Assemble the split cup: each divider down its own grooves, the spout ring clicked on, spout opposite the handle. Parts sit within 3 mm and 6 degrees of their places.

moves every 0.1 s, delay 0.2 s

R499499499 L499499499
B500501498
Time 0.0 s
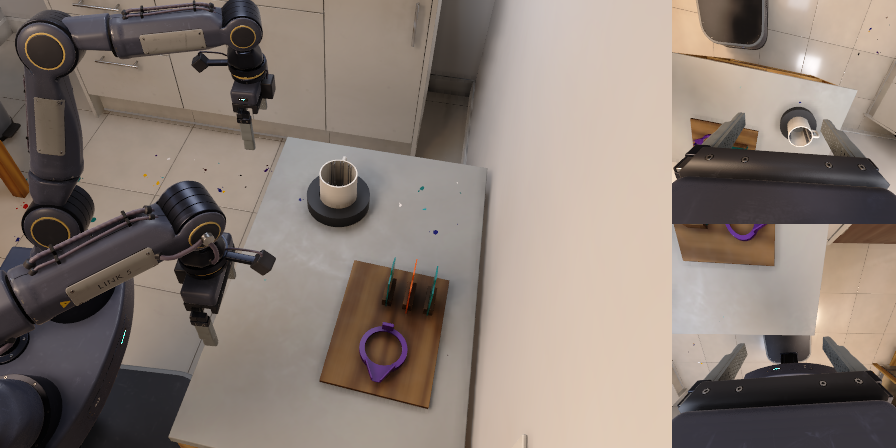C552 R454699361500600500488500401110e390641316 L460698465500600500512500599110e382640451

B499503492
B497506483
B495509474
B494513466
B493516457
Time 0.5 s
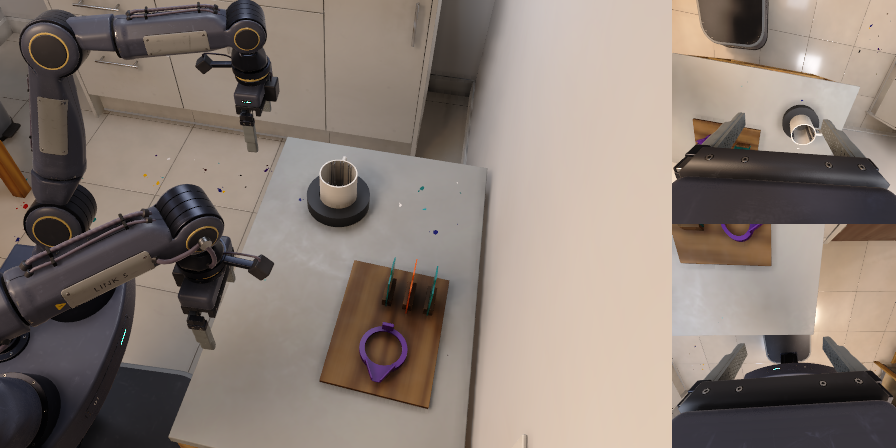C552 R454699359500600500485500401110e388641317 L462698462500600500515500599110e384640452

R499500500 B492519448
B491521442
B490524435
B490526430
B489528424
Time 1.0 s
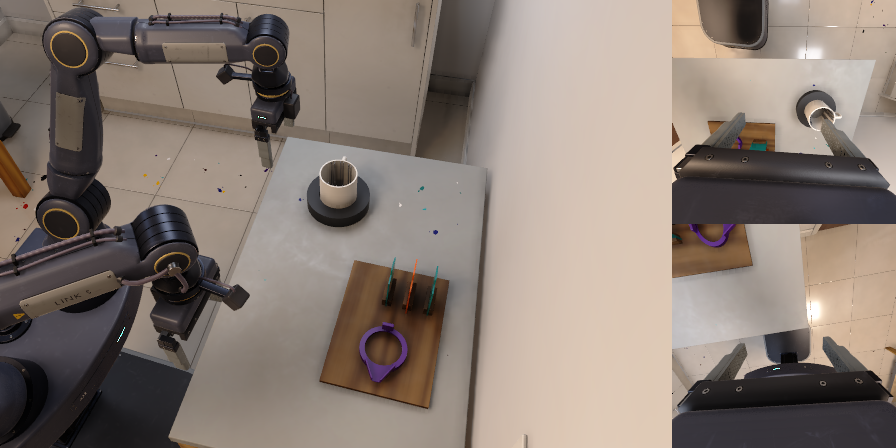C552 R447699350500600500469500405110e376641319 L473698450500600500531500595110e393640453

B488530420
B487532416
B487532414
B488532414
B488533410
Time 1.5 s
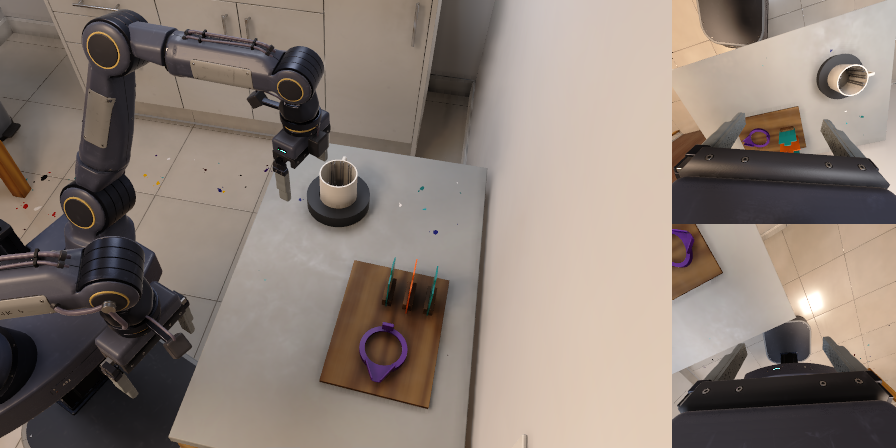C552 R433699338500600500444500417110e357641328 L486698428500600500556500583110e410640452

B487533411
B487532415
B487532415
B488531417
B489529422
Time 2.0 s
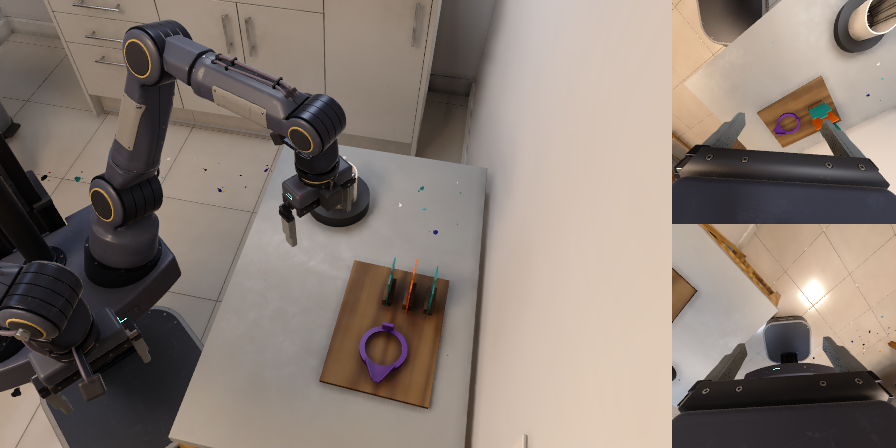C552 R415699330500600500421500439110e340641343 L493698399500600500579500561110e428640446

B489528425
B490524433
B491523438
B492520444
B492518452
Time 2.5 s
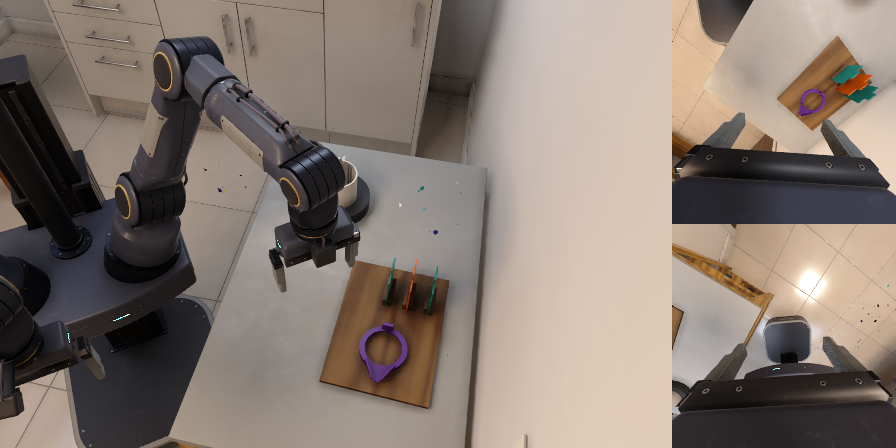C552 R398699327500600500408500461110e329641361 L491698374500600500592500539110e441640436

B493514461
B495512468
B497508477
B498505486
hold
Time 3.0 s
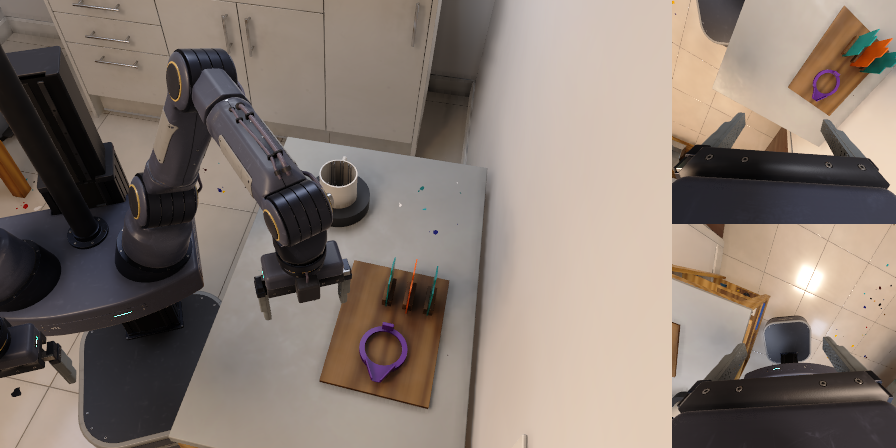C552 R389699328500600500403500475110e324641372 L488698360500600500597500525110e447640428

hold
hold
hold
L505504508500502500460
L511509517500504500460
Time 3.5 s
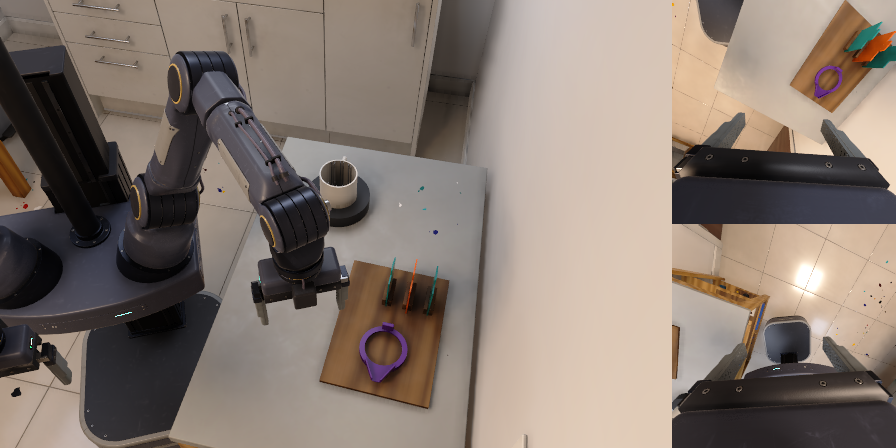C552 R388699328500600500403500477110e324641374 L487698358500600500597500523110e448640427

L520516528500506500460
L526520534500508500500
L530524540500510500500
L530524540500510499460
L531525542500510499460
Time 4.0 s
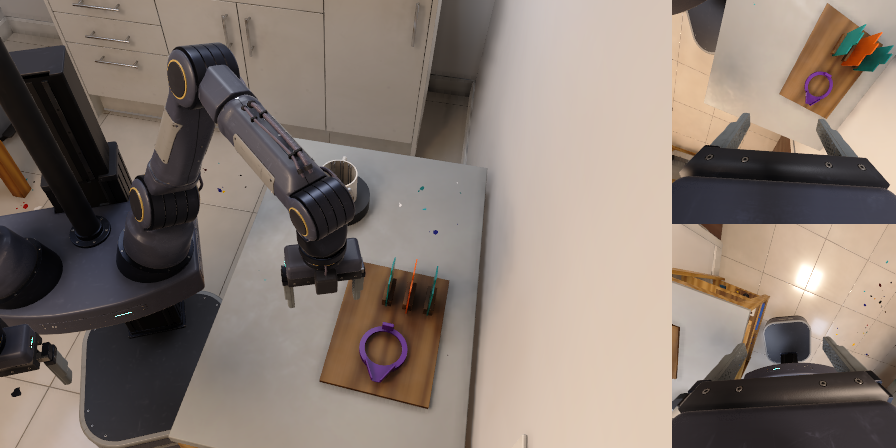C552 R388699328500600500403500477110e324641374 L496705370499600500599501513089e448639431

L531525541500510500460
L532525542500510500460
L532525541500510499468
L531527541500510499500
L529528539500509500500
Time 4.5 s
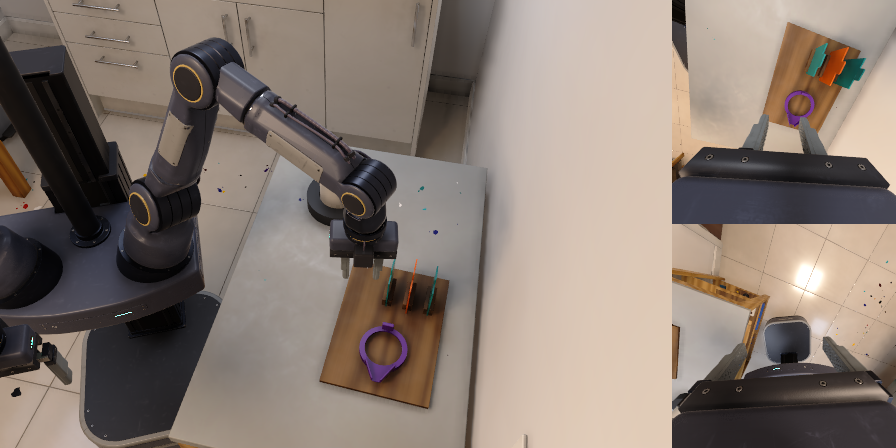C552 R388699328500600500403500477110e324641374 L513719391499600500600501495036e449640432

L527532536500509500500
L524533531500510499500
L516528522500508499500
L509520513500505499500
L503510506500503499500
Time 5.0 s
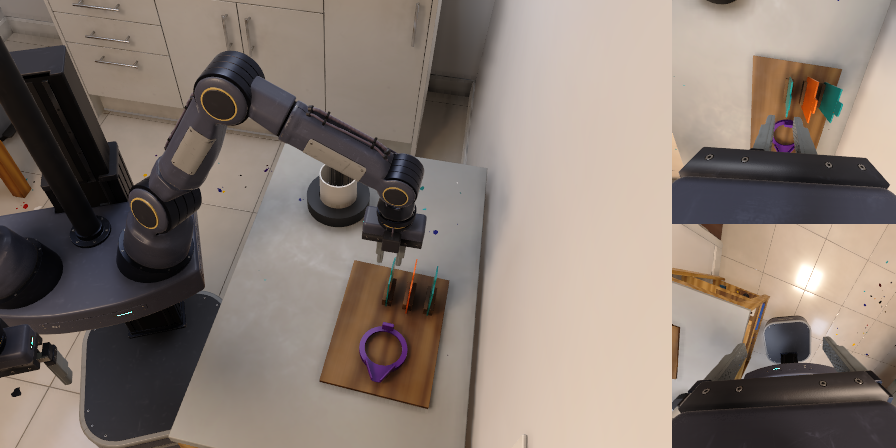C552 R388699328500600500403500477110e324641374 L527735409500600500598500478025e458644429

hold
L499499501
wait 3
L498498500
hold
hold
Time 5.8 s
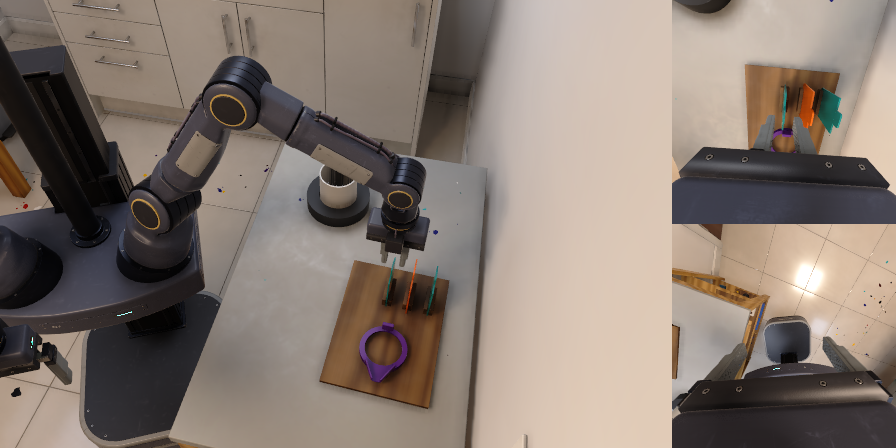C552 R388699328500600500403500477110e324641374 L529739411500600500597500475025e460646428

hold
L499505501
L499511501
L499516501
L499517501
L499515501
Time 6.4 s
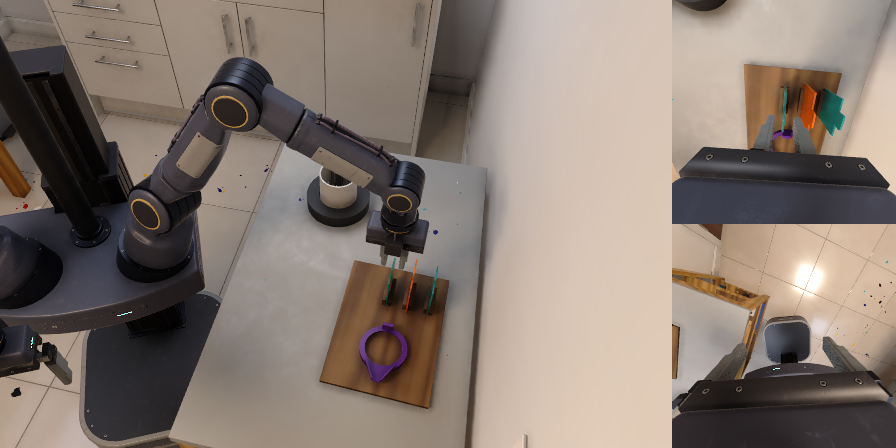C552 R388699328500600500403500477110e324641374 L529742411500600500597500475025e461647428

L499512501500500500474
L499507500
hold
L498500500
hold
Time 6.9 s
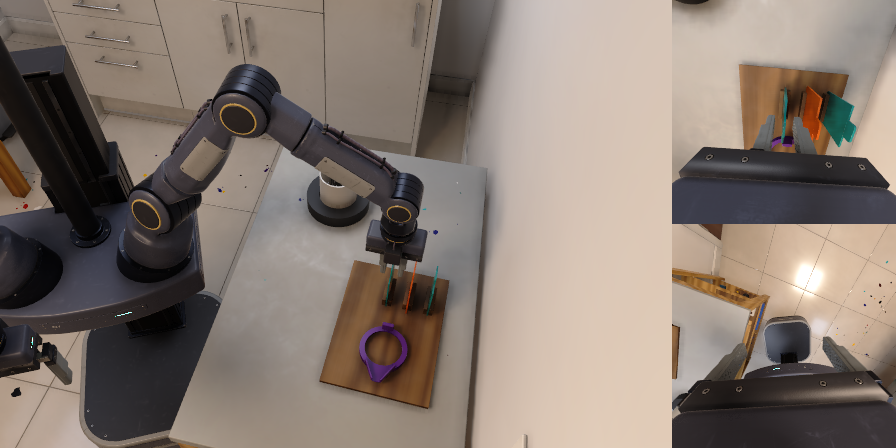C552 R388699328500600500403500477110e324641374 L529749411500600500597500475025e464649427

L499499501
hold
hold
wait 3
L499490501
L499480501
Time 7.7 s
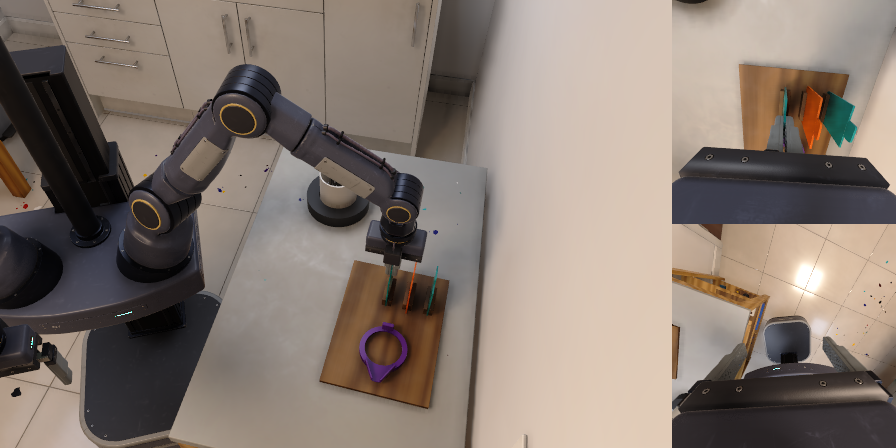C552 R388699328500600500403500477110e324641374 L529749411500600500597500475002e464649426

L499469501
L498464502
L497460507
L494459515
L490465528499499501500
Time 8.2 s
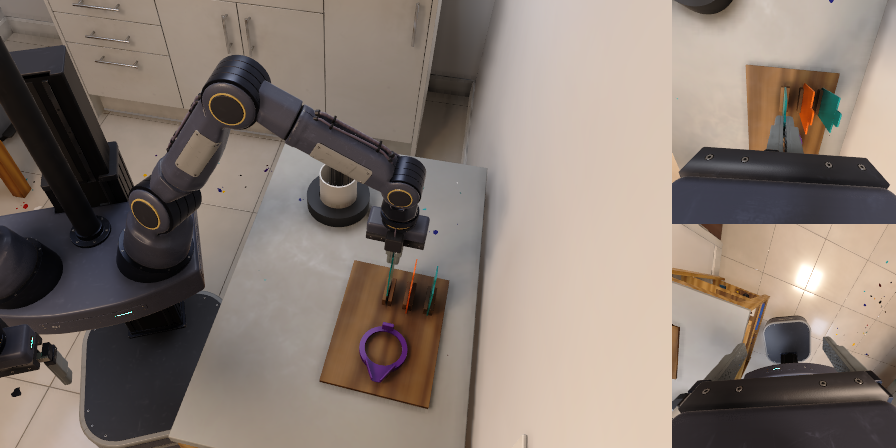C552 R388699328500600500403500477110e324641374 L529736411500600500597500475002e460646429

L486474539
L484480547500499500500
L482484550
L482487551500499500500
L482488552
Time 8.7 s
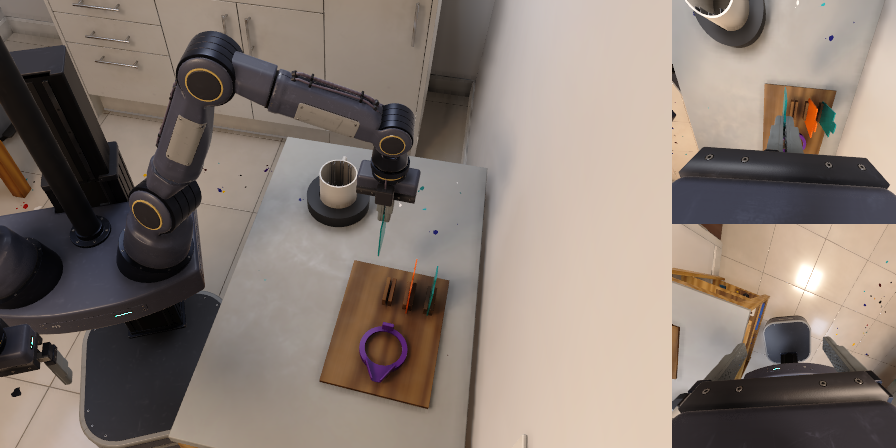C552 R388699328500600500403500477110e324641374 L523722428500600499597500476002e450640436

L482489550
L482490550
L481493551501499500500
L481497552
L482500549500499500500
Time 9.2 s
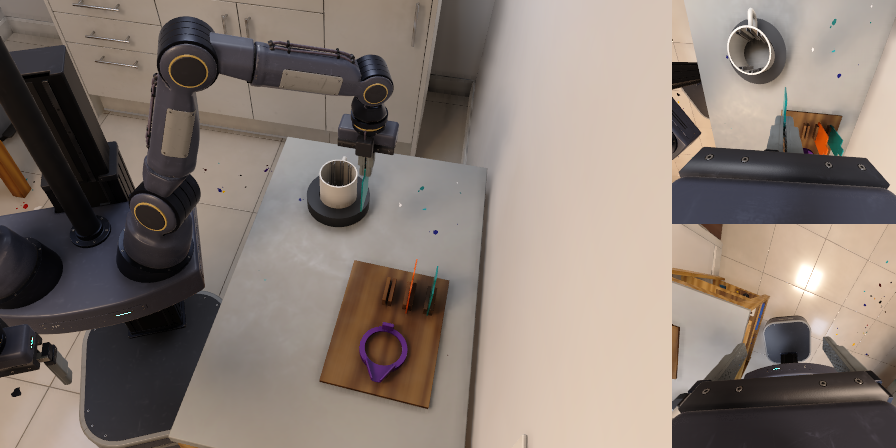C552 R388699328500600500403500477110e324641374 L515717454500600499597500477002e441637440

L484502546
L487503536
L491502524
L495501512
hold
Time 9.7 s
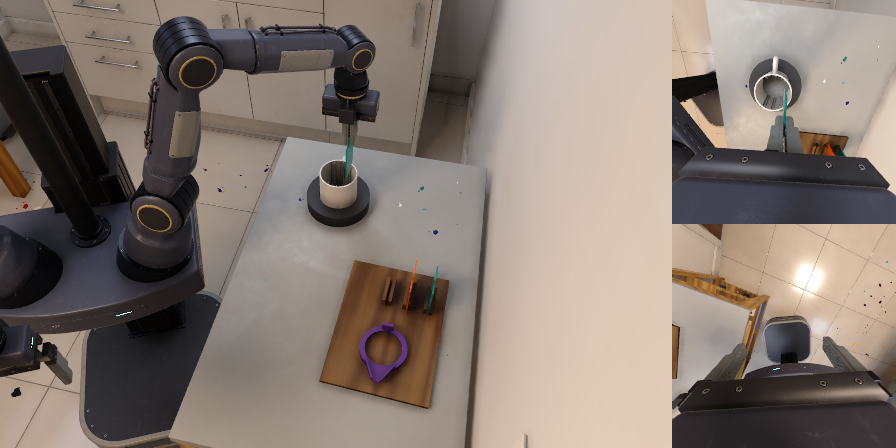C552 R388699328500600500403500477110e324641374 L507718476500600499598500478002e441637440

hold
hold
L499506500500499500500
L499513500
L498516500500499500500
L498513500
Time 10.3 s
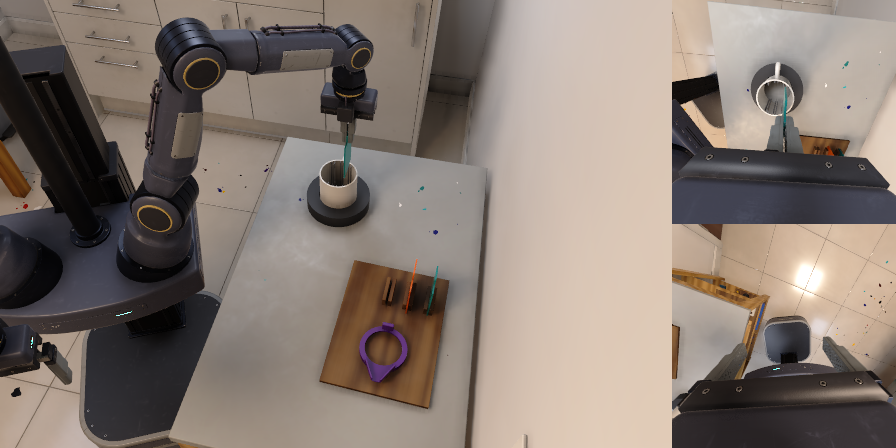C552 R388699328500600500403500477110e324641374 L507720477500600499598500479002e442637440

L498511501
L499512501
L499520501
L499527500
L499532501
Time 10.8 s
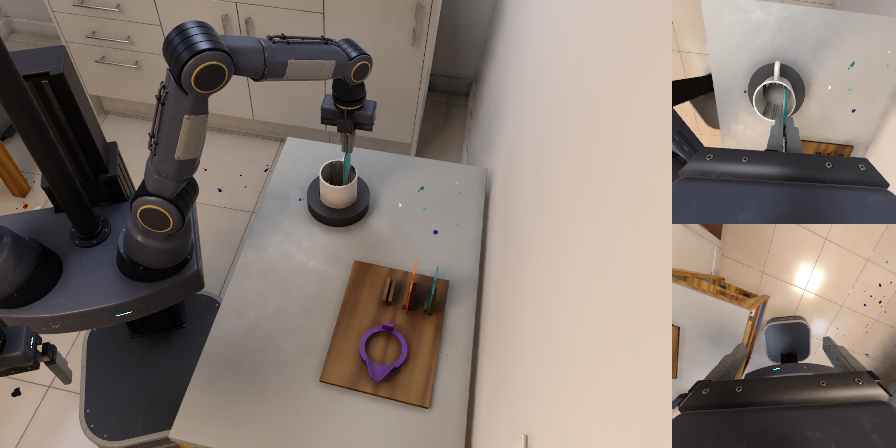C552 R388699328500600500403500477110e324641374 L507727477500600499598500479002e445638440

L499532501
L498531500
L498527500
L499519501
L499511501
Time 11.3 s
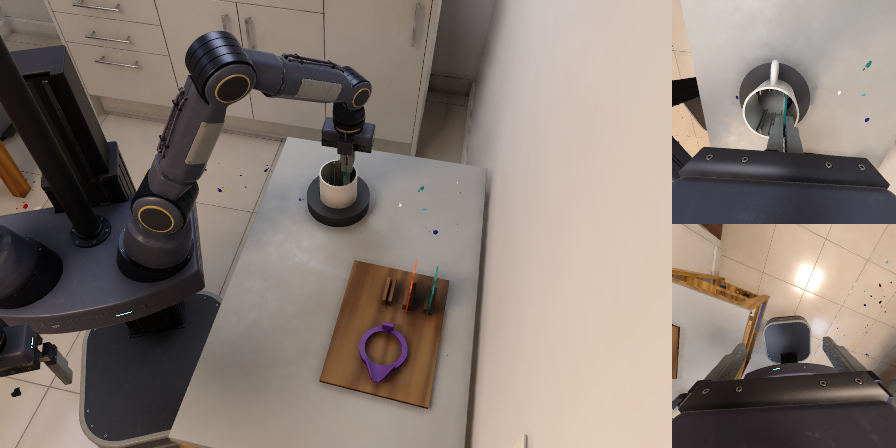C552 R388699328500600500403500477110e324641374 L507743477500600499598500479002e453642438

L499504500
hold
hold
L499499501
L499499501500500499511
hold
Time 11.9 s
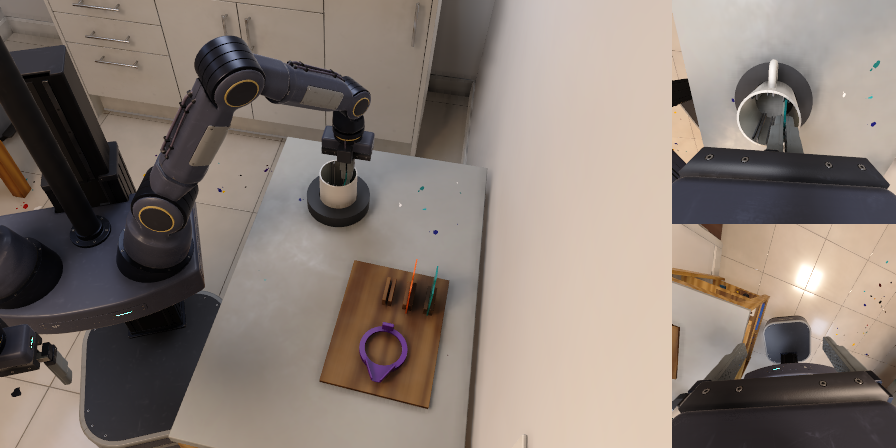C552 R388699328500600500403500477110e324641374 L506748477500600500598500479002e457644438

hold
hold
hold
hold
L499498500
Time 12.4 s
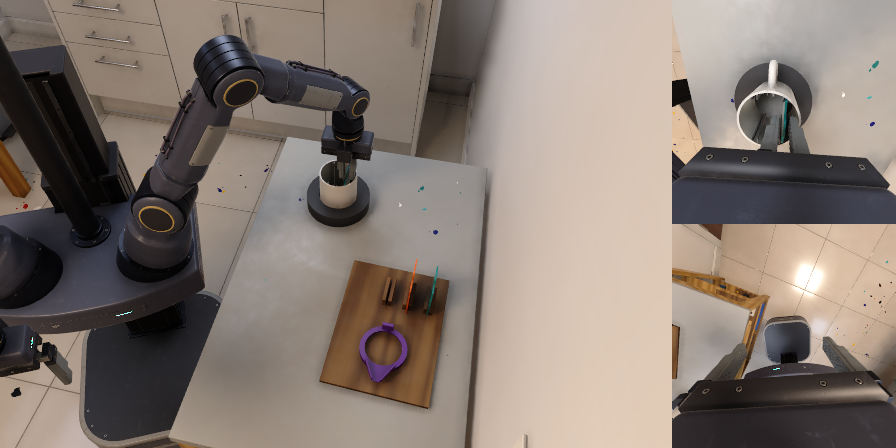C552 R388699328500600500403500477110e324641374 L507748477500600500598500479013e456644438

L499490501
L499480501
L499469500
L500465496500500500513
L504470489
L509479480500501500500
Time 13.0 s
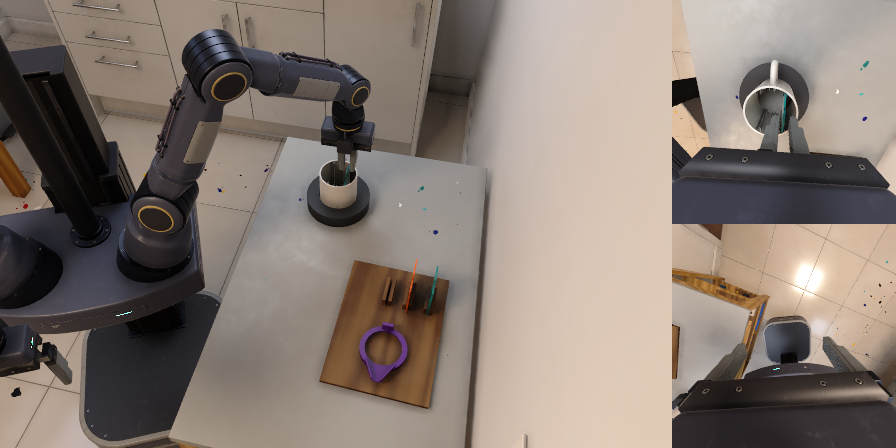C552 R388699328500600500403500477110e324641374 L507739477501600500598499479013e452641438

L515491468
L520497457
L523500451500501500500
L523500450
L523500450
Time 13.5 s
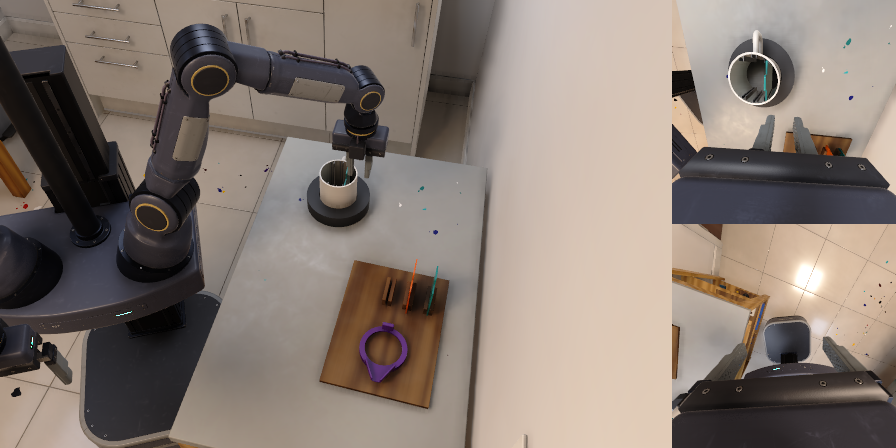C552 R388699328500600500403500477110e324641374 L514732462500600500598500478026e447639439

L523500451500501500500
L523500450
L523501451
L523504451499501499500
L523507450
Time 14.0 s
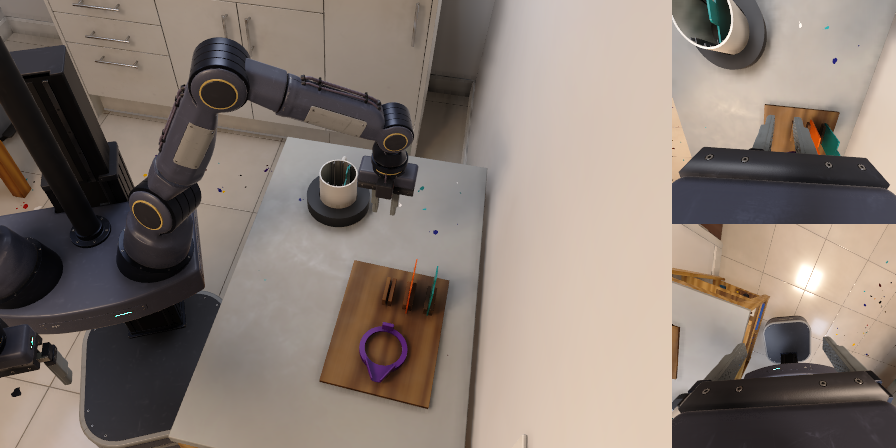C552 R388699328500600500403500477110e324641374 L526732436500600501597500477026e454642434

L522511453500501500500
L520512458500501500500
L516512466
L510508478
L504503490
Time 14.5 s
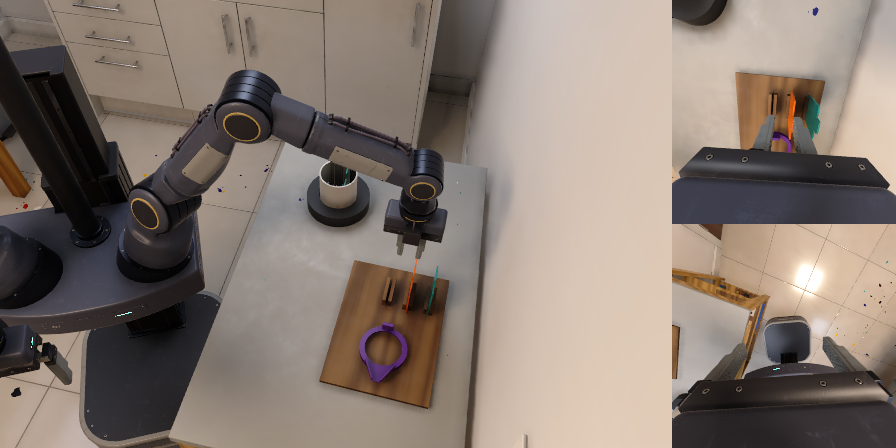C552 R388699328500600500403500477110e324641374 L538737412500600500597500475026e465650424

L500500497
hold
hold
L499505501500501500500
L499511501
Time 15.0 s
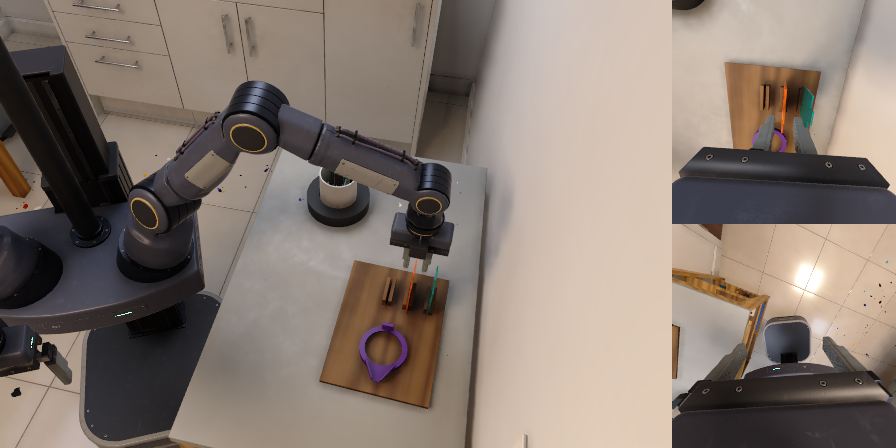C552 R388699328500600500403500477110e324641374 L540739408500600500597500475026e468652421

L499516501
L498516501
L499514501
L499511501499500499474
L499507501
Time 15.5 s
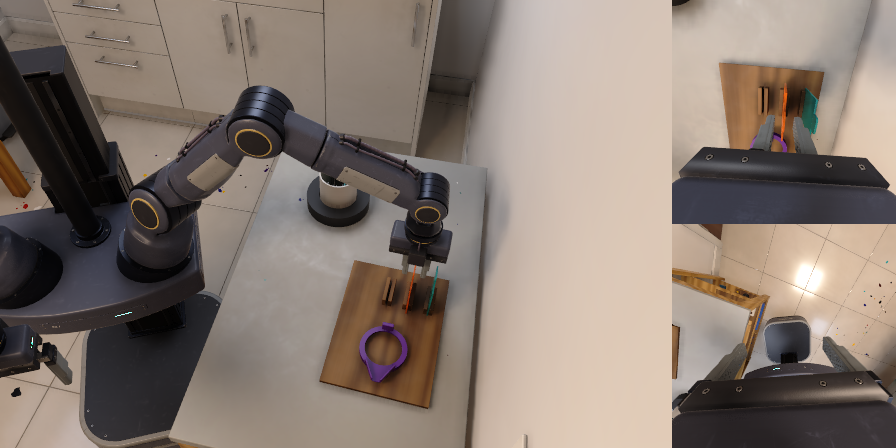C552 R388699328500600500403500477110e324641374 L540746408500600500597500474026e469654420

L498503501500500500500
hold
hold
hold
L499488501
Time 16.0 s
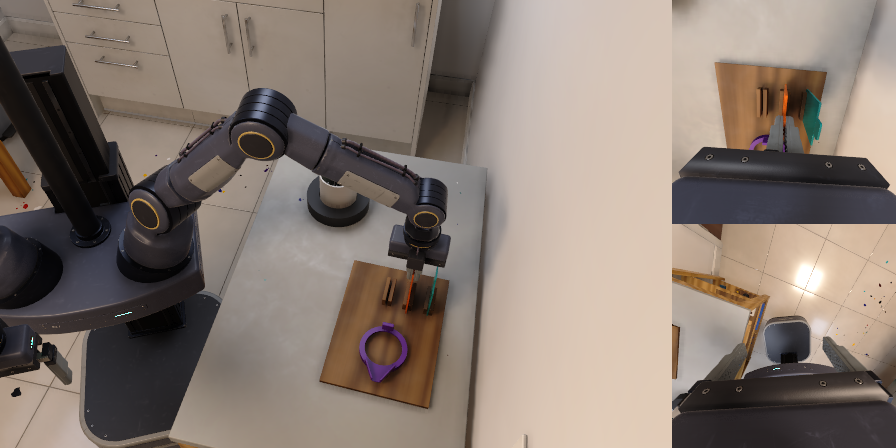C552 R388699328500600500403500477110e324641374 L540749408500600500597500474002e470655420

L499477501
L499465501
L498460503
L494458510
L488460520500499500500
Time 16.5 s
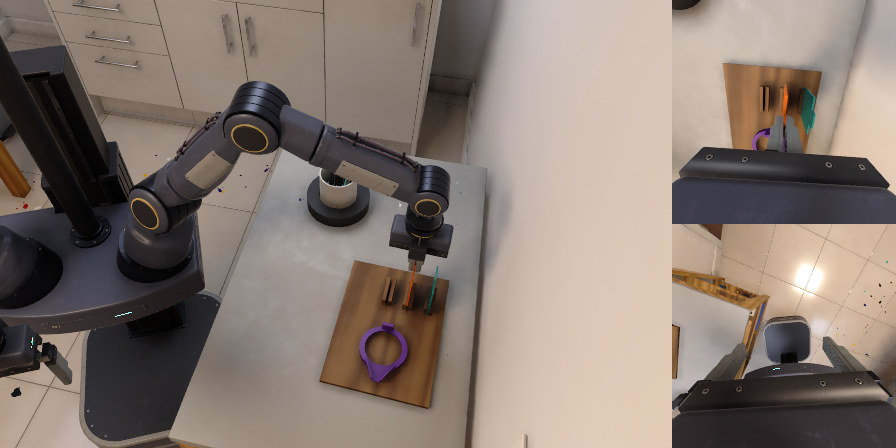C552 R388699328500600500403500477110e324641374 L540739408501600500597499474002e468653421

L480467534
L475477544
L472484550500499500500
L471487552
L470488552
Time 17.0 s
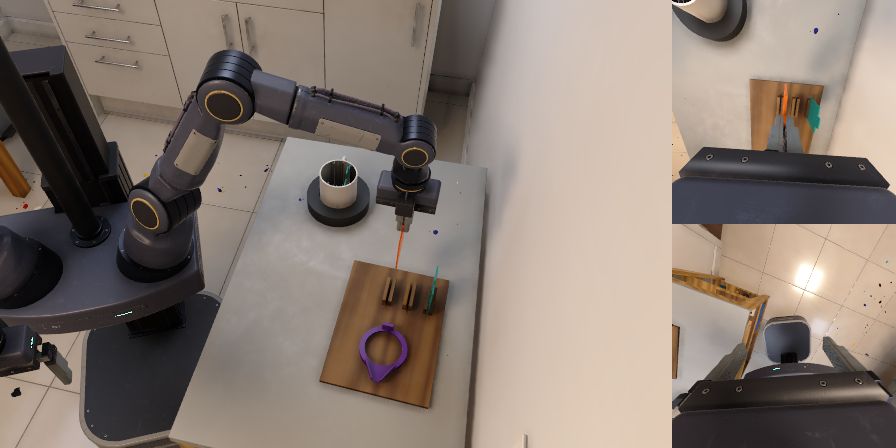C552 R388699328500600500403500477110e324641374 L532723423501600500597499475002e458644430

L471488552500499501500
L471488552
L471490553
L471493552500499500500
L471496552
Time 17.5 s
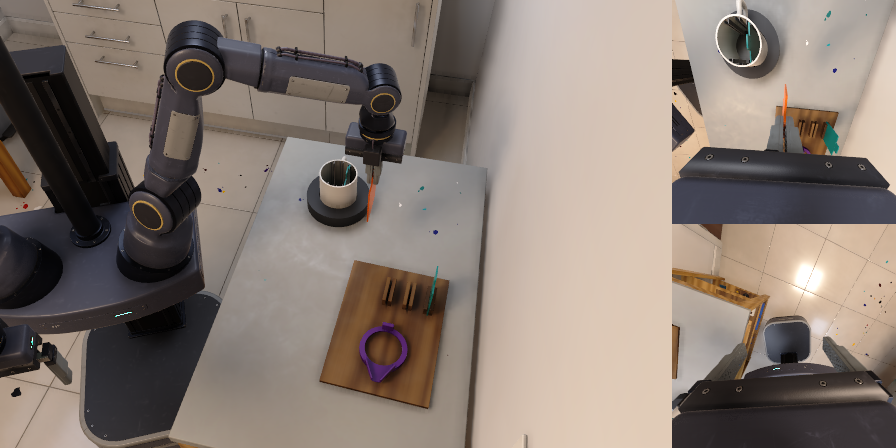C552 R388699328500600500403500477110e324641374 L518717449500600499597500477002e444638439

L471499551501499500500
L473501548501499500500
L479502537
L485503526
L492502513
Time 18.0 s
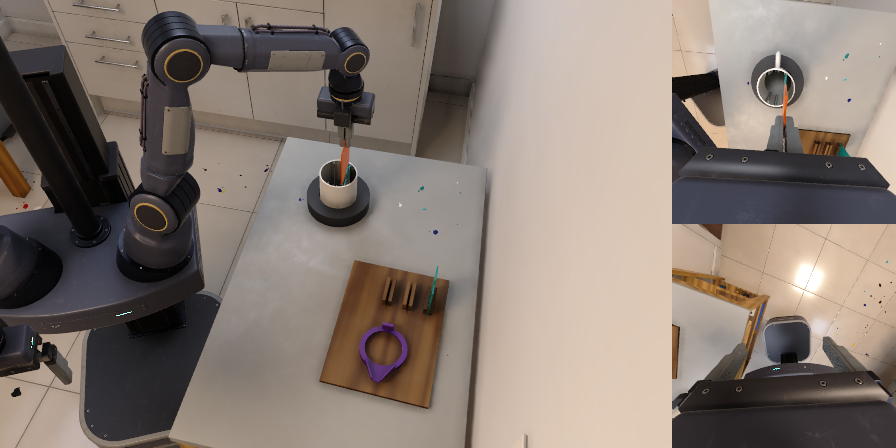C552 R388699328500600500403500477110e324641374 L504717474501600500598499478002e436636442

L496500505
L499499501500500500500
hold
hold
L499506500
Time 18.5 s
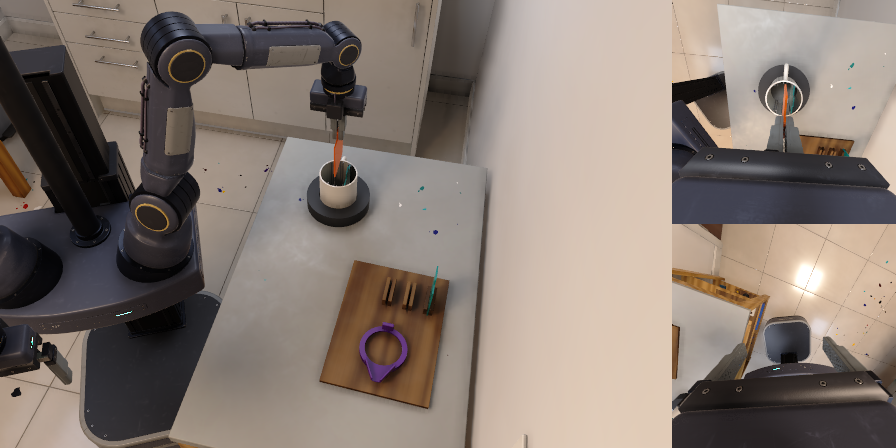C552 R388699328500600500403500477110e324641374 L501718479500600500598500478002e436636442

L498513500
L498517500
L499514500
L499512500
L498513500
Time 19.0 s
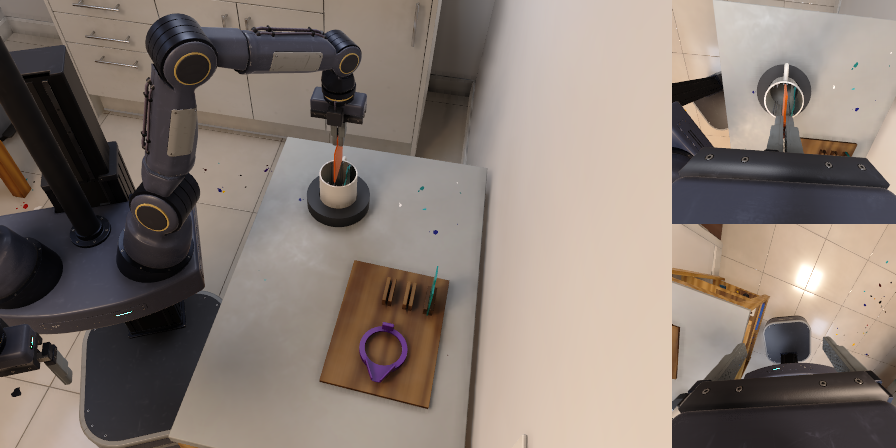C552 R388699328500600500403500477110e324641374 L501723479500600500598500478002e438636441

L498519501
L499526501
L499532501
L499534500
L499532500
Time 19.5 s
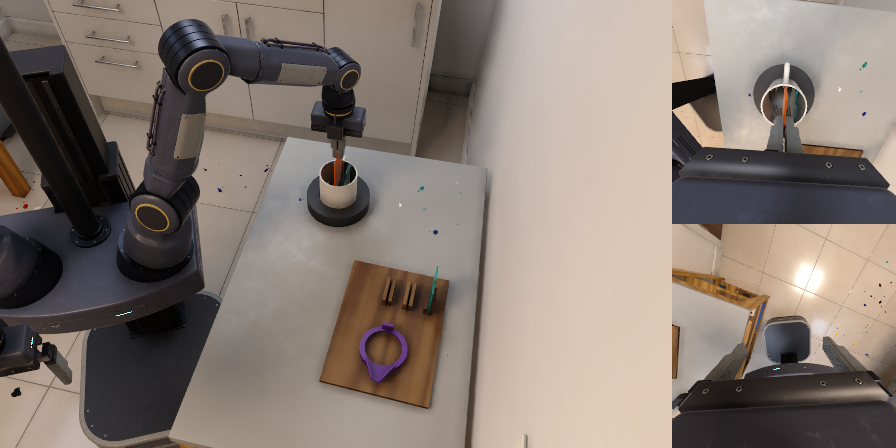C552 R388699328500600500403500477110e324641374 L501733479500600500598500478002e443638440

L499526500
L499519501
L499511501
hold
L499501500
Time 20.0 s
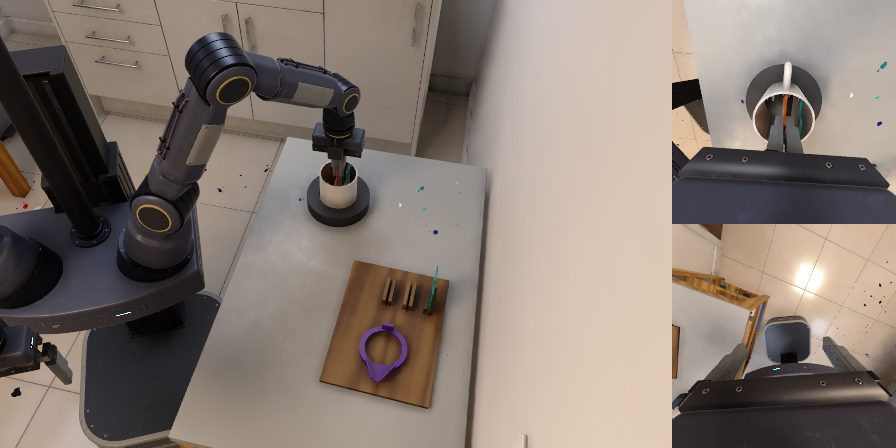C552 R388699328500600500403500477110e324641374 L501747479500600500598500479002e453642437

hold
hold
L499499500500500500511
hold
hold
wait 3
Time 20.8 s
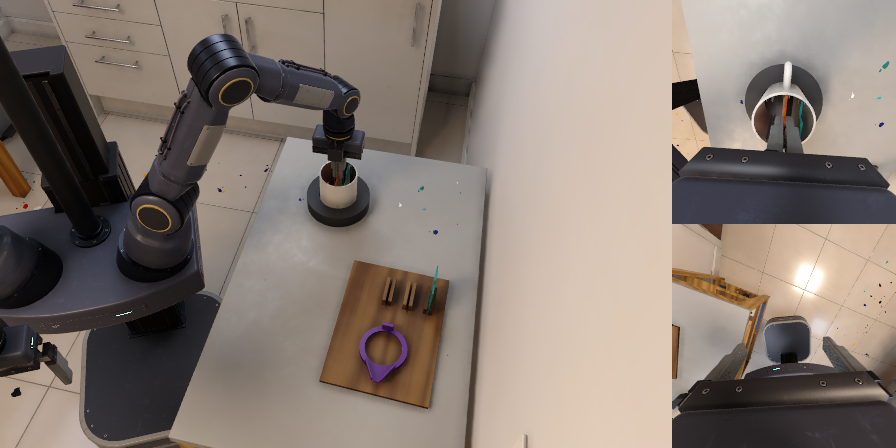C552 R388699328500600500403500477110e324641374 L501748478500600500598500479006e454642437

L499498501
L498490501
L499480501
L500470499
L501465497500500499513
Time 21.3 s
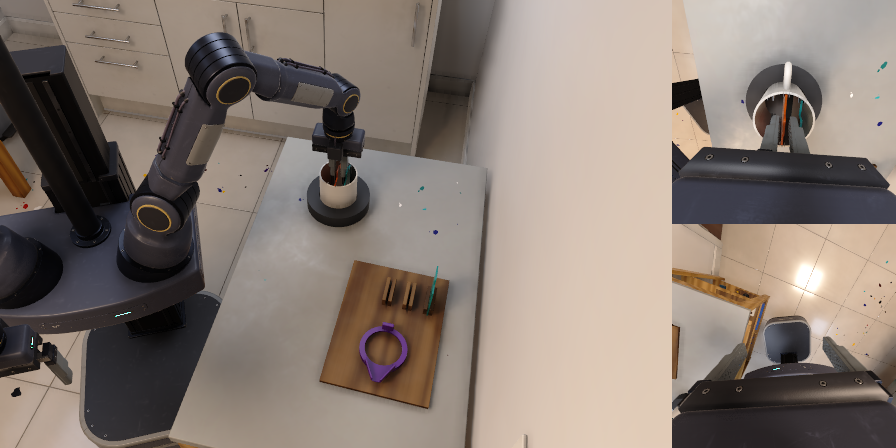C552 R388699328500600500403500477110e324641374 L501746479500600500598500479013e453642437

L506470490
L513478481499500500500
L521490468
L526497460
L529500455500501500500
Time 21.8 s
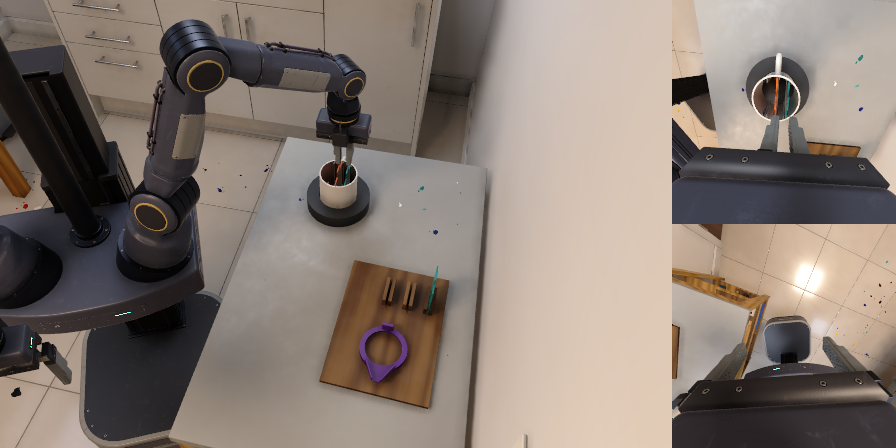C552 R388699328500600500403500477110e324641374 L505732473501600500598499479020e444638439

L530500455
L530500454500501500500
L529500455
L530500453
L530500454500501499500
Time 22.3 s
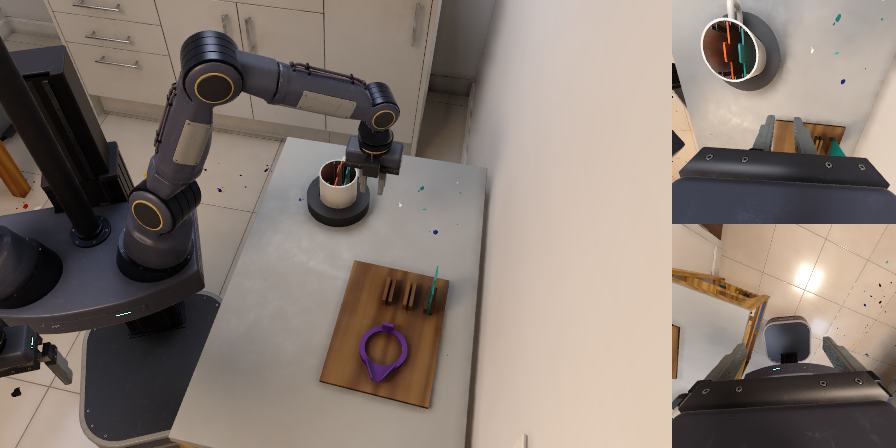C552 R388699328500600500403500477110e324641374 L521732450500600500597500477026e450640436

L530500454
L530500455499501500500
L530503455499501500500
L529506456
L528510457
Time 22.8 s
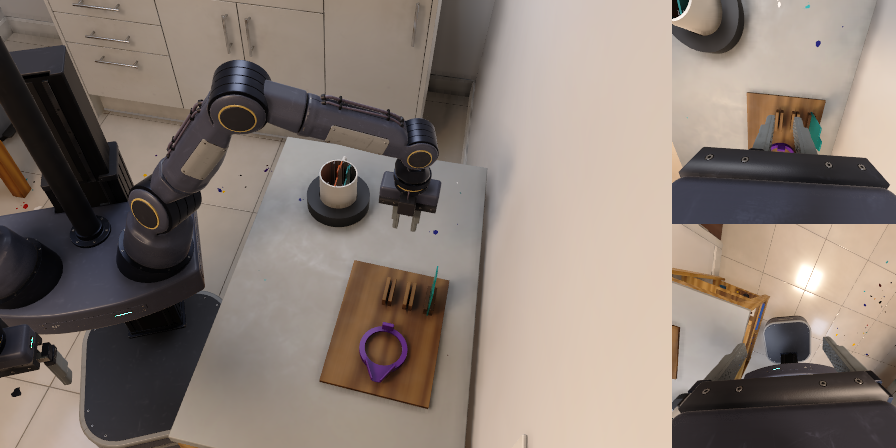C552 R388699328500600500403500477110e324641374 L537733426500600500597500476026e462647427

L526512461
L519511471
L513508480
L506503492
hold
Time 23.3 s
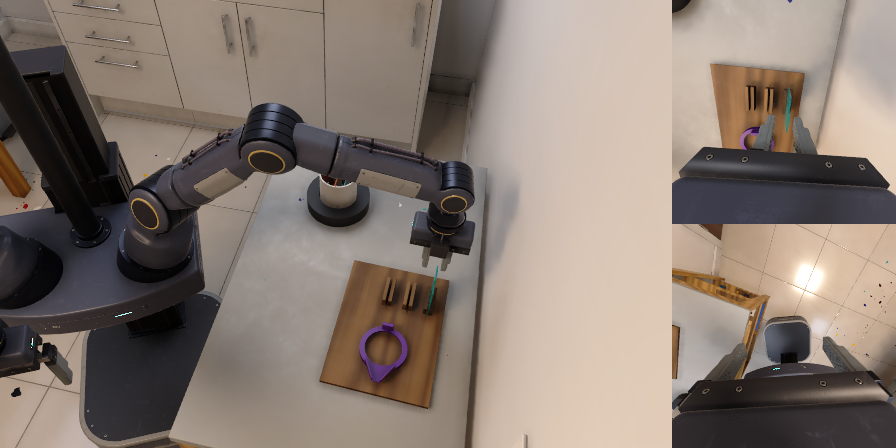C552 R388699328500600500403500477110e324641374 L550738407500600500597500476026e474659416

L499499501500501500500
hold
hold
L499504500500500499500
L498510500
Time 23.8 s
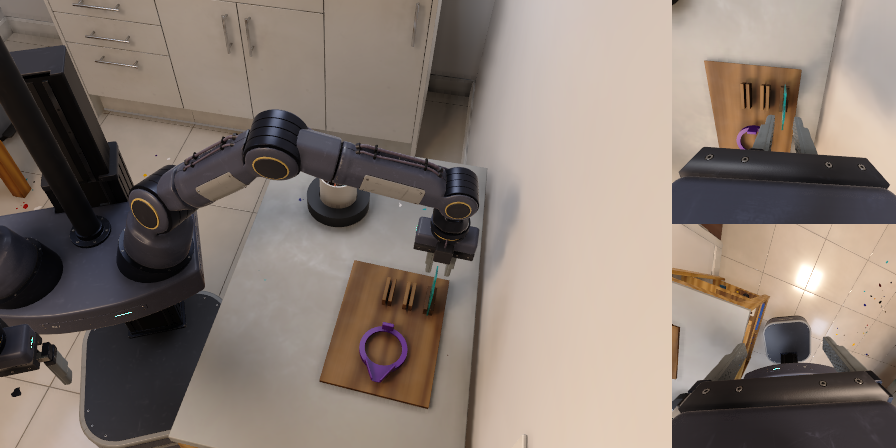C552 R388699328500600500403500477110e324641374 L551739405500600500597500475026e475661415

L498515500
L499516501
L499515501
L499512501500500500474
L499507501
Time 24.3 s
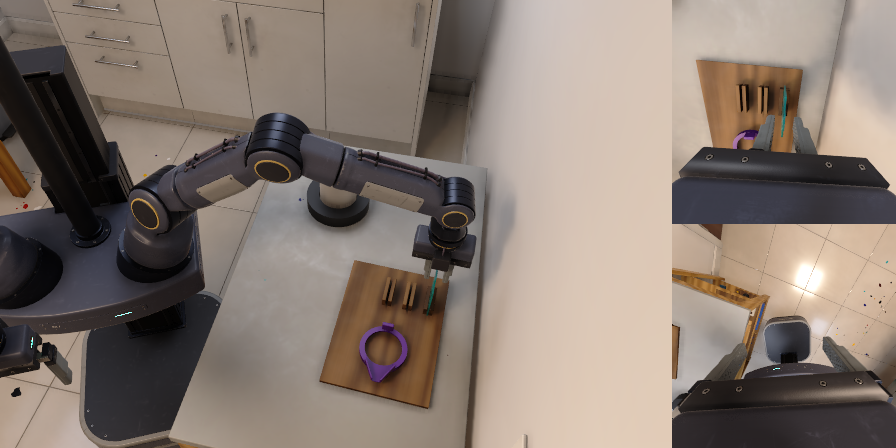C552 R388699328500600500403500477110e324641374 L551746405501600500597499475026e476663414

L499503501
hold
hold
hold
hold
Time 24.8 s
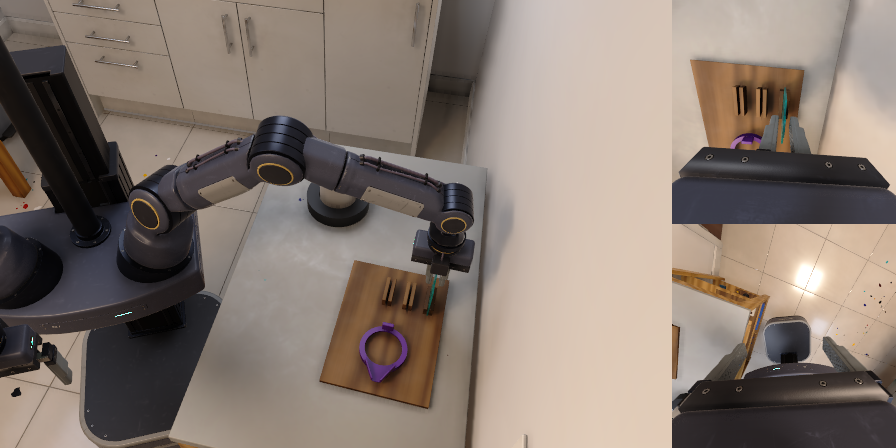C552 R388699328500600500403500477110e324641374 L551749405500600500597500475008e477664414

hold
hold
L499488501
L499476501
L499465501
L497460503
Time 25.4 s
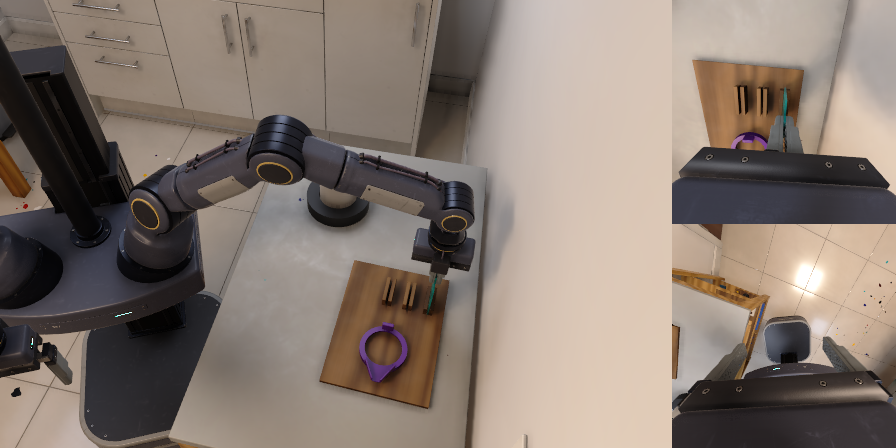C552 R388699328500600500403500477110e324641374 L551746405500600500597500475002e477663414

L493458509
L487461517
L477470529
L470478539500499500500
L466485546
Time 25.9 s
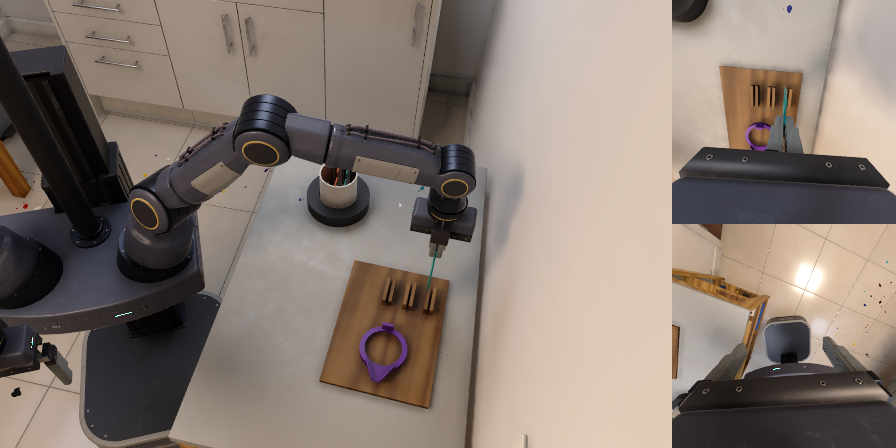C552 R388699328500600500403500477110e324641374 L548727410501600500597499475002e471656418

L465489548
L464490548
L465490547500499501500
L464490548
L464490549500499500500
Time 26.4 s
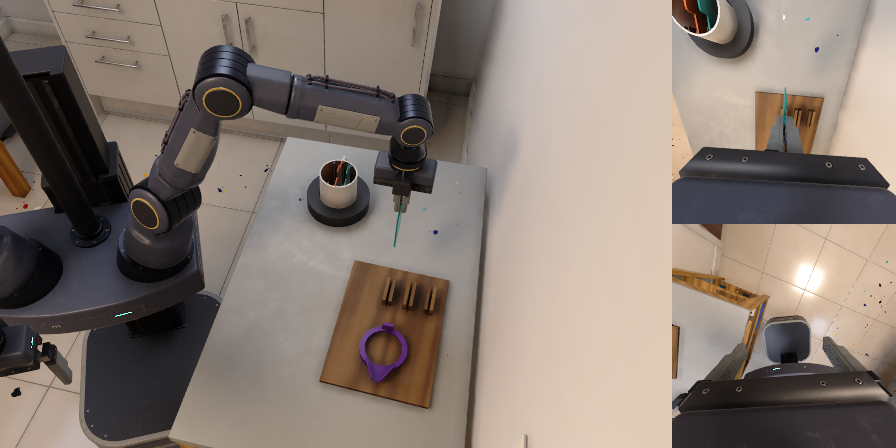C552 R388699328500600500403500477110e324641374 L531721433501600500597499476002e456643431

L464490547
L464491549500499500500
L464494548
L464497549
L465500547
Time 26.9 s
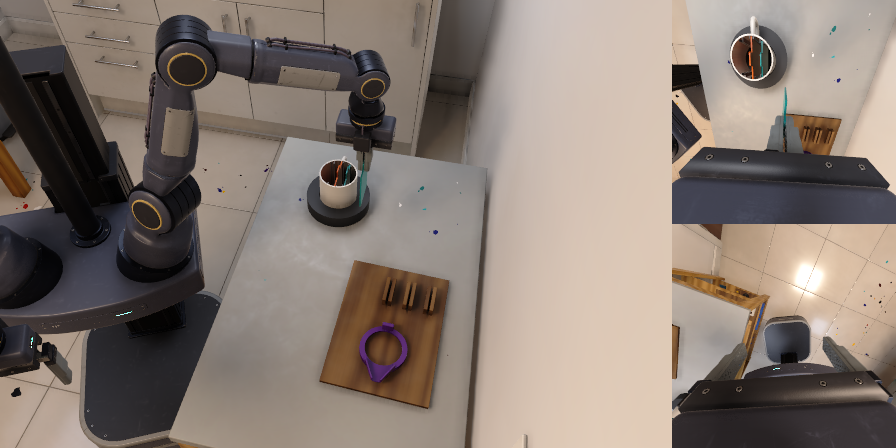C552 R388699328500600500403500477110e324641374 L513717457501600499597499477002e440637441

L467502544500499501500
L473503536
L482503524
L491502512
hold
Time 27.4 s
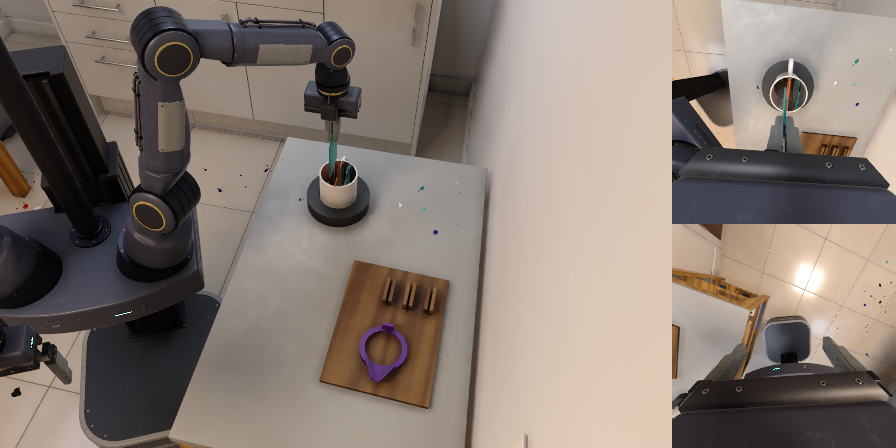C552 R388699328500600500403500477110e324641374 L498717478500600499598500478002e432635444

hold
L499506500501500499500
L498513500
L498515500
L499514500
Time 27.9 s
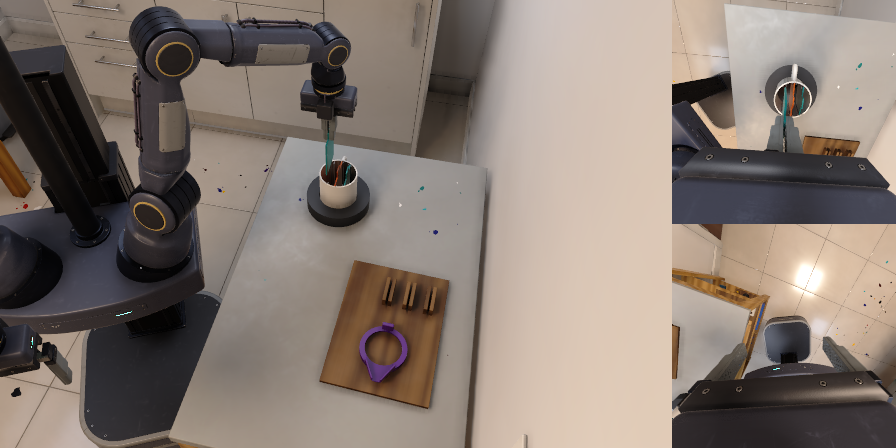C552 R388699328500600500403500477110e324641374 L496720480500600500598500478002e431635444

L499512500
L499513500
L499519501
L499526501
L499532501
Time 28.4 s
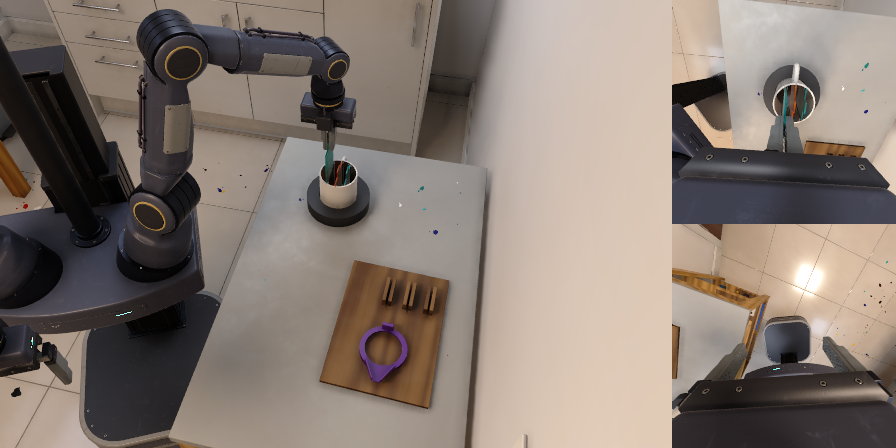C552 R388699328500600500403500477110e324641374 L496727480501600500598499478002e435635443

L499534501
L499531501
L499526501
L499519501
L499511500
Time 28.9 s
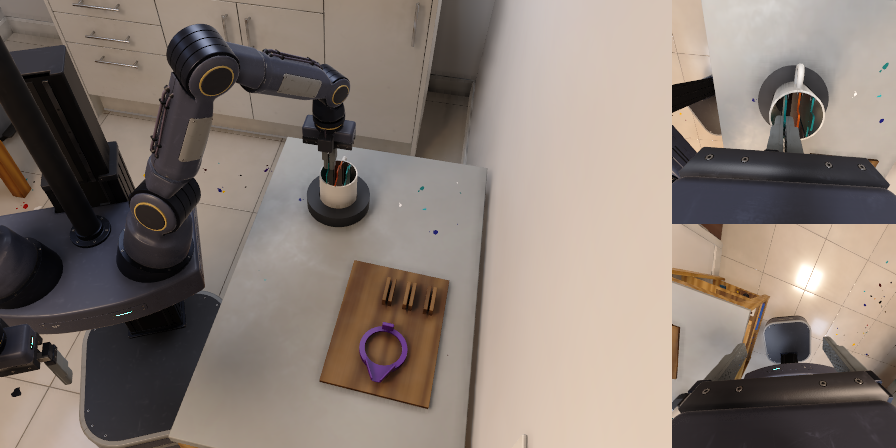C552 R388699328500600500403500477110e324641374 L496744480500600500598500478002e447639438

L499505500
hold
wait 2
L499499501500500500511
hold
hold
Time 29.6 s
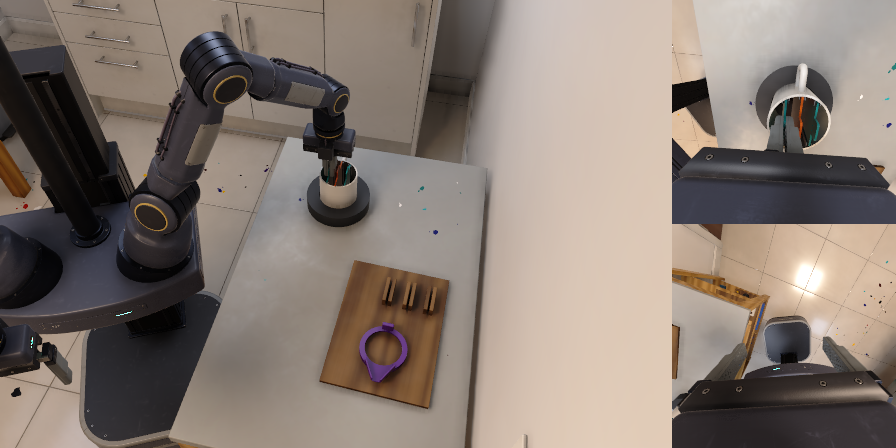C552 R388699328500600500403500477110e324641374 L496748480501600500598499478002e452641437

hold
hold
hold
L498494500
L498484500
L499474500
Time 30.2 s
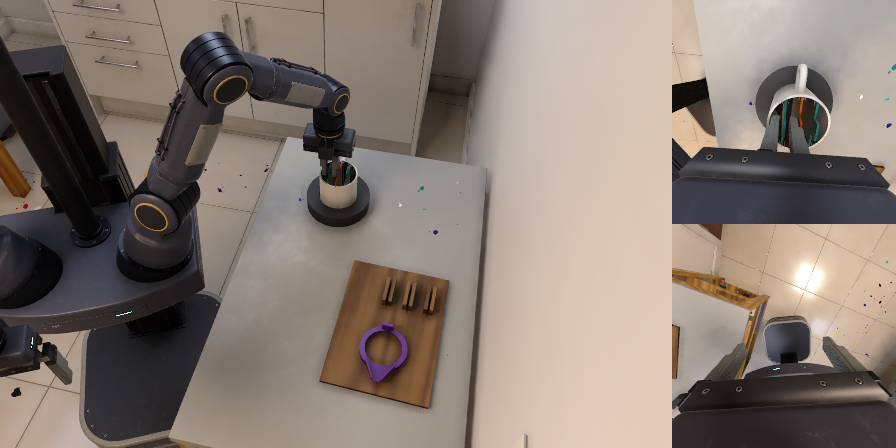C552 R388699328500600500403500477110e324641374 L496748480500600500598500478013e452641437

L500466498
L501468492
L503475485
L507489473500500500540
L510499460500501500540
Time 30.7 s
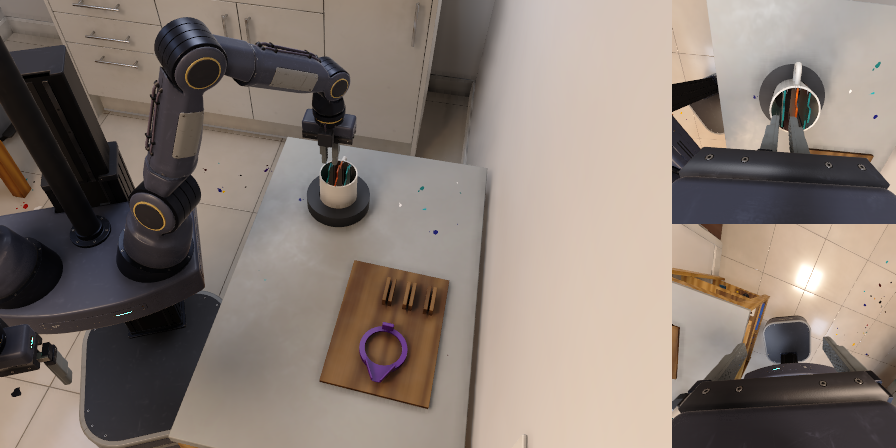C552 R388699328500600500403500477110e324641374 L497736478501600500598499478013e440637441

L512506451500501500540
L514508445500501500540
L514510445500500500540
L514511444499500500540
L513512445499501500540
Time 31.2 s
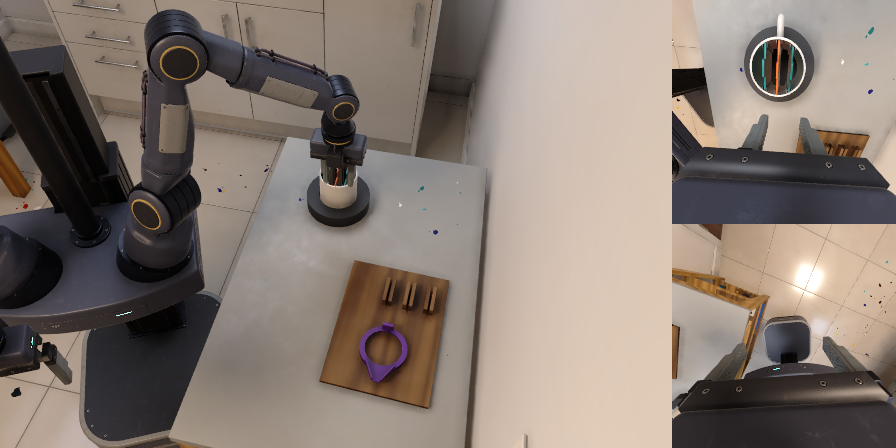C552 R388699328500600500403500477110e324641374 L502735458501600501597500478052e436636443

L514511446499501500540
L514512446500501500534
L514512446
L513511447
L514511446
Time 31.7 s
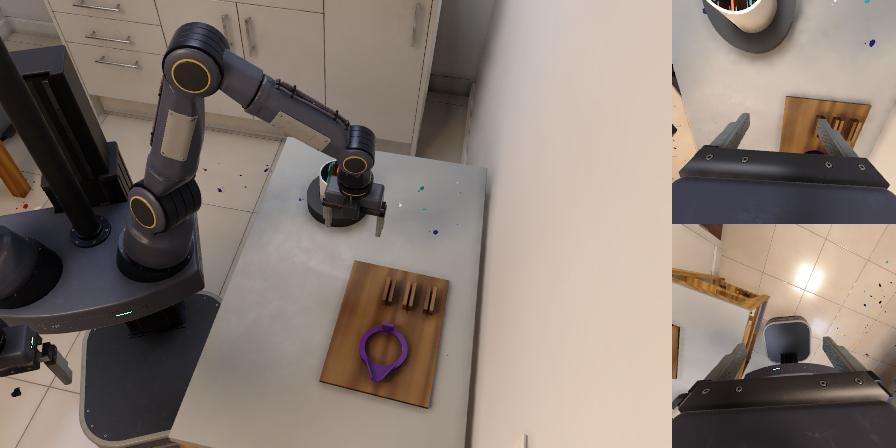C552 R388699328500600500403500477110e324641374 L510741430500600501597500477105e446638437

L514511446
L513511447
L513512448499501500500
L513514449
L512518454
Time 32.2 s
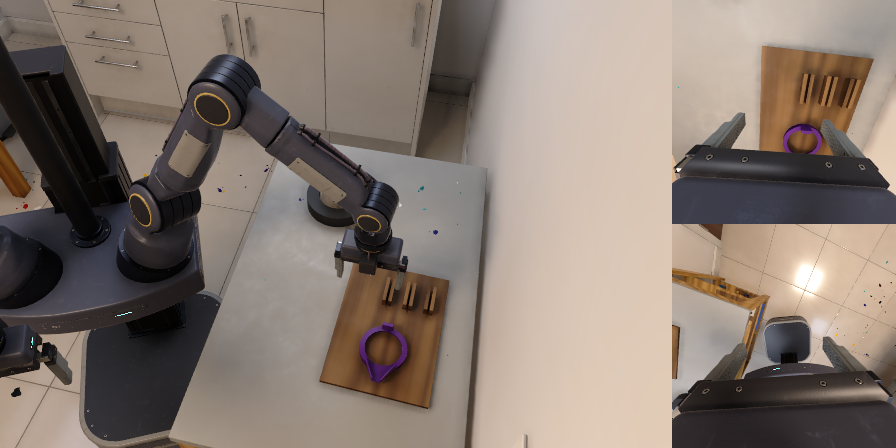C552 R388699328500600500403500477110e324641374 L518748402500600501597500476110e457644424

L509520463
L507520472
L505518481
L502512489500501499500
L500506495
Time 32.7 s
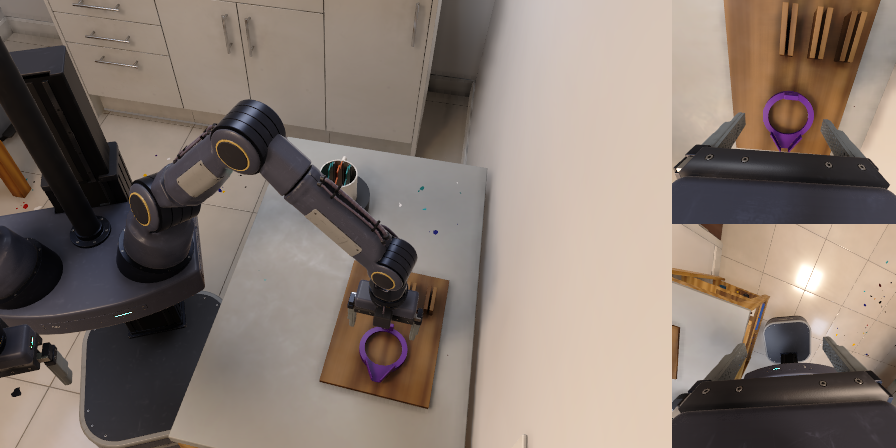C552 R388699328500600500403500477110e324641374 L523757380499600500597501476110e466654410

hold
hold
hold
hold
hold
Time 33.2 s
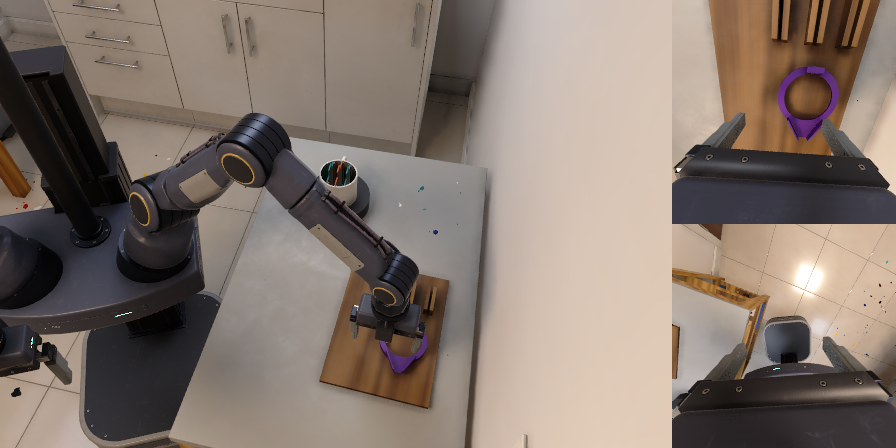C552 R388699328500600500403500477110e324641374 L524761377500600501597500475110e468657407

hold
L507498504
L516498508499499500500
L526498513
L531498516499499500500
L528498515
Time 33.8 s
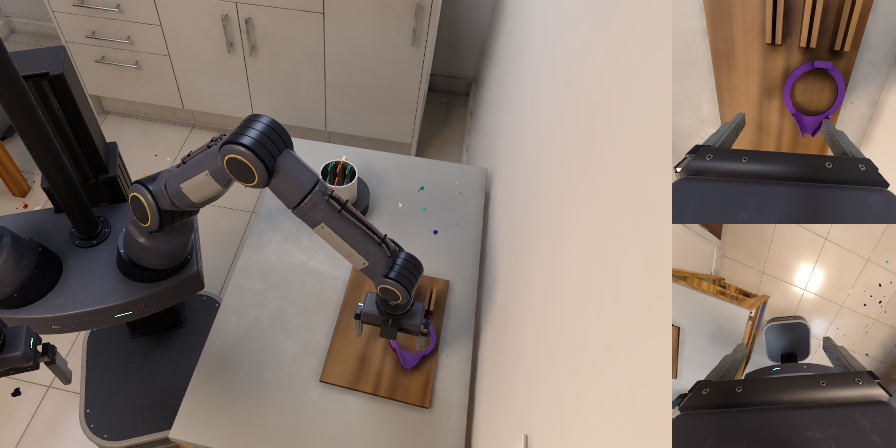C552 R388699328500600500403500477110e324641374 L528760378500600500597500475110e469658408

L520498511500499500500
L509498505
hold
hold
hold
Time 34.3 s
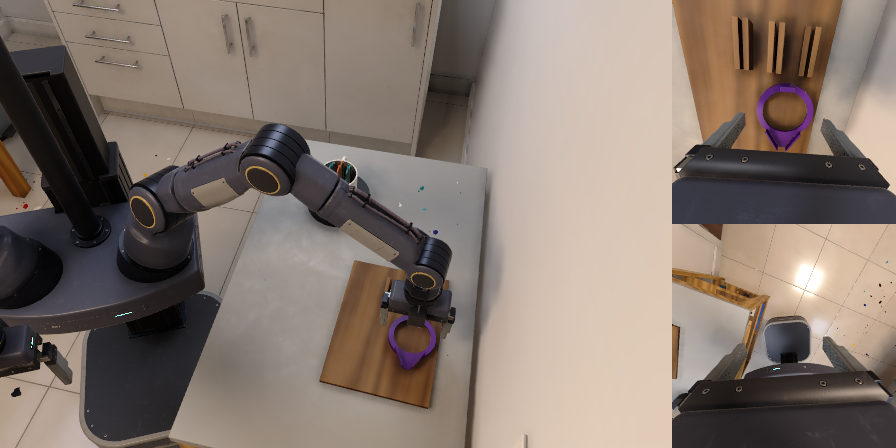C552 R388699328500600500403500477110e324641374 L540760384499600500597500477110e475664409

L499505500500500499500
L499512500
L499518500
L499518500
L499516500
L499512501500500499460
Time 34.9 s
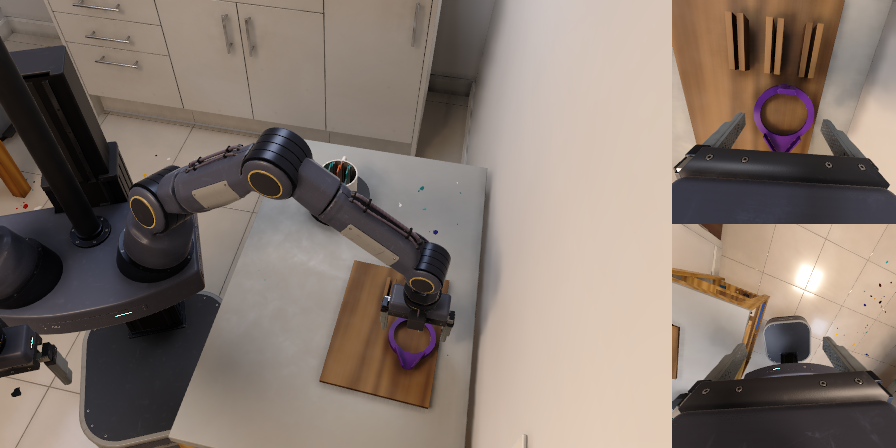C552 R388699328500600500403500477110e324641374 L540764384500600500597500477110e476665408

L499508501500500500460
L499503501500500500460
hold
hold
L499498500500500500460
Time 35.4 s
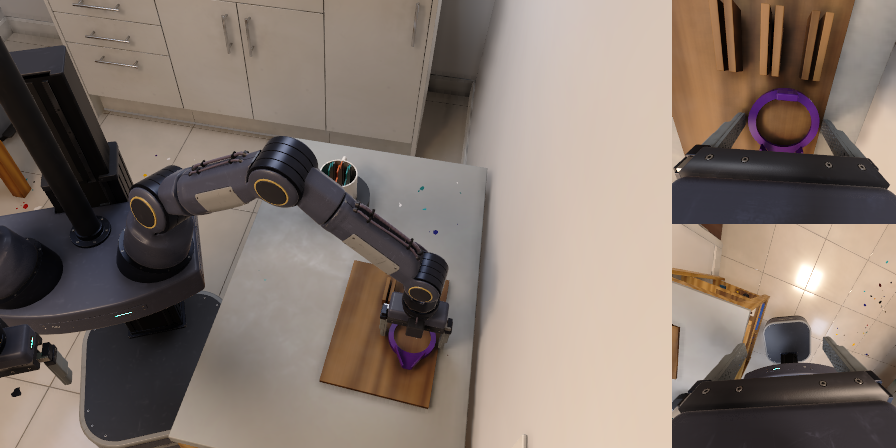C552 R388699328500600500403500477110e324641374 L540771384500600500597500477110e478668407

L499498500500500500490
L499499500500500500490
L499499501500500499490
hold
hold
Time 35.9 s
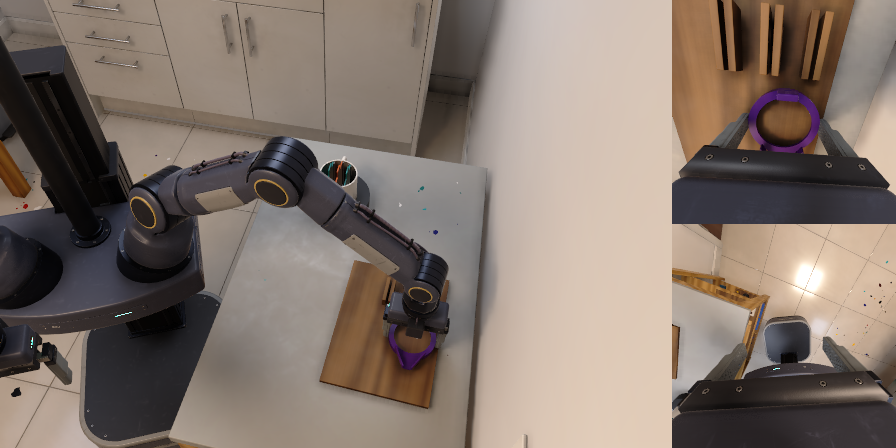C552 R388699328500600500403500477110e324641374 L540771384500600500597500477097e478668407

hold
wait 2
L499489501
L498479501
L497466505
L495459511
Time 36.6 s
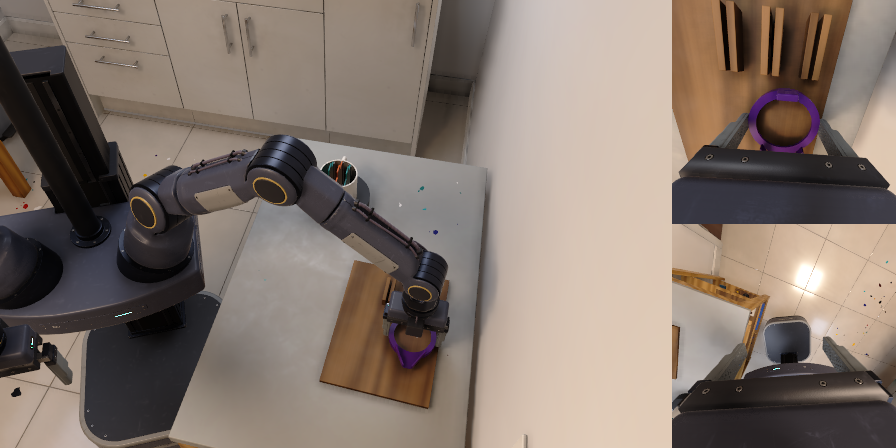C552 R388699328500600500403500477110e324641374 L540768384501600500597499477097e478667407

L491460521
L487468531500500501500
L482476542
L480482548
L479485550
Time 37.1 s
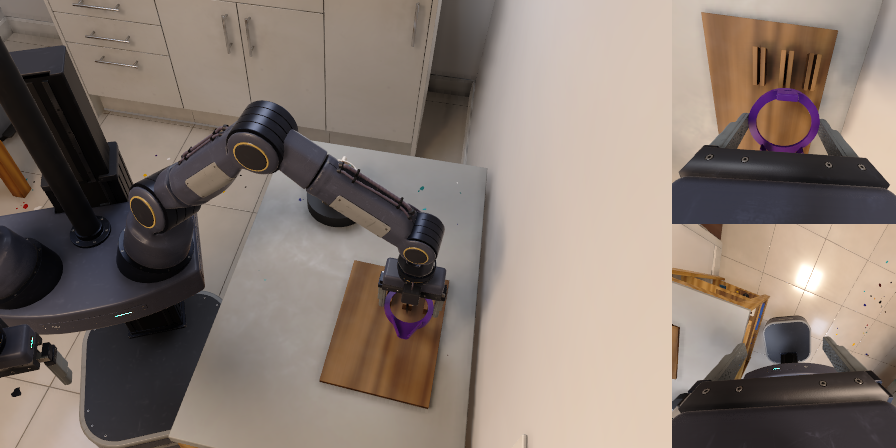C552 R388699328500600500403500477110e324641374 L536751393501600500597499476097e470657414

L479485551500499500500
L479485551
L478486551
L478486551500500501500
L479487551
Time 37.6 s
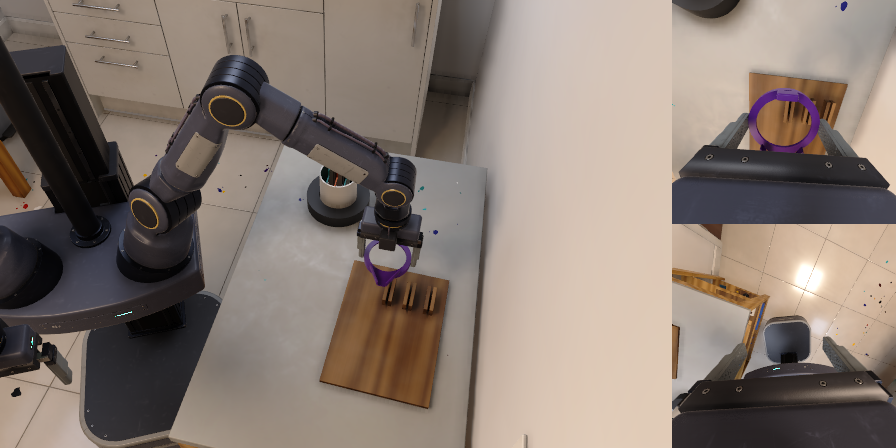C552 R388699328500600500403500477110e324641374 L526743418501600500597499477097e460646428

L479489551
L479491552
L479494551
L478497552
L478500552500499500500
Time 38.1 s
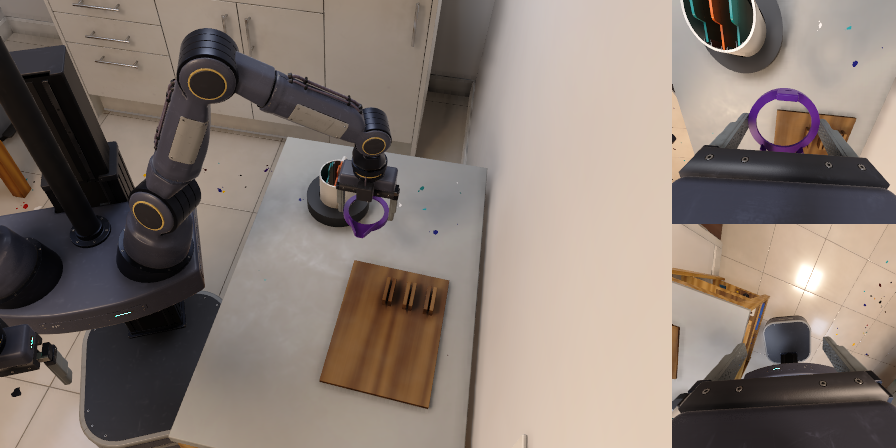C552 R388699328500600500403500477110e324641374 L515738444500600499597500477097e449640437

L478501552
L479502549
L480503547
L485503536
L489502526
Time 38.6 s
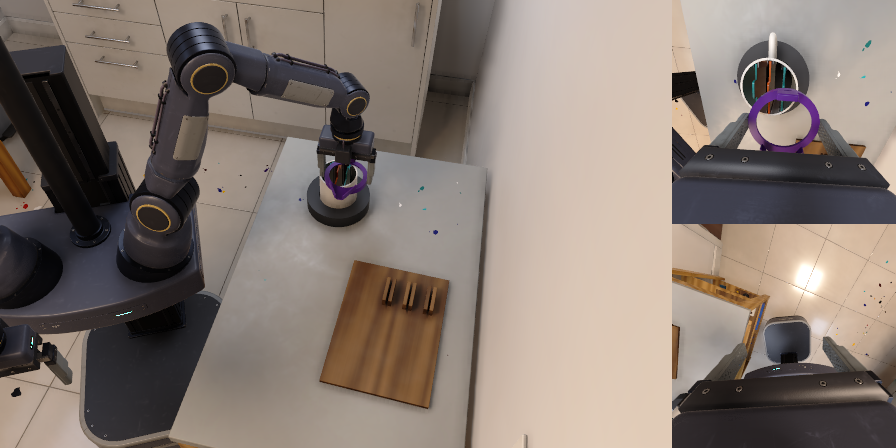C552 R388699328500600500403500477110e324641374 L505739470500600499598500478097e446639439

L495500512
L497499505
hold
hold
L499504497505500499500
L498508495510500498500
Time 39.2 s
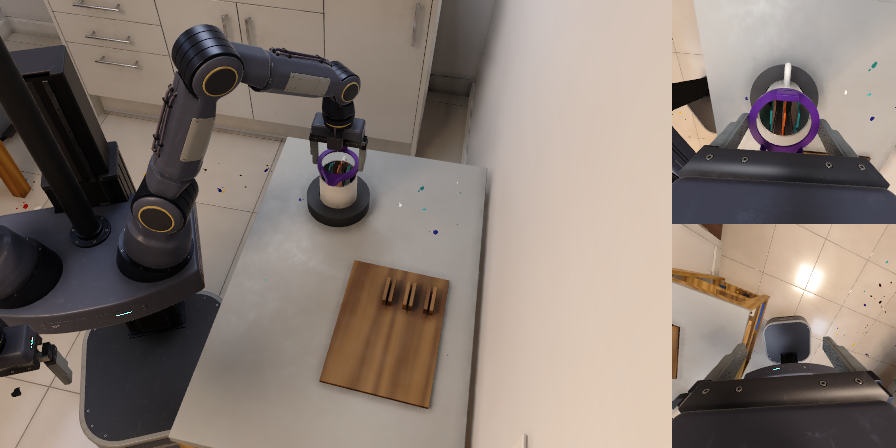C552 R388699328500600500403500477110e324641374 L501740479500600500598500478097e448640439

L497511495512500497500
L498510497510500497500
L499508498506500498500
L500504500
L500502502
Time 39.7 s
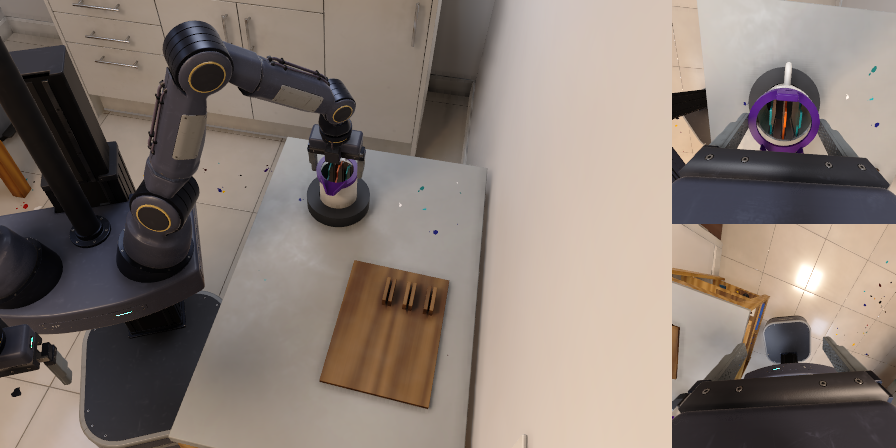C552 R388699328500600500403500477110e324641374 L501744477503599514598500478097e444638439

L500500504
L499500505
L499499505
L499499505499500500500
L500500504498500500500
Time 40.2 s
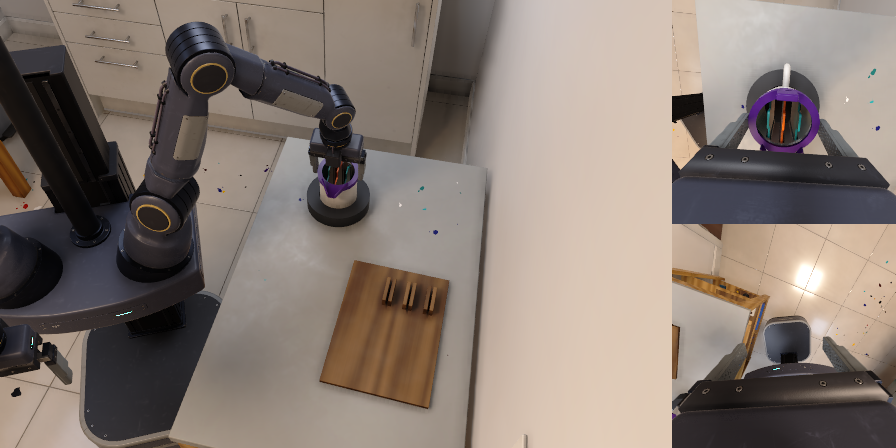C552 R388699328500600500403500477110e324641374 L501746478504599516598500478097e446638439

L499502502495500501500
L499503501492500502500
L499503500491500502500
L499504499491500502500
L499505499
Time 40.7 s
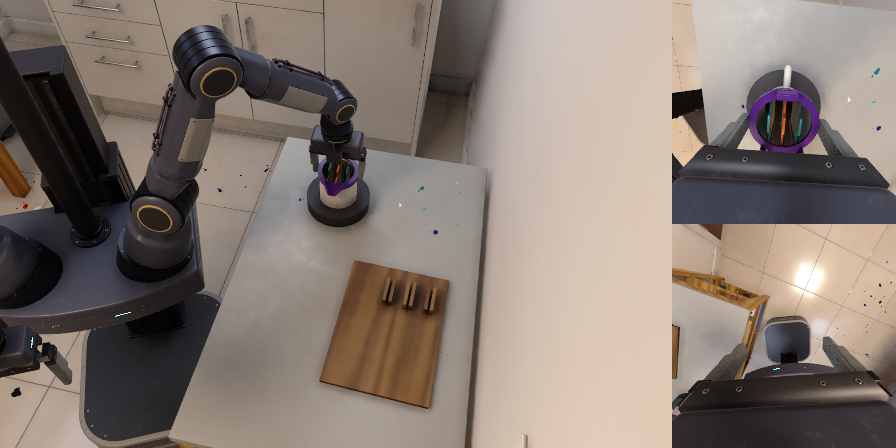C552 R388699328500600500403500477110e324641374 L502746479502600509598500478097e449640439

L498506500
L498507500
L499509500
L499511500
L499512500
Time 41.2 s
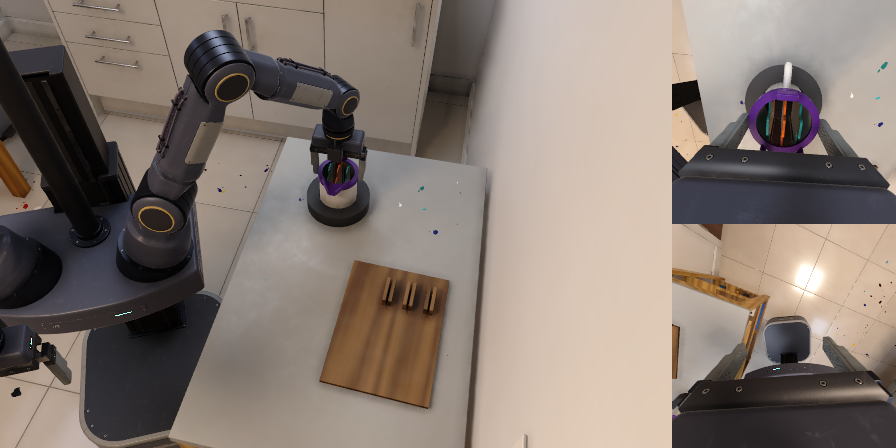C552 R387699328500600500403500477110e324641374 L501748479501600501598499478097e453642439

hold
L499509500
L499505500
L499501500
L499498500
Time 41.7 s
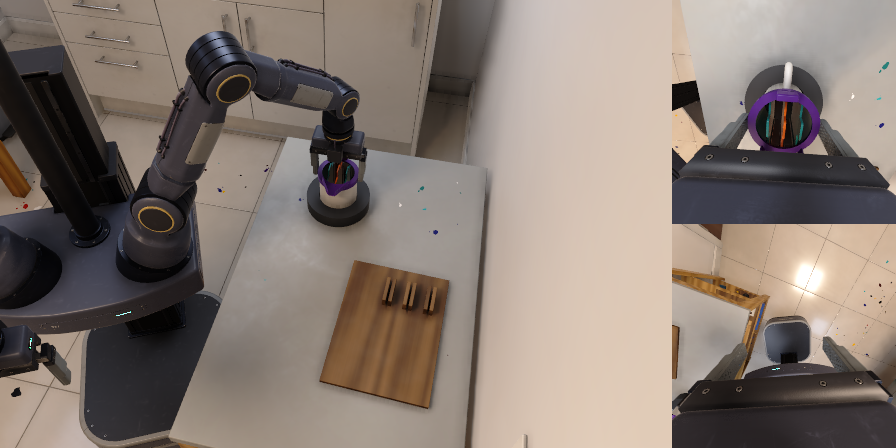C552 R387699328500600500403500477110e324641374 L501749479501600501598499478097e454642439

L499495500
L499494500
L498494500
hold
hold
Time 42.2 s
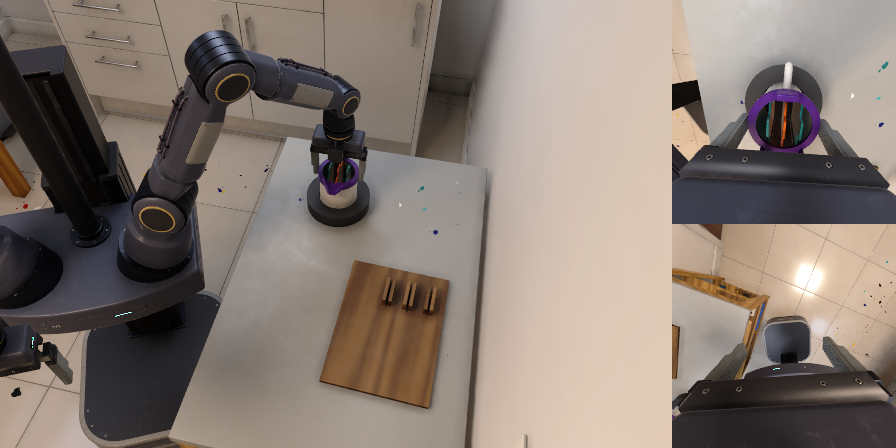C552 R388699328500600500403500477110e324641374 L502748479500600501598500478097e453642439

hold
L499502501
L499504501
L499504500
L499501500500500500513
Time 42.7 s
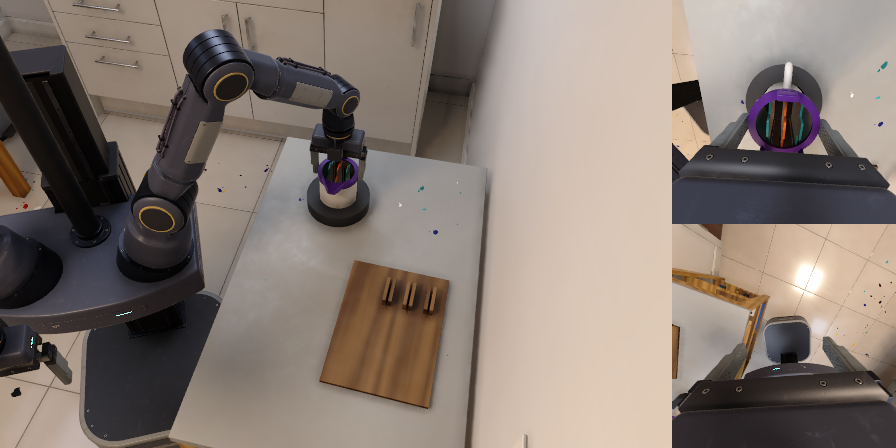C552 R388699328500600500403500477110e324641374 L501748479500600501598500478097e452641439

L499500500
hold
hold
hold
hold
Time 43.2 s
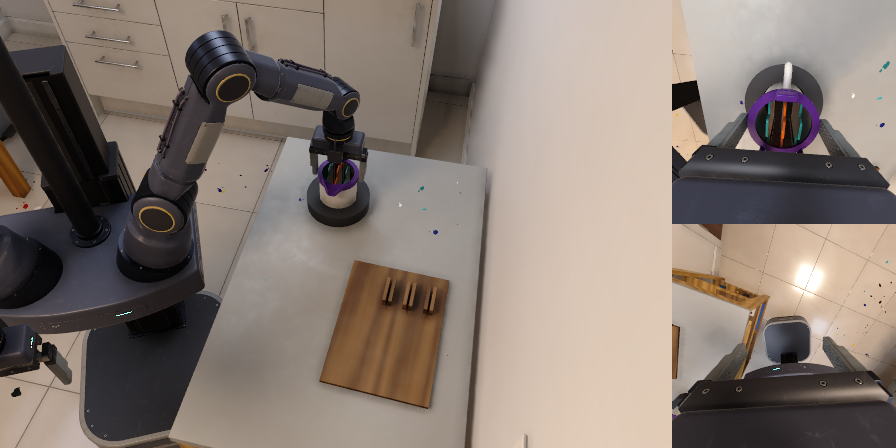C552 R388699328500600500403500477110e324641374 L501749478500600501598500478108e453642439

L499498501
L498489501
L498477501
L497462500
L494453499
L485452497
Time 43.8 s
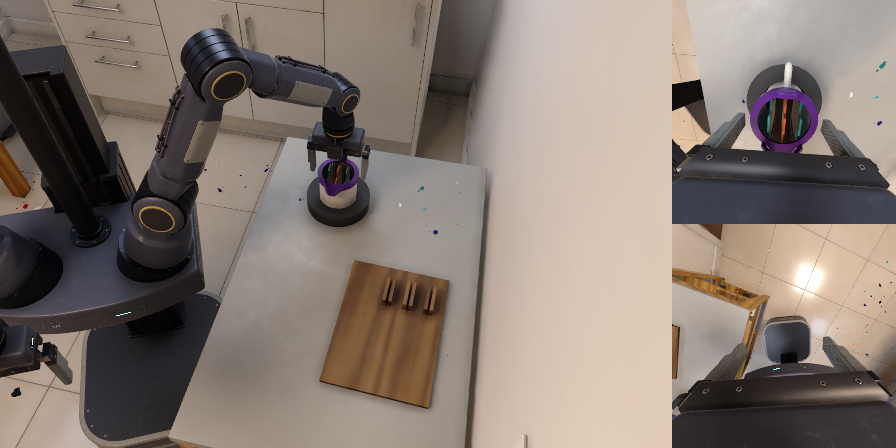C552 R388699328500600500403500477110e324641374 L501744478500600501598500478110e450640439

L478458495
L477470494
L482480495
L490490497
hold
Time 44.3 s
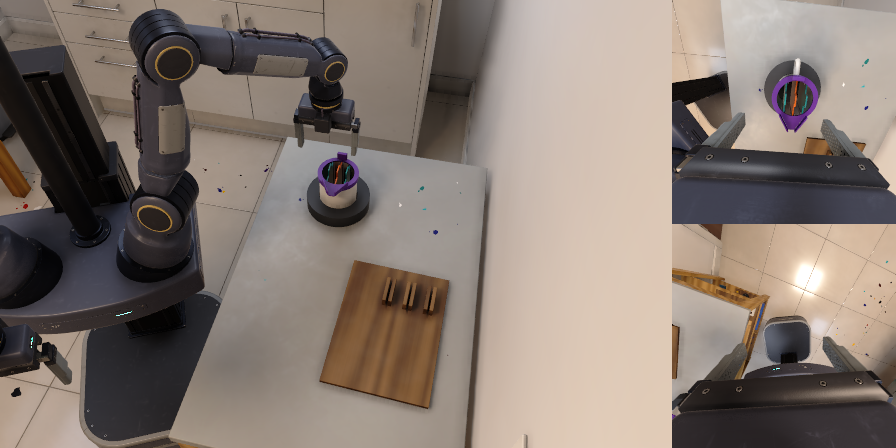C552 R387699328500600500403500477110e324641374 L494723476501600501598500478110e430634442

hold
hold
hold
hold
hold
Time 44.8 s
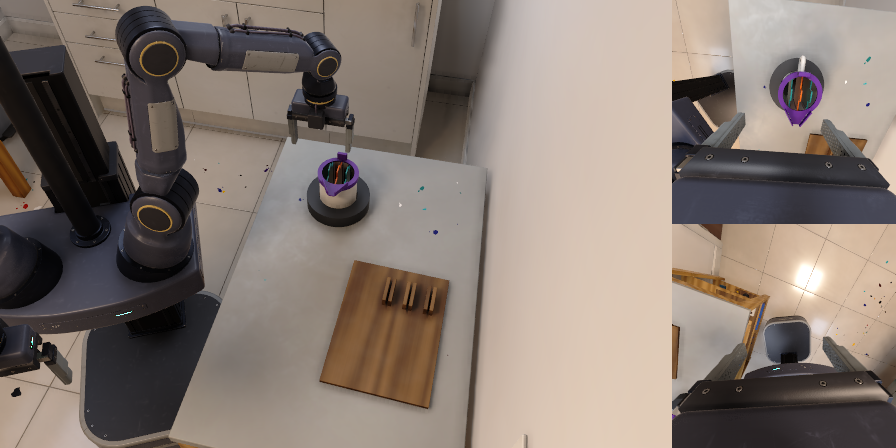C552 R388699328500600500403500477110e324641374 L492721476500600501598500478110e426634443

hold
hold
hold
hold
hold
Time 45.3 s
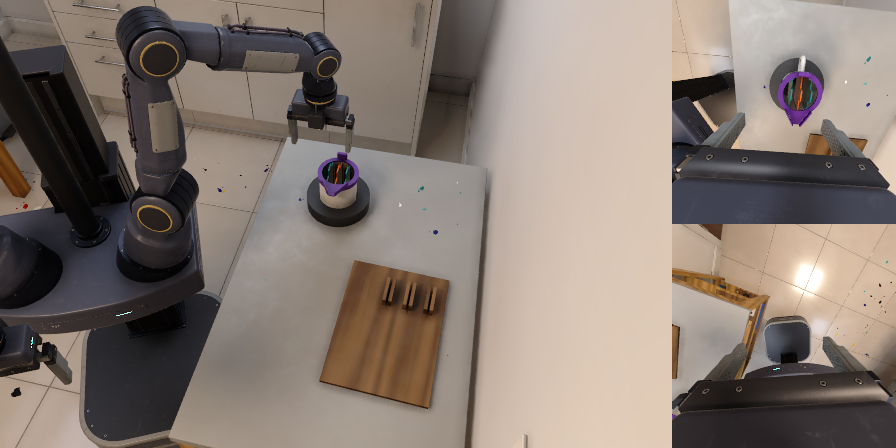C552 R388699328500600500403500477110e324641374 L492721476500600501598500478110e427634443

hold
hold
hold
hold
hold
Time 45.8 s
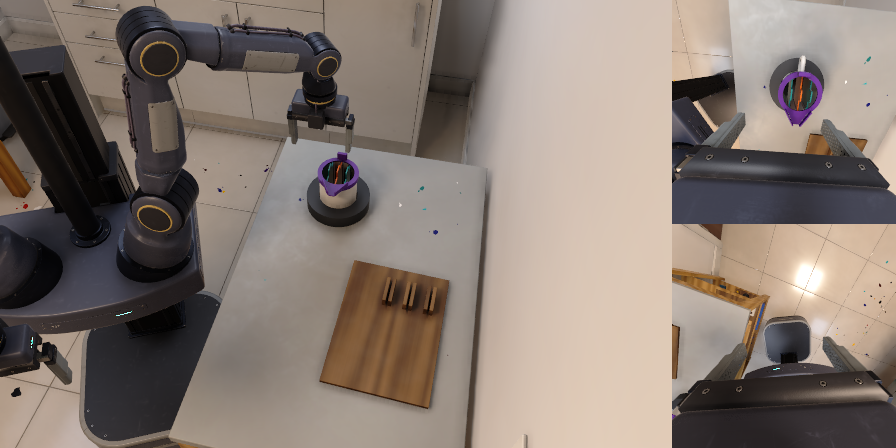C552 R388699328500600500403500477110e324641374 L492721476500600501598500478110e427634443

done
